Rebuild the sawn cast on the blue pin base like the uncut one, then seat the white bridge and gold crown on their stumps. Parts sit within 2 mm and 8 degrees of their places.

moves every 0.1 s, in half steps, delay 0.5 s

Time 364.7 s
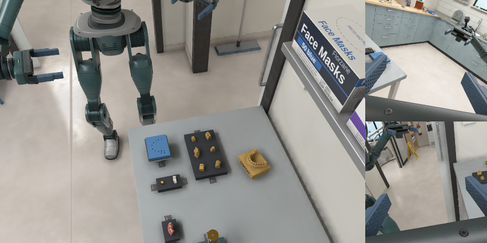C551 R403667443593513533534499406110e325688490 L501657500436513424423487562110e504692595

hold
B504498500
B513492501
B527484502
B539476503
B548471503
B551468503
B550469504
B546472504
B538478503
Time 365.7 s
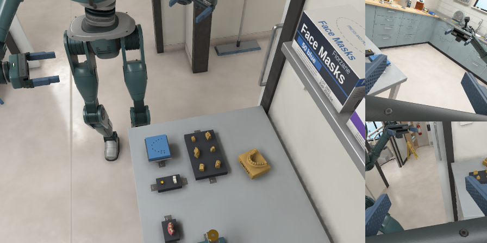C551 R399667433593513534534498406110e320688479 L497656491437513424423487562110e499692585

B526484501
B512492501
hold
hold
hold
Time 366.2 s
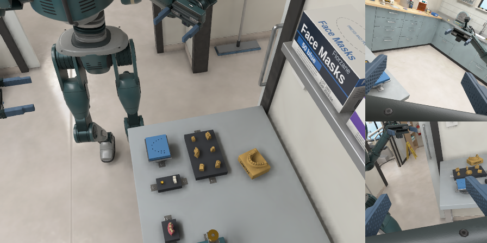C551 R389668406593513535535499406110e310688452 L486657465438513423422487561110e487692560

hold
hold
hold
hold
hold
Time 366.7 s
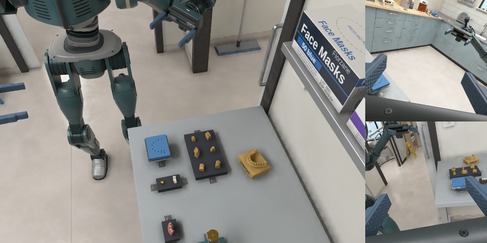C551 R388667404593513535536499407110e308688448 L485657463438513423422487561110e485692557

L497502495503502501500
L494508483507504501500e517502485
L490512467514504502500e531506469
L486518453521506501500e543504456
L483522444527506500500e556498446
L481526436532506497500e566492436
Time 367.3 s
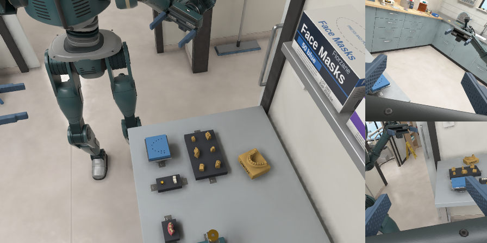C551 R387667403593513535536499407110e308688448 L484657462437513423422487561110e486692557

L480530429537500493500e572484429
L482532424540494487500e575472422
L491532424540488482500e574458421
L505530428539480476500e574446423
L518528433535472471500e568436430
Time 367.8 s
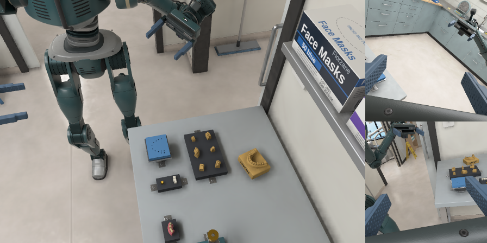C551 R387667403593513535536499407110e308688448 L480661450434528431425474561110e498692545

L533522437530464470500e561428438
L547516446522458469500e551424450
L558508455516456470500e542426463
L566500463511456472500
L566492472505460475500
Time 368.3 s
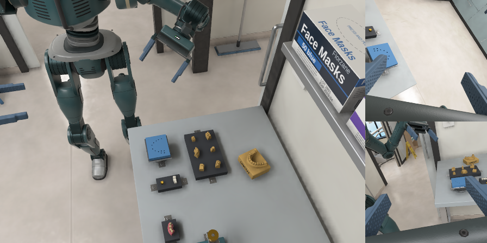C551 R387668403593513535536499407110e308688448 L480670431450561438414470541110e517680525

L561488479500466478500
L549488487498472483500e513454496
L534490492499480489500e511464499
L519494497499490494500
hold
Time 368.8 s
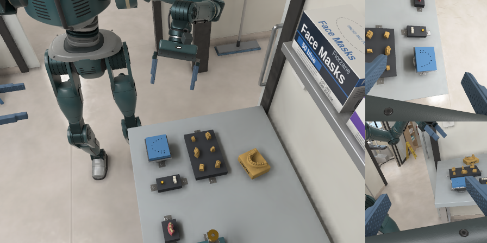C551 R387667403593513535536499407110e308688448 L494671420492577437400491502110e528661516

hold
hold
L502500495500490500460
L506504490500478500460
L512518483500464500460
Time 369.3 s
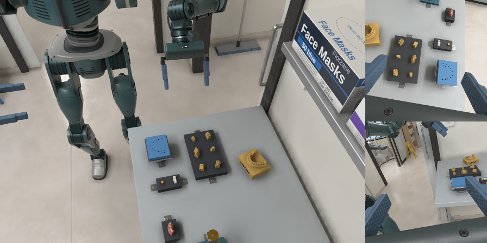C551 R387667403593513535536499407110e308688448 L502669418508577436401500487110e530654515

L513534480501452502460
L514546475503444501462
L515554472502440499500
L515558472502438499500e467544425
L514560475500438500500e473518433
L514562475499438498500e478502437
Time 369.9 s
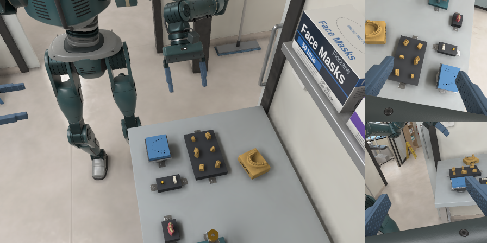C551 R387667403593513535536499407110e308688448 L504672415520577439405500469082e528659507

L514568475500440500500e474498435
L514572475500442500500e473500437
L513574478500444500500e468504440
L513578478500444500500e466500441
L510582479500448500500e465496444
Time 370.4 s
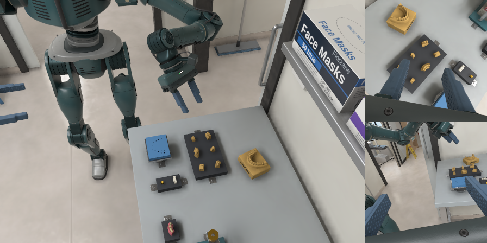C551 R387667403593513535536499407110e308688448 L508686408548577458435499424049e521668488

L509586482500456500500e466498450
L506582486500466500500e471498459
L504566491498480501500e480498474
L503544496498490501500e490496485
L502526499e498492492
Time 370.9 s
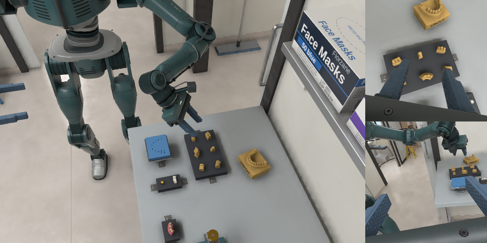C551 R387667403593513535536499407110e308688448 L512705402563577488482500402049e513668472

L500516500e500494496
L500508500
hold
hold
hold
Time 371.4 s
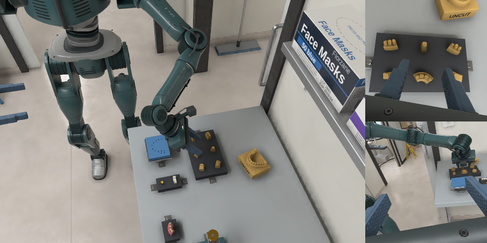C551 R387667403593513535536499407110e308688448 L513722399564577502504499400049e508667466

L501510497
L503520496500502500500e497498495
L501526497e497496495
L501524497e497498495
L500520500
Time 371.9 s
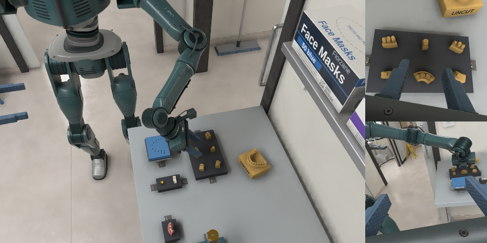C551 R387667403593513535536499407110e308688448 L513723399563577502504499400049e508667466

L500514500
hold
hold
hold
L500500500500500500485
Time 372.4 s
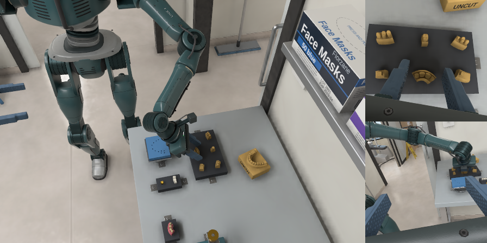C551 R387668403593513535536499407110e308688448 L514729398563577501503499400049e507667464

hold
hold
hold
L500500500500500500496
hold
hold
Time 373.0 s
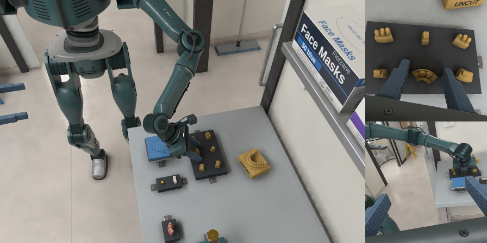C551 R387667403593513535536499407110e308688448 L514730398563577501503499400039e507667464

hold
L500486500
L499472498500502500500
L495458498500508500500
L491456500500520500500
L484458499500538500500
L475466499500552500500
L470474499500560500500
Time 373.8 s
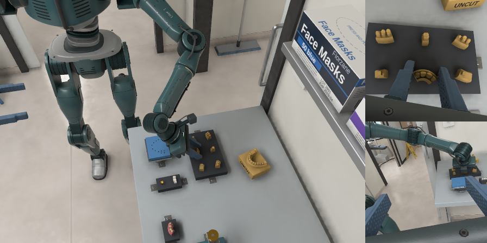C551 R387667403593513535536499407110e308688448 L514727398564577501502499400035e508666465

L469480500500564500500
L469482500500568500500
L468484498500568500500
L466488499501568502500
L466490499501566502500e528472547
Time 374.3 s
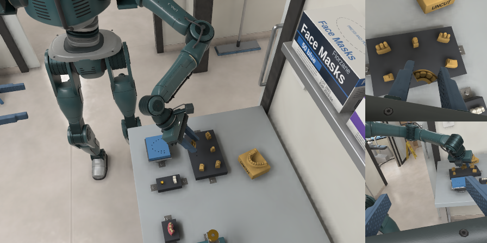C551 R387667403593513535536499407110e308688448 L508718398560577479467500406035e516661472

L467492501500566500500e525472546
L467492501500566500500e522474545
L467494501500568500500e519476542
L466494499500568500500
L466494499500568500500
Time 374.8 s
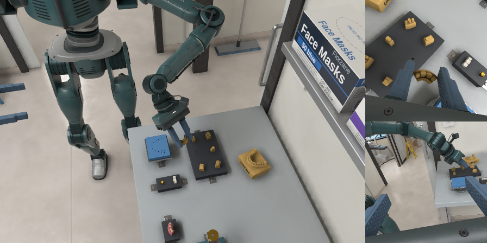C551 R387667403593513535536499407110e308688448 L500714398537578449419500442035e524655485

L467496501501568502500
L465498502501568502500
L465498502500568500500
L465498502500568500500
L468498503500566500500
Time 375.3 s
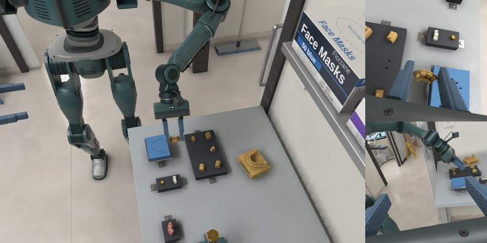C551 R387667403593513535536499407110e308688448 L490712399501578437400500498035e529649494

L465500502500566500500
L463502503498568501500
L462504503498570501500
L464506504498568501500
L467510505500562500500e478514446
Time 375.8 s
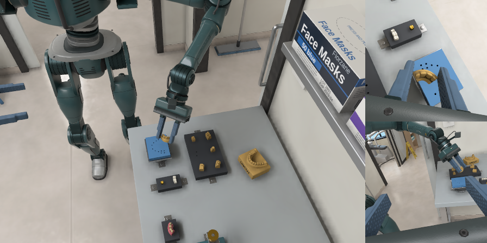C551 R387667403593513535536499407110e308688448 L482712399466578448416500555035e529646494

L472512503500554500500
L481516503500538500500
L490522503500520500500
L496520502
L500516500
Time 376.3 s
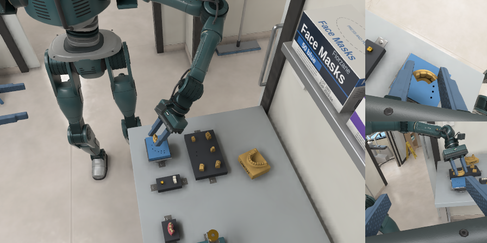C551 R387668403593513535536499407110e308688448 L473713400442578475461500592035e525651484

hold
hold
hold
L500504500499500498500
L500508500
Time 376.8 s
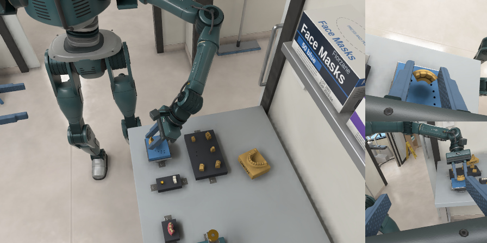C551 R387667403593513535536499407110e308688448 L471718401438578486478500598035e522654478

L500510500
L500508500
L500508500
L500508500
L500510500
L500510500
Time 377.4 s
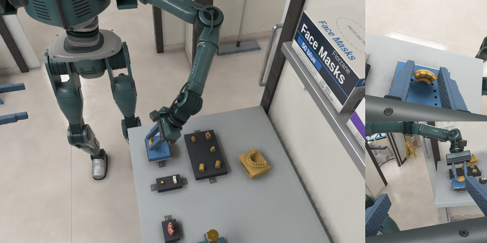C551 R387667403593513535536499407110e308688448 L471719401439578486478500598035e522654478

L500508500
L500504500
L500502500
hold
hold
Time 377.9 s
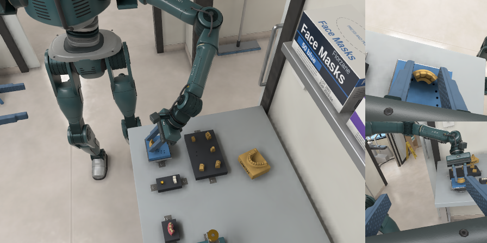C551 R387667403593513535536499407110e308688448 L471722401439578486478500598035e521655478

L500502500500500500510
L500502500500500500508
hold
hold
hold
hold
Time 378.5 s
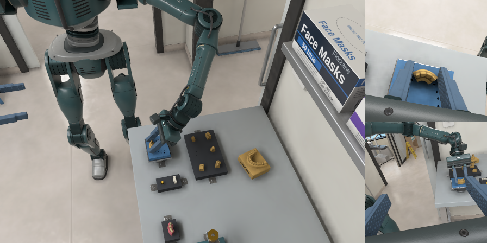C551 R387667403593513535536499407110e308688448 L471722401439578486478500598039e521656478

L500484500
L502468499
L509454500500494500500
L516450505500484500488
L534456510500466500500
L551468513500452500500
L561482514500444500500
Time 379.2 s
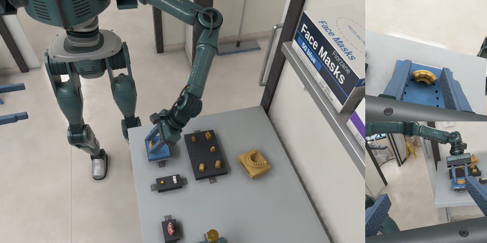C551 R387667403593513535536499407110e308688448 L471719400439578486478500598043e522654478

L561488514500440500500
L562494516500440500500
L562498516500440500500
L563502515500440500500
L563504515500438500500
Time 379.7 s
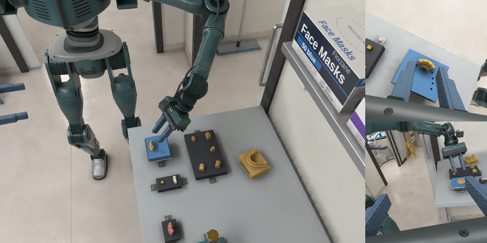C551 R387667403593513535536499407110e308688448 L481710403447578467448500585031e528648491

L562506516501440502500
L563508518503440501500
L564514517502438499500
L564518517500438500500
L562520516500440500500
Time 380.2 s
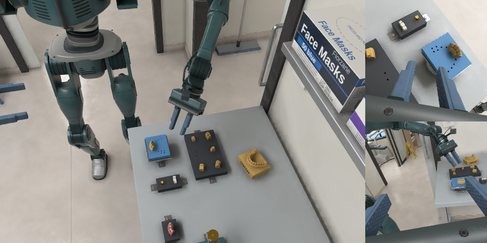C551 R387667403593513535536499407110e308688448 L497710407472578444411501546031e532643506

L562524516500442500500
L556530514500446500500
L546536513500454500500
L529534508500470500500
L515530504500484500500
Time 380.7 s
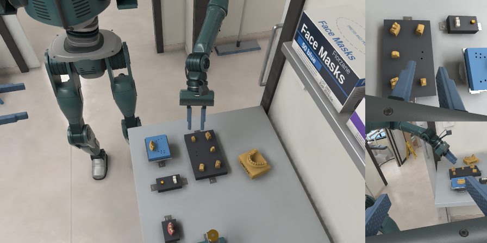C551 R387667403593513535536499407110e308688448 L513713411504578438400500494031e532642512

L508522503
L501516502500498500500
hold
L500502500
hold
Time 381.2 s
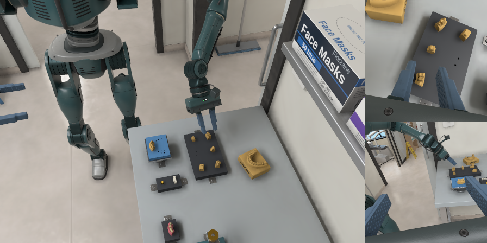C551 R387667403593513535536499407110e308688448 L523721414524578443408500461031e532645509

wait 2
L498512501e499498489
L496524502
L496530502
L496528502
L498522501
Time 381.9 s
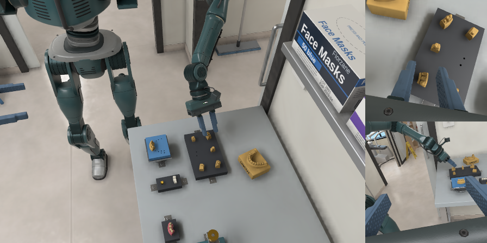C551 R387667403593513535536499407110e308688448 L523723414524578443408500461031e531645509

L500512500
L500506500
L500502500
hold
L500500500500500500482
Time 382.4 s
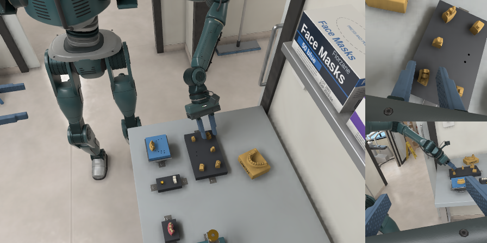C551 R387667403593513535536499407110e308688448 L522729414524578443408500461031e531647506

hold
hold
hold
L500500500500500500497
hold
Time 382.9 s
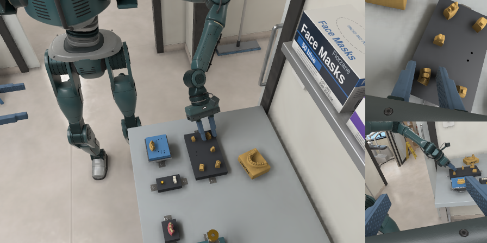C551 R387667403593513535536499407110e308688448 L522730414524578443408500461031e531647506

hold
L500486500
L500470500
L496454497500498500500
L491444496500494500500
L474436488500486500500
L458436478500476500500
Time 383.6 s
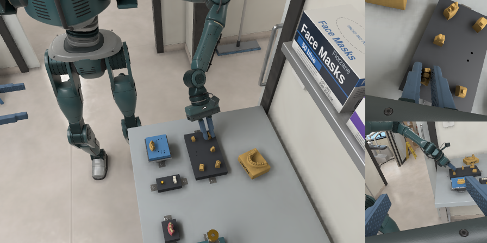C551 R387667403593513535536499407110e308688448 L522730415524578443408500461015e531647506

L439446472500466500500
L430462468500460500500
L425478466500456500500e473526395
L425488466500454500500
L425496466500454500500
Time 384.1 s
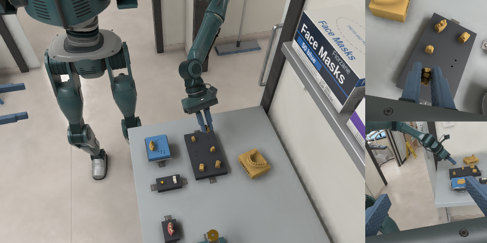C551 R387667403593513535536499407110e308688448 L518715412530578445412500452015e531645505

L423504467500456500500
L423510467500456500500
L427518469501458497500
L436524474499464498500e424514419
L447528479500472500500e437496435
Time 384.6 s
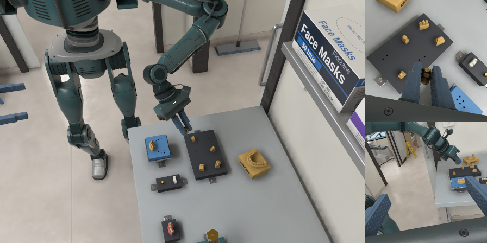C551 R387667403593513535536499407110e308688448 L499709403548578460437499422015e523652479

L471526487500482500500e461492461
L487526495e480498483
L497520499498498501500e496500497
L500514500
hold
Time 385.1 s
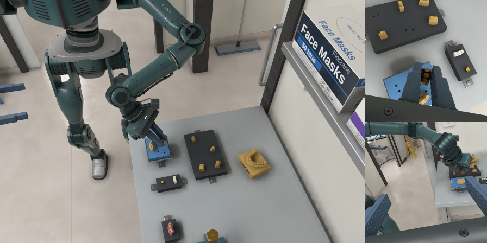C551 R387667403593513535536499407110e308688448 L482714396559578479467499406015e504657457

hold
hold
L500504500
L498508501
L498508501
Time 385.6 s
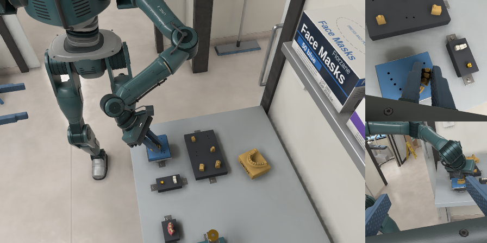C551 R387667403593513535536499407110e308688448 L480718395560578481471499404015e501658455

L498506501
L498506501
L501508502
L500510500
L500510500
L500508500
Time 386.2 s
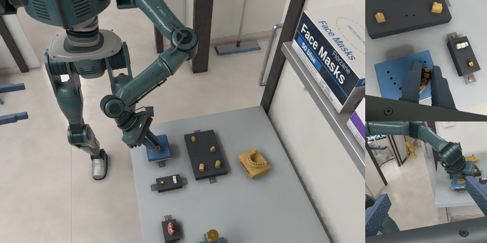C551 R387667403593513535536499407110e308688448 L480719395560578481471499404015e501658455

L502506499
L502504499
L500502500
hold
hold
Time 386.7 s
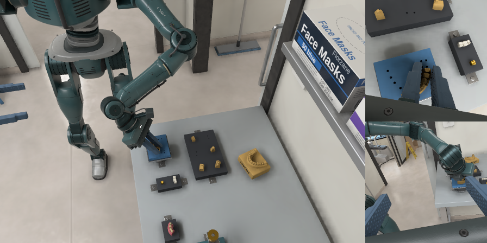C551 R387667403593513535536499407110e308688448 L480722396560578481471499404015e501659455

L500502500500500500509
hold
hold
hold
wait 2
L499484498
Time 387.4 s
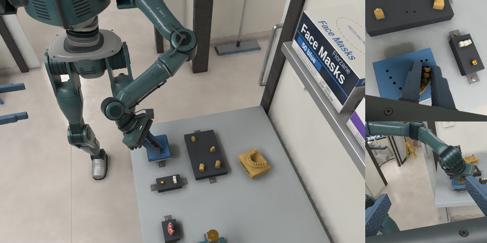C551 R387667403593513535536499407110e308688448 L480722396560578481471499404023e501660455

L502468499
L508452503500496500500
L519448511500490500507
L540456522500478500500e525464510
L563474536501466502500e530466516
L575492543501458502500
L579508546501456502500
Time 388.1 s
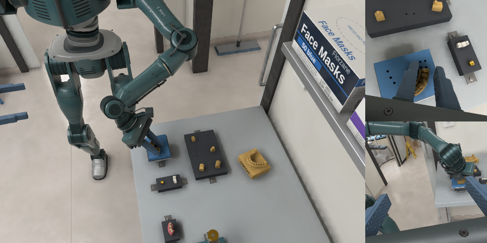C551 R387667403593513535536499407110e308688448 L480718396560578481471499404024e502657455

L579522548501454502500
L573528544500456500500
L564536540502464499500
L551538531500472500500
L534534519500482500500
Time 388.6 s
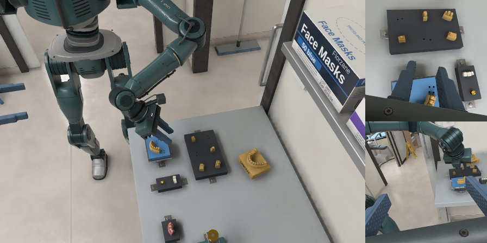C551 R387667403593513535536499407110e308688448 L494711403562578497497499400031e510652460

L518528509500490500500
L506520504500496500500
L501514502
hold
hold
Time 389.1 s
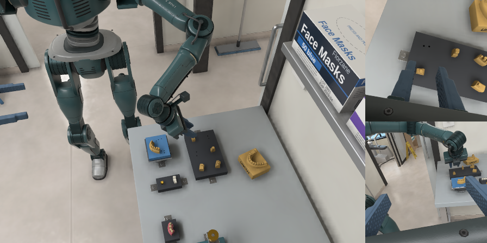C551 R387667403593513535536499407110e308688448 L510719413559579517529499404031e514655467

hold
L498512501
L498524501
L498532501
L500528500
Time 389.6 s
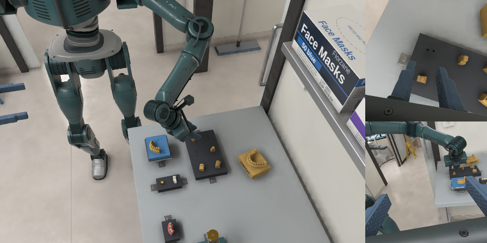C551 R387667403593513535536499407110e308688448 L512723414558579519532499405031e514657467

L500520500
L500512500
L500508500
hold
L500500500
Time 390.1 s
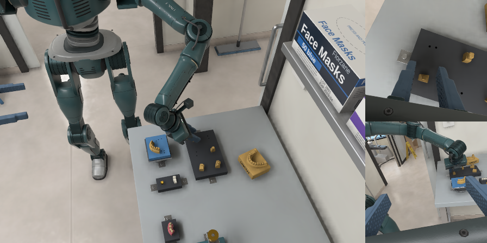C551 R387667403593513535536499407110e308688448 L511729414558579519532499405031e512659466

L500498500500500500482
hold
hold
hold
L500500500500500500497
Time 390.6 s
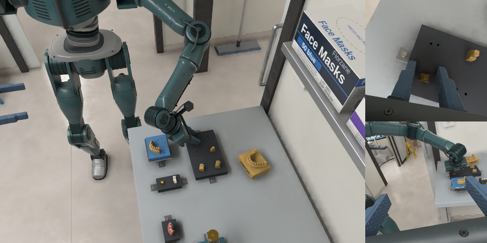C551 R387667403593513535536499407110e308688448 L512730414558579519532499405031e512660466

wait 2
L499486498
L499470498
L493452495500502500500
L484444490500506500500
L462438472500514500500
L440444456502524499500
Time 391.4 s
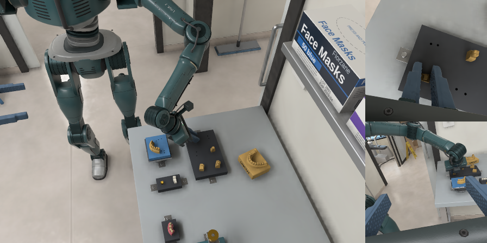C551 R387667403593513535536499407110e308688448 L512730414558579519532499405014e512660466

L421458443502530499500e459484449
L413474438500532500500e452488448
L418496443500530500500e450496453
L431512452500526500500
L456524470500518500500
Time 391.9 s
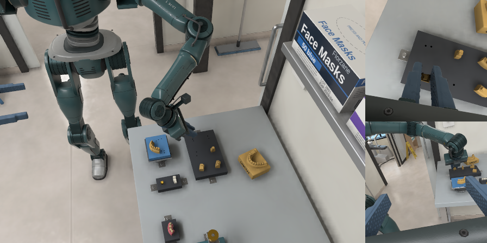C551 R388667403593513535536499407110e308688448 L506717410560579515525499403014e511655463

L479528486
L496524496500502500500
L499516498
hold
L501504502
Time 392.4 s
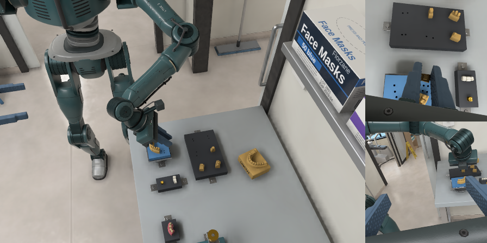C551 R387668403593513535536499407110e308688448 L486714396562578500500500400014e499654452

hold
hold
L498502501
L496506502
L496508502
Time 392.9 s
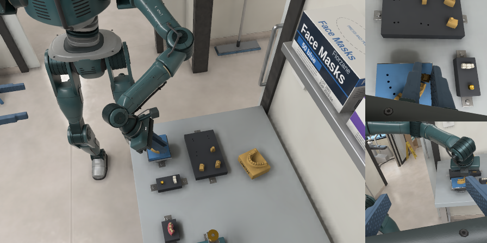C551 R387667403593513535536499407110e308688448 L485718395562578498498500400014e498656451

L498506501
L500506500
L500508500
L500510500
L500510500
L500508500
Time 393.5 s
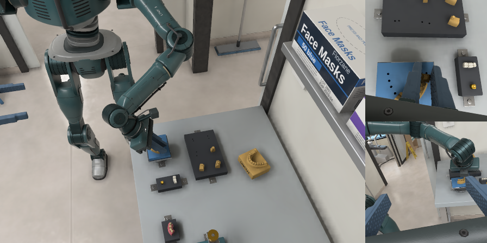C551 R387667403593513535536499407110e308688448 L484720396562578498498500400014e498657451

L500506500
hold
hold
L500502500500500500509
hold
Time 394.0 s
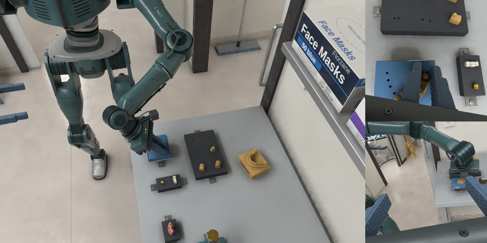C551 R387667403593513535536499407110e308688448 L484722396562578498498500400014e497658451

hold
hold
hold
hold
L500484500
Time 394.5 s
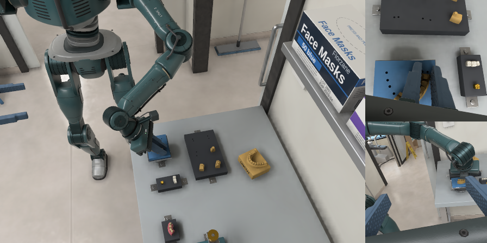C551 R387667403593513535536499407110e308688448 L484722396562578498498500400022e497658451

L502468499500502500500
L509458500500508500500
L521460503500518500508
L542470504500532500500
L558482505499544498500
L564492504499552498500
L565498506499556498500
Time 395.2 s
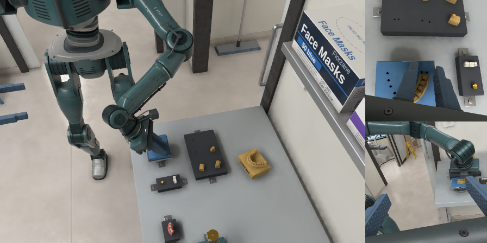C551 R387667403593513535536499407110e308688448 L485718395562578498496500400023e499655452

L567502505500558500500
L565506506500556500500
L565508506499556498500
L566512507499556498500
L565516506500556500500e536482585
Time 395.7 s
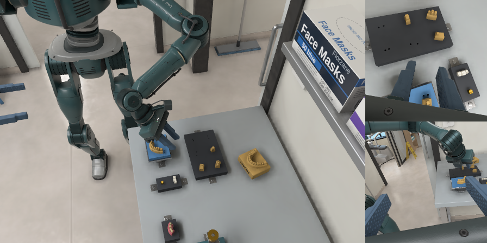C551 R387667403593513535536499407110e308688448 L497713397558578476462500408031e515649466

L563520505500554500500e526480570
L555522504497550499500
L547526504497540499500
L530524503498528501500
L517522503500516500500
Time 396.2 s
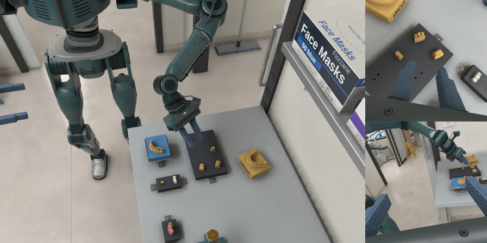C551 R387667403593513535536499407110e308688448 L514715398539578451422500438031e528645488

L506516499
L500514500
hold
L500502500
hold
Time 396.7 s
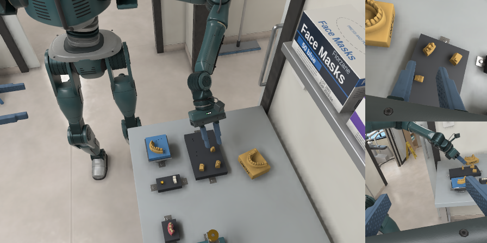C551 R388667403593513535536499407110e308688448 L525721399519577439405500469031e530643497

hold
L499512498
L499524498
L500532500
L500528500
L500520500
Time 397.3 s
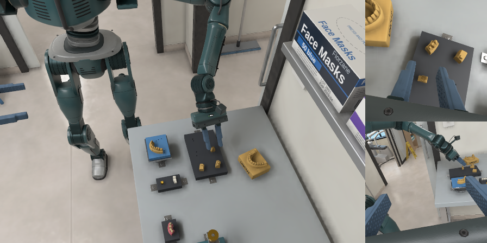C551 R387667403593513535536499407110e308688448 L526723399519577439404500470031e530644497

L500512500
L500506500
L500502500
hold
L500500500500500500481
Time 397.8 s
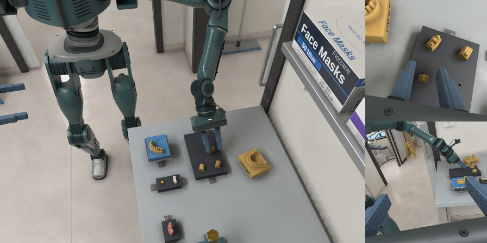C551 R387667403593513535536499407110e308688448 L526729399519577439405500470031e529647494

hold
hold
hold
hold
hold
L500486500500500500497
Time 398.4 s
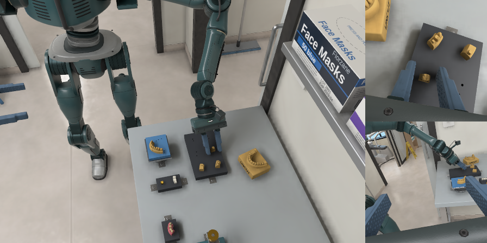C551 R387667403593513535536499407110e308688448 L526730399519577439405500470026e529647494

L500472500
L493456499500494500500
L484448499500484500500
L467450496500466500500
L453456495500452500500e488494454
L443466493500444500500e480500432
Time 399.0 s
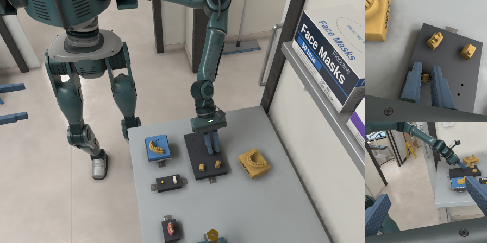C551 R387667403593513535536499407110e308688448 L526729399519577439405500470014e530646495

L441472494500438500500
L440482496500436500500
L440486496500436500500
L439490494500436500500
L437494495500436500500
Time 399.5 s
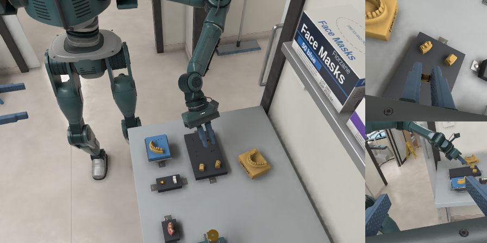C551 R387667403593513535536499407110e308688448 L518717399534577446416500446014e528644488

L438498497502436499500
L440502496502438499500
L443508497499442498500
L450516498499450498500
L466522499500466500500
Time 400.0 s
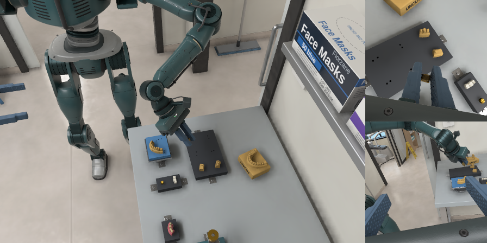C551 R387667403593513535536499407110e308688448 L503712397558577473458499409014e515650466

L484526499500484500500
L496522500
L500514500
L502508499498500501500
hold
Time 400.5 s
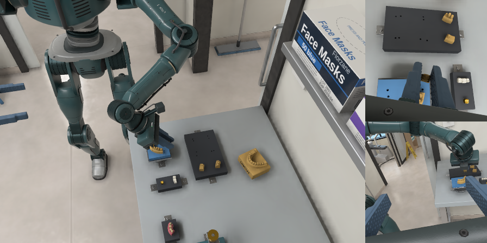C551 R387667403593513535536499407110e308688448 L489714396565576504507499400014e497656451

hold
hold
L498502501
L496504502500498500500
L496506502
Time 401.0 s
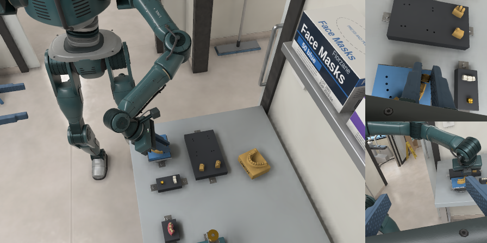C551 R387667403593513535536499407110e308688448 L487718396564577507512499401014e496658451

L498506501
L498508501
L500508500
L500508500
L500508500
L500508500
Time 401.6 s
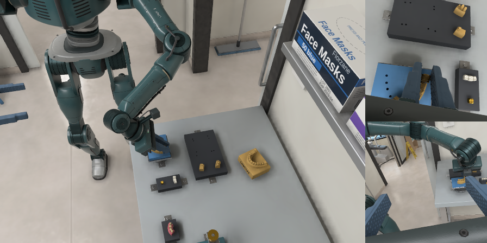C551 R387667403593513535536499407110e308688448 L487719396564577507513499401014e496659450

L500508500
hold
hold
hold
L500500500502500499509
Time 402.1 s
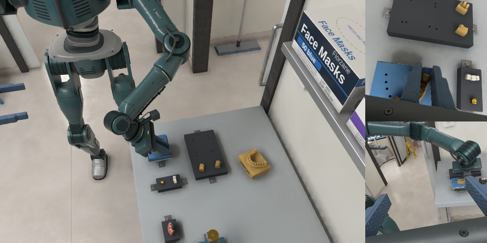C551 R387667403593513535536499407110e308688448 L487721396564577507513499401014e495660451

hold
L500500500500500500500
hold
hold
hold
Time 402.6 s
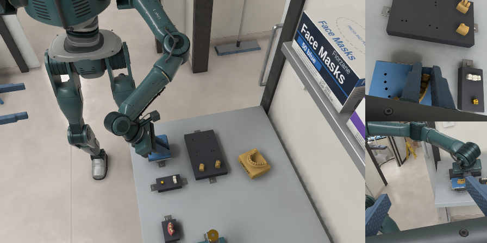C551 R387667403593513535536499407110e308688448 L487722396564576507513499401021e495660450

L500484500
L502468499500502500500
L508458498500510500500
L516460496500522500508
L532470493500538500500
L542482490500552500500e556470537
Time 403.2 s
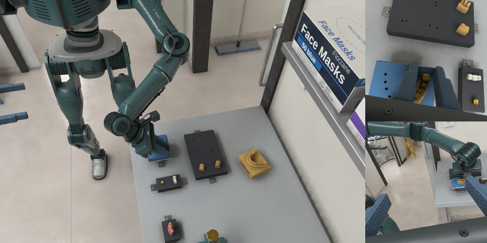C551 R387667403593513535536499407110e308688448 L487722396564576507513499401023e495659450

L548492489502562499500e565466550
L549496487499566498500
L549500487500564500500
L547502488500564500500
L548502489500564500500
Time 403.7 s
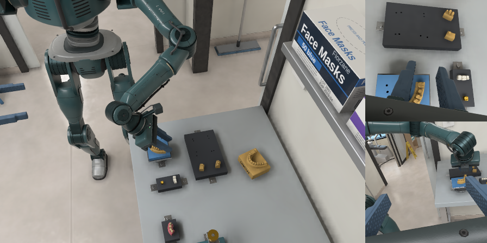C551 R387667403593513535536499407110e308688448 L492713395564576494492499400031e505653456

L548504489500566500500
L549506487500566500500
L549508487497566499500
L548510489498564501500e525484559
L545512491500562500500e518478545
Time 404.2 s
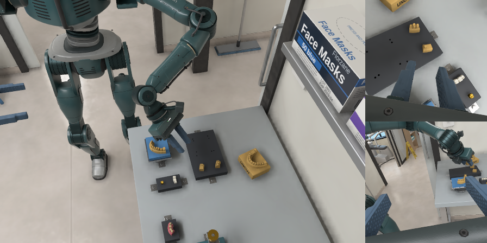C551 R387667403593513535536499407110e308688448 L504713392551576460438500421031e520647473

L538510490500554500500e510482524
L530510492498544501500e504484509
L527508491498540501500
L528510493499536498500
L526514494499534498500
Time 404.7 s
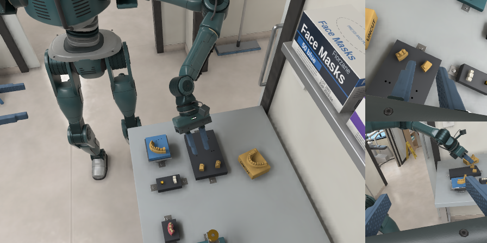C551 R387667403593513535536499407110e308688448 L516715390521576439405500468031e528643489

L524516495499532498500
L520516495500530500500
L512520496500522500500
L505520497500514500500e495532498
L502516499e496522497
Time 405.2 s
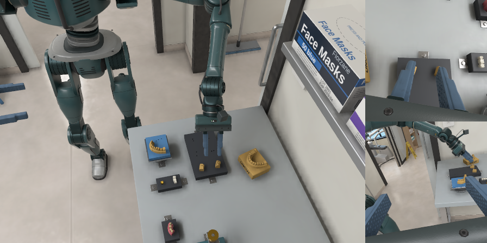C551 R387667403593513535536499407110e308688448 L524718388497576435400500504031e528641490

L501510502500502500500
L500504500
hold
hold
hold
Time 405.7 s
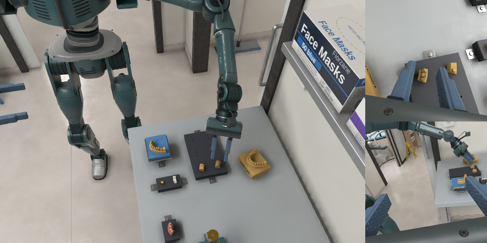C551 R387668403593513535536499407110e308688448 L528723386485576437403500524031e527648488

L497512499
L496524500
L496530502
L500528500
L500522500
L500512500
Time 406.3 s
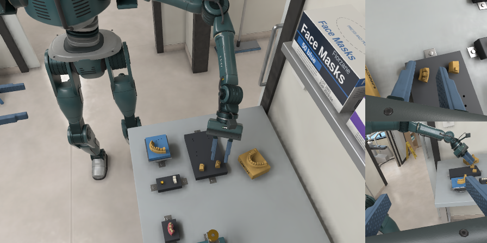C551 R387667403593513535536499407110e308688448 L528724387485576437403500524031e527649488

L500506500
hold
hold
L500498500500502500481
hold
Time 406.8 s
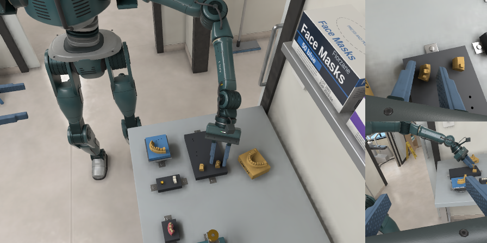C551 R387667403593513535536499407110e308688448 L528730386485576437403500524031e526652487

L500500500500500500500
hold
hold
hold
L500488500500500500497
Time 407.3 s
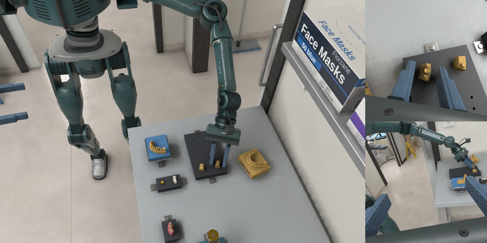C551 R387667403593513535536499407110e308688448 L528730386484576437403500525023e526653486

L498472501
L490452503500504500500
L478442509500508500500
L451436518500516500500
L422440528501524502500
L405448534501532502500
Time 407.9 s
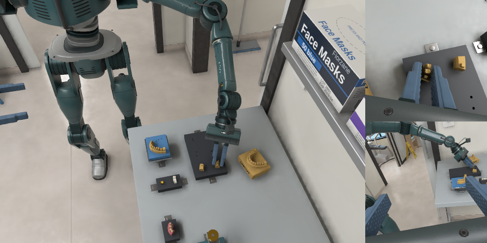C551 R388668403593513535536499407110e308688448 L528729386484576437403500524015e526651487

L400460536500534500500
L394470539500536500500
L392476538501536502500
L392488538501534502500e501494502
L394502539501534502500e499496494
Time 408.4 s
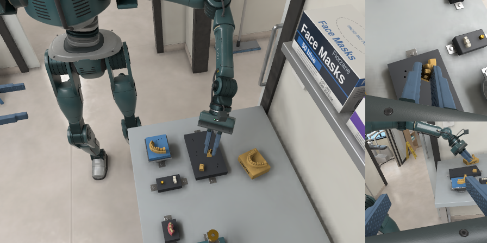C551 R387667403593513535536499407110e308688448 L516714391476576439407500537015e530644495

L403522535500532500500e496506482
L422538528500526500500e494514479
L453544519501516502500e494512479
L480540510e496512487
L496528502500502500500
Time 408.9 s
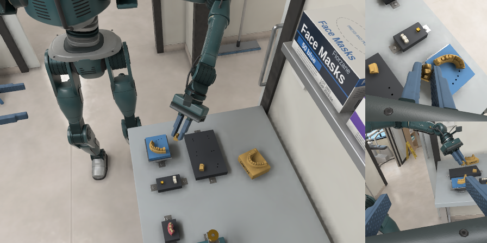C551 R387667403593513535536499407110e308688448 L488708401458576450423500564015e530642497

L500518500
hold
hold
L500500500
hold
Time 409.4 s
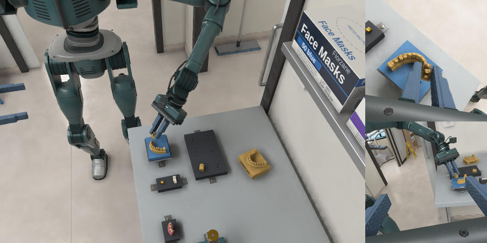C551 R387668403593513535536499407110e308688448 L474717407450576458434499575015e529645493

hold
L499504498
L498506496
L498508496501500502500
L499506498
L500506500
L500508500
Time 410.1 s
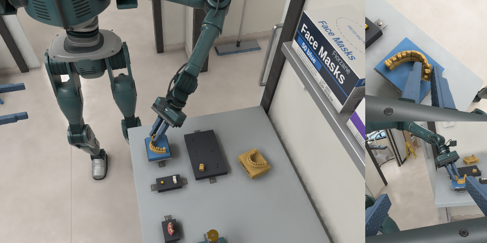C551 R387667403593513535536499407110e308688448 L474719407450576458434499576015e529645492

L500510500
L500510500
L500508500
L500506500
hold
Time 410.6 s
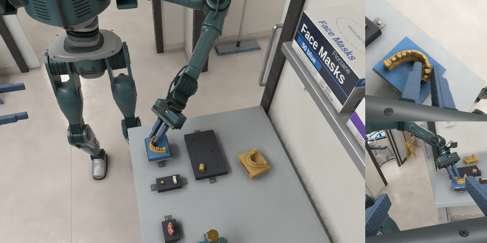C551 R387667403593513535536499407110e308688448 L474721406450576458434499576015e529646491

hold
L500502500500500500509
hold
hold
hold
hold
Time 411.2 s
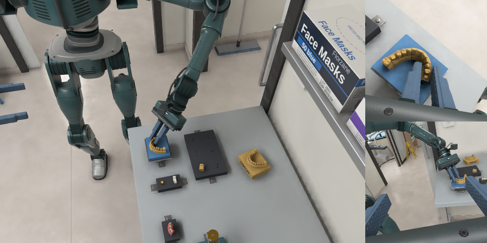C551 R387667403593513535536499407110e308688448 L474722406450575458434499575015e528647491

hold
L500484500
L502468499
L506454495500496500500
L517450489500492500507
L539458476500480500500
L563472464500470500500
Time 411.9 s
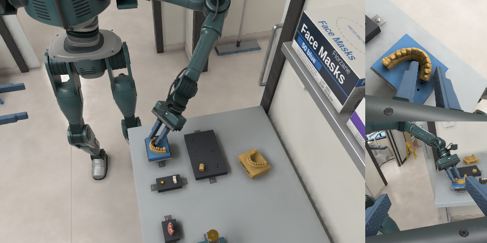C551 R387667403593513535536499407110e308688448 L474722406450576458434499576024e528647491

L575490458500464500500
L581500455499462498500
L581510455499460498500
L581516455499460498500
L579524456500460500500
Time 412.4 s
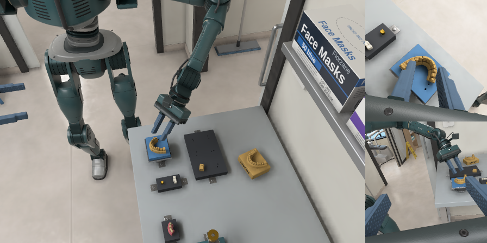C551 R387667403593513535536499407110e308688448 L482711402456576452425499566031e530643494

L577530457500462500500e490502467
L565532465499468498500
L551532472499474498500
L532532484500484500500
L518526491502492499500
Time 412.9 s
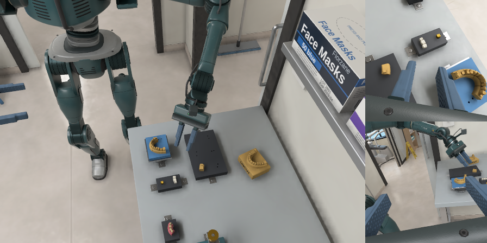C551 R387667403593513535536499407110e308688448 L502714390476576439407499536031e529644491

L507518496
L502512499
hold
L500502500
hold
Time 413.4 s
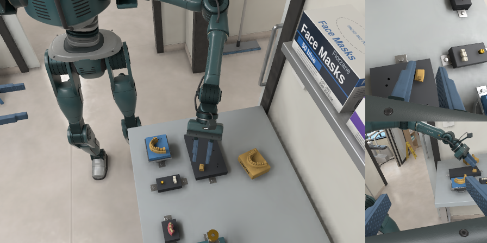C551 R387667403593513535536499407110e308688448 L514722383488576436402499517031e527645485

hold
L500512500
L499524503
L499530503
L500528500
L500520500
L500512500
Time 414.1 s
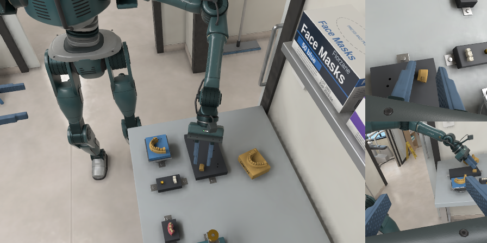C551 R387667403593513535536499407110e308688448 L514724383489576436401500517031e526646484

hold
hold
hold
L500500500497500499482
hold
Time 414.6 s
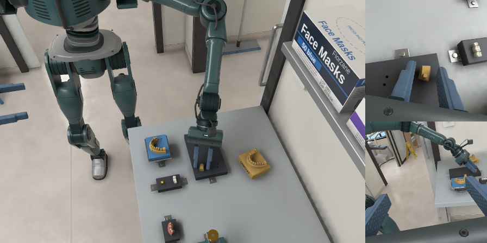C551 R387667403593513535536499407110e308688448 L514730384489576436401500517031e525649483

L500500500500500500500
hold
hold
hold
L500500500500500500497
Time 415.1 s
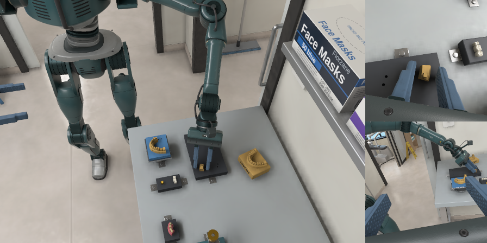C551 R387667403593513535536499407110e308688448 L514730384489575435401500517021e525649483

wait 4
L500486500
L498472501
L493454504500506500500
L484448512500514500500
L467446523500528500500
L449452537500542500500
L438462542500552500500
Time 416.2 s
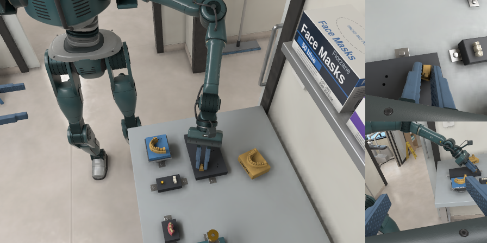C551 R387667403593513535536499407110e308688448 L514729383489576436401500517015e526648484

L434474546501556502500
L432482547501558502500
L433488549500558500500
L432494547500558500500
L432500547500556500500
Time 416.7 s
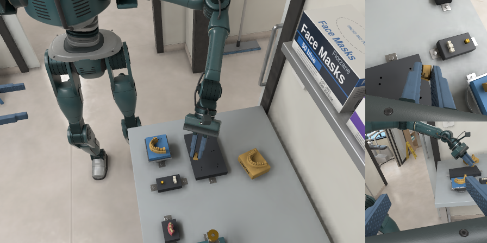C551 R387667403593513535536499407110e308688448 L506716389475576440408501539015e529645492

L437508545501552502500
L446516540501546502500e494504479
L466522526500532500500e494508483
L481526512500516500500e495510489
L494526505e496510493
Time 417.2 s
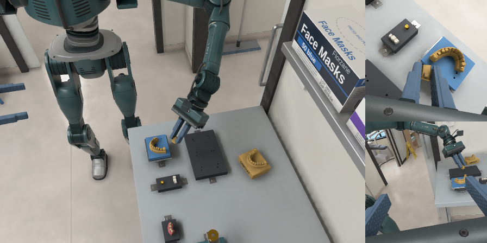C551 R387667403593513535536499407110e308688448 L489712402448576460439500579015e529646493

L498518501
hold
hold
hold
L500504500
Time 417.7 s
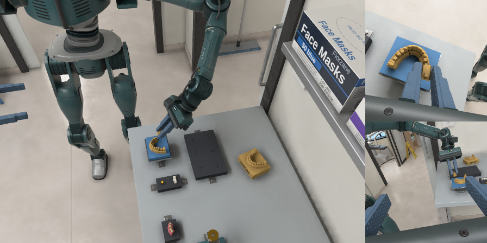C551 R387667403593513535536499407110e308688448 L479717409439576477465499594015e528648490

L497506499
L497508499
L499506498
L500506500
L500508500
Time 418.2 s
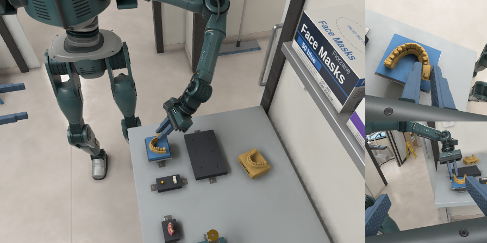C551 R387667403593513535536499407110e308688448 L479719409439576477465499594015e528649490

L500510500
L500510500
L500508500
L500506500
hold
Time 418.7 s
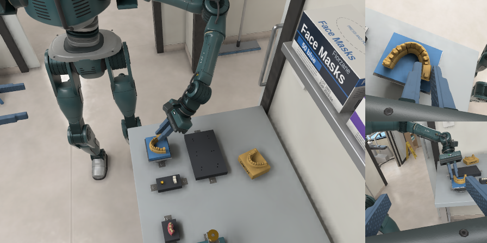C551 R387667403593513535536499407110e308688448 L478721409439576477465499594015e527650489

hold
L500502500500500500509
hold
hold
hold
hold
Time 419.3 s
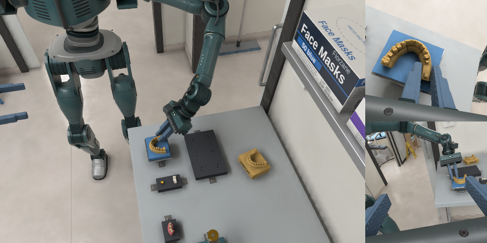C551 R387667403593513535536499407110e308688448 L478722409439576477465499594015e527650489

hold
L500484500
L502470499
L504460491500490500500
L508460480500480500500
L514470464501462497500
L516484452501448497500
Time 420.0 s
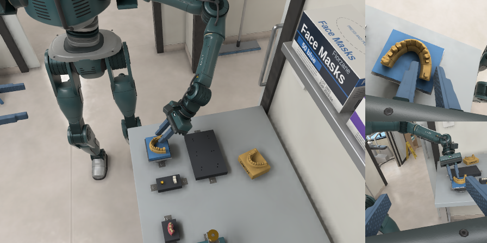C551 R387667403593513535536499407110e308688448 L478723409439576477465499594024e527650489

L520494445502440499500
L523498442502438499500
L521504443502440499500
L520506445502440499500
L522510445502438499500
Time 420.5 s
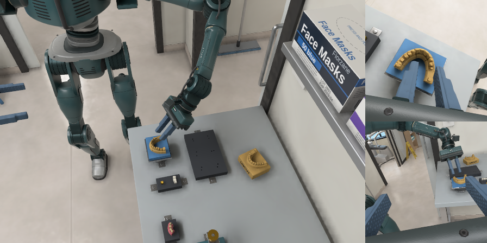C551 R387667403593513535536499407110e308688448 L480714404445577466447500585024e528646491

L523514444502436499500e481512458
L523518442502436499500
L523522444502438499500
L522524449502442499500
L521530456502448499500
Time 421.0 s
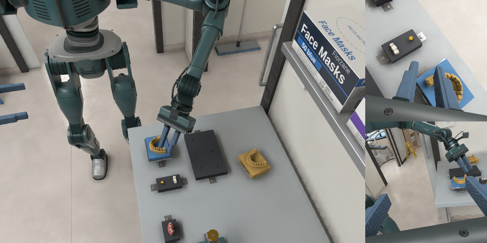C551 R387667403593513535536499407110e308688448 L486714389471578444411499546024e526644484

L513530469502464499500
L507528483500480500500
L504520494500490500500
L502514499
hold
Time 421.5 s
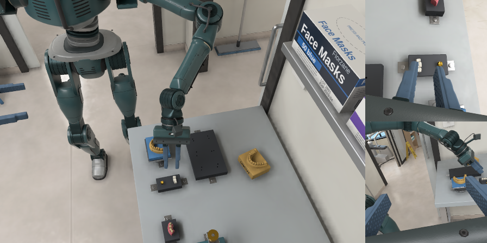C551 R387667403593513535536499407110e308688448 L491720375503579438400500494024e519651471

L500504500
hold
hold
L500506500
L500514500
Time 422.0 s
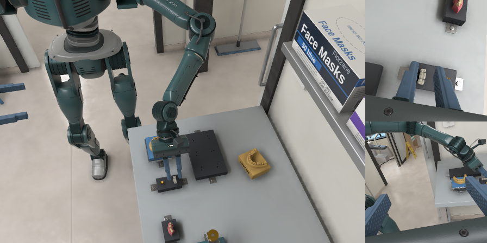C551 R387667403593513535536499407110e308688448 L493725371512579440402500480024e515654468

L500520500
L500520500
L500516500
L500508500
L500502500
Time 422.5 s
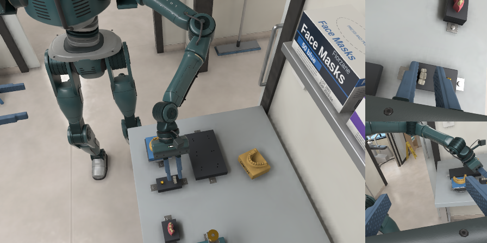C551 R387667403593513535536499407110e308688448 L493726371512579440402500480024e515655468

hold
L500500500500500500485
hold
hold
hold
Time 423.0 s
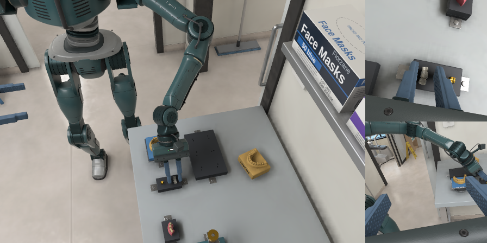C551 R387667403593513535536499407110e308688448 L492730371512579440402500481024e514657467

L500500500500500500497
hold
hold
hold
L500490500
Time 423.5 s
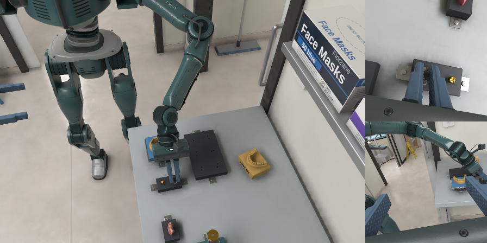C551 R387667403593513535536499407110e308688448 L492730371512579440402500481009e514657467

L498478501500502500500
L497458504500506500500
L495448512500512500500e521464516
L489442528500528500500
L481446543500544500500
L477456552500554500500
L474466555500560500500
L475476557500562500500
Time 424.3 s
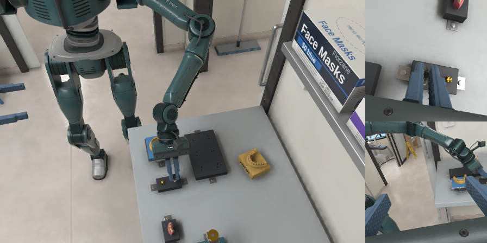C551 R387667403593513535536499407110e308688448 L492724372510579440401500483009e517652469

L475480557501562502500
L473486558501562502500
L473490558500562500500
L473496558500562500500
L473500558500562500500
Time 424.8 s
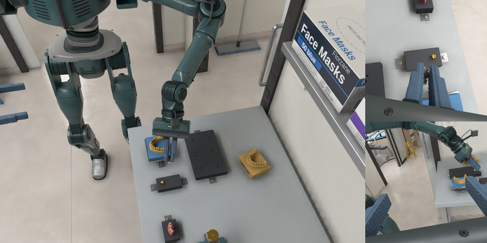C551 R387667403593513535536499407110e308688448 L487713384485579441403500526009e526644483

L476508555500558500500
L478514546500550500500
L487522531501534502500
L494526514500518500500
L498522505500506500500
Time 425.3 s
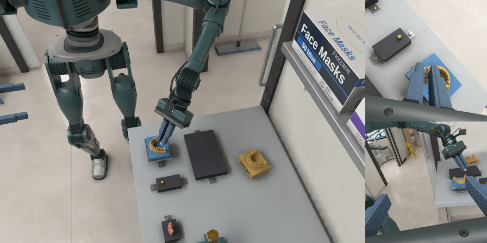C551 R387667403593513535536499407110e308688448 L480710399456579458431500572009e529644491

L500514500
L500508500
hold
hold
hold
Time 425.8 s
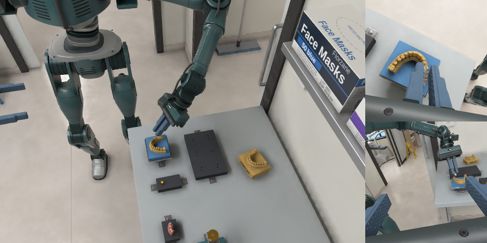C551 R387667403593513535536499407110e308688448 L477714408445579474457500590009e528647490

L500504500500502500500
L500508500
L500510500
L500506500
L500506500
hold
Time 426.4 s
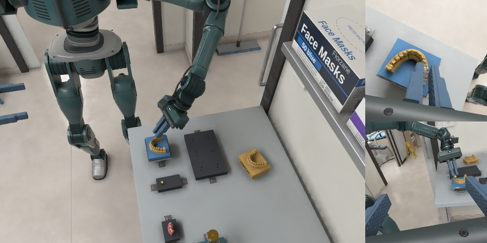C551 R387667403593513535536499407110e308688448 L477716408445579474457500590009e528647490

hold
hold
L500502500
L500506500e499492494
Le499492494
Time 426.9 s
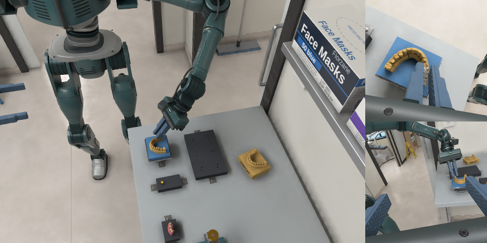C551 R387667403593513535536499407110e308688448 L477718408444579474458500591009e528648490

L500502500
hold
hold
hold
L500502500500500500509
hold
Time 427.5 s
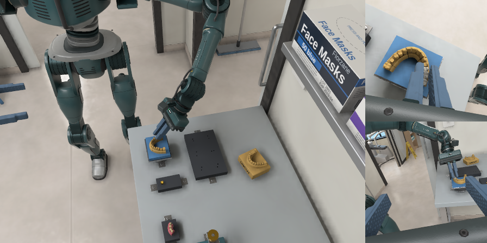C551 R387667403593513535536499407110e308688448 L476719408444579474458499591009e528647489

hold
hold
hold
hold
L500488500
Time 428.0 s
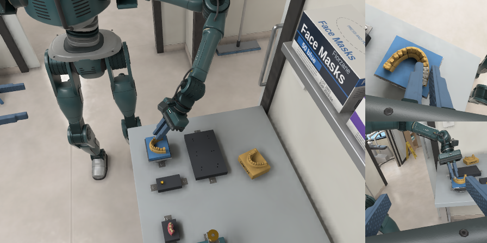C551 R387667403593513535536499407110e308688448 L476719408444579474458500591018e528647489

L502476499
L502464490500492500500
L502464481500480500507
L504472462500464500500
L508486449501450497500
L508498440502442499500
L508504440502440499500
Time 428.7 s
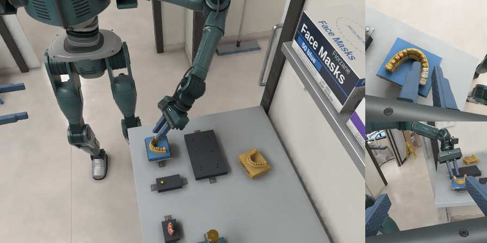C551 R387667403593513535536499407110e308688448 L477715408445579473456500590018e528646490

L508508440500440500500
L508510440500440500500
L510516439502438499500
L510518439502438499500
L510522439502440499500
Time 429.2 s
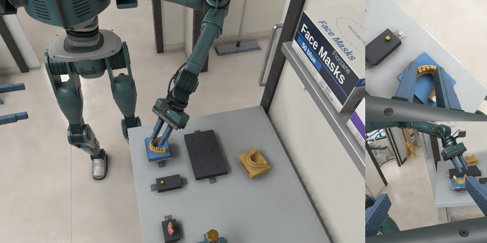C551 R387667403593513535536499407110e308688448 L479712395462580454422500563025e527643486

L512526443500440500500
L510530448500446500500
L508534458500454500500
L506532472500470500500
L504528485500484500500
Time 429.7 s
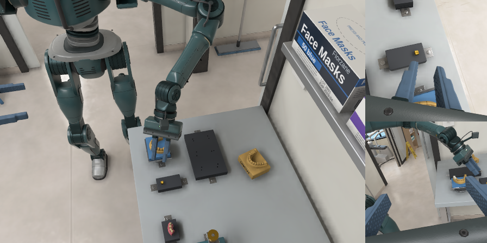C551 R387667403593513535536499407110e308688448 L481716379491581442401500515025e520646473

L502520495500494500500
L499512498
L500508500
hold
hold
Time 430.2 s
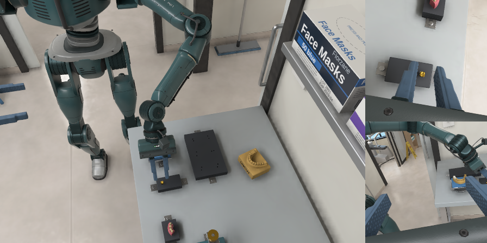C551 R387667403593513535536499407110e308688448 L482724369511581442402500481025e511653462

hold
L500506500
L500514500
L501520502
L500520500
L500516500
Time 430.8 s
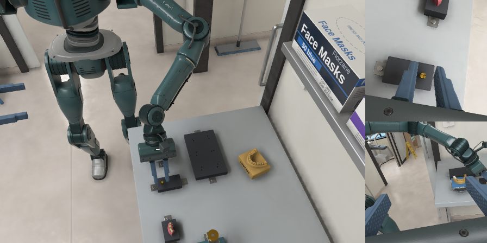C551 R387667403593513535536499407110e308688448 L482725369511581442402500481025e511654462

L500510500
hold
hold
L500500500500498500484
hold
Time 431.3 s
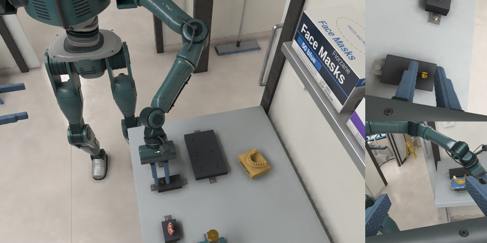C551 R387667403593513535536499407110e308688448 L482730369511581442402500481025e510656462

hold
hold
L500500500500500500497
hold
hold
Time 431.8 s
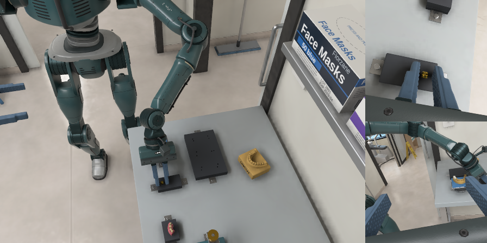C551 R387667403593513535536499407110e308688448 L482730369512581442402500480011e509656461

hold
L500490500
L501478502e506482499
L500460504500494500500
L500450509500486500500
L500444518500472500500
L502450530500456500500
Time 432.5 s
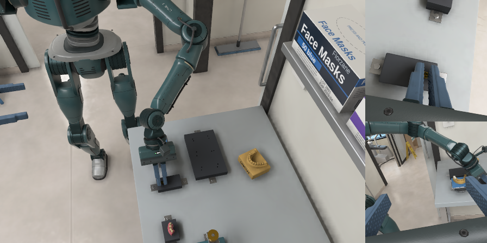C551 R387667403593513535536499407110e308688448 L482730369512581442402500480008e510656462

L499458538500446500500
L500468540500442500500
L501474542500438500500
L501482542502436499500
L500486545502436499500e474498475
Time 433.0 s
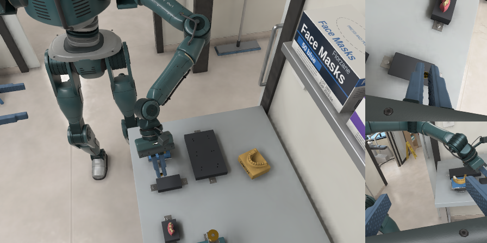C551 R387667403593513535536499407110e308688448 L483717373523581445408500461008e512651462

L500490545500438500500
L500494545500438500500
L500502545502438499500
L499506538502442499500
L500512531500454500500
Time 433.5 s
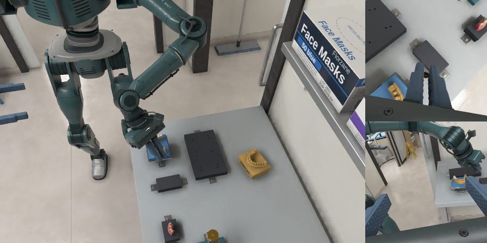C551 R387667403593513535536499407110e308688448 L483711384548581465442499419008e507651457

L500518522500470500500
L501524511500486500500
L500522504
L500514500
L499506498500500500500
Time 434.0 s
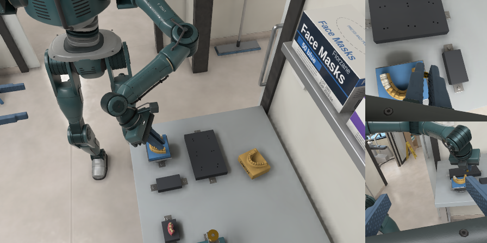C551 R387667403593513535536499407110e308688448 L483711394559580493489499401008e501654453

hold
L500500500
hold
hold
hold
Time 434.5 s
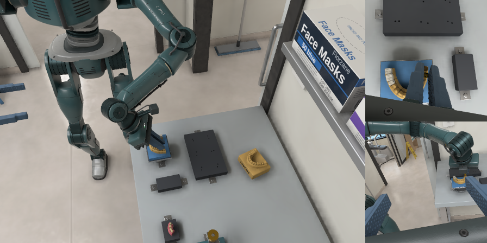C551 R387667403593513535536499407110e308688448 L483715395559581497496499400008e499657453

L500504500
L500508500
L501510502
L500510500
L500508500
L500508500
L500506500
L500506500
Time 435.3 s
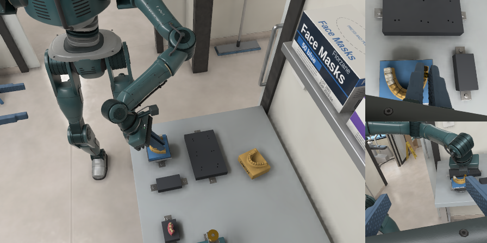C551 R387667403593513535536499407110e308688448 L483717396559581497496499400008e499657453

hold
hold
hold
hold
L500502500500500500509
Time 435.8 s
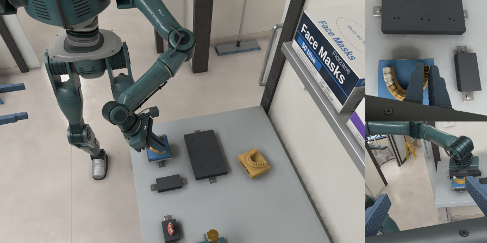C551 R387667403593513535536499407110e308688448 L483719396559581497496499400008e499658453

hold
hold
hold
L500498500
hold
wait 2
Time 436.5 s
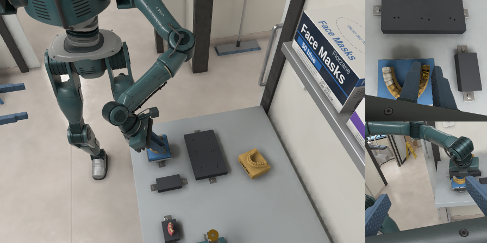C551 R387667403593513535536499407110e308688448 L483719396559580497496499400017e499658453

L500488500
L500474500
L497454499
L493438499500500500540e508458494
L487426500500500500540e505440488
L483424502500500500540e499434485
L480434501502500499540e496438488
L482448500502500499540e492446488
L487466500500500500540e490462489
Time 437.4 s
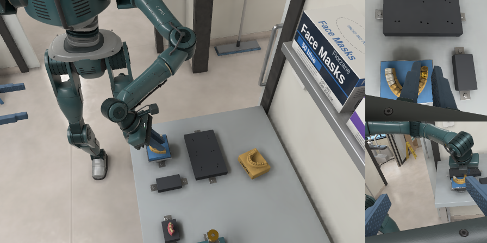C551 R387667403593513535536499407110e308688448 L483712396559580496496499400018e500653452

L491482500e496476496
L496492500
hold
hold
hold
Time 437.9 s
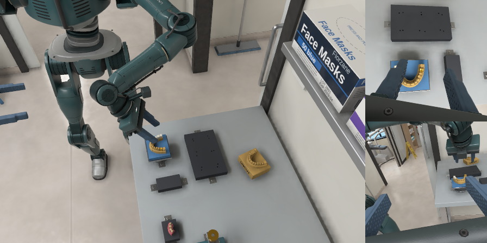C551 R387668403593513535536499407110e308688448 L479695396560580497496499400063e499639449

hold
hold
hold
hold
hold
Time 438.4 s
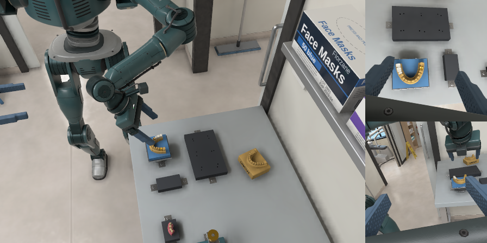C551 R387667403593513535536499407110e308688448 L478694396560580496495499400090e499637449

hold
hold
hold
hold
hold
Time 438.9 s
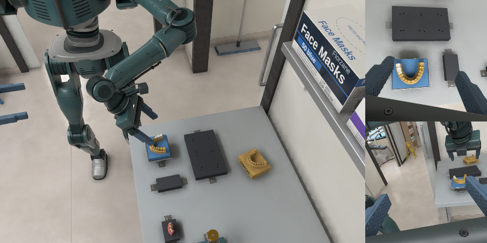C551 R387667403593513535536499407110e308688448 L478694396560580496495499400090e499637449

hold
hold
hold
hold
hold
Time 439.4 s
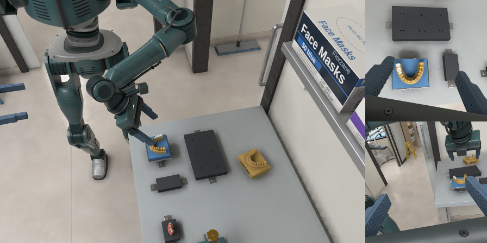C551 R387667403593513535536499407110e308688448 L478694396560580496495499400090e499637449

done
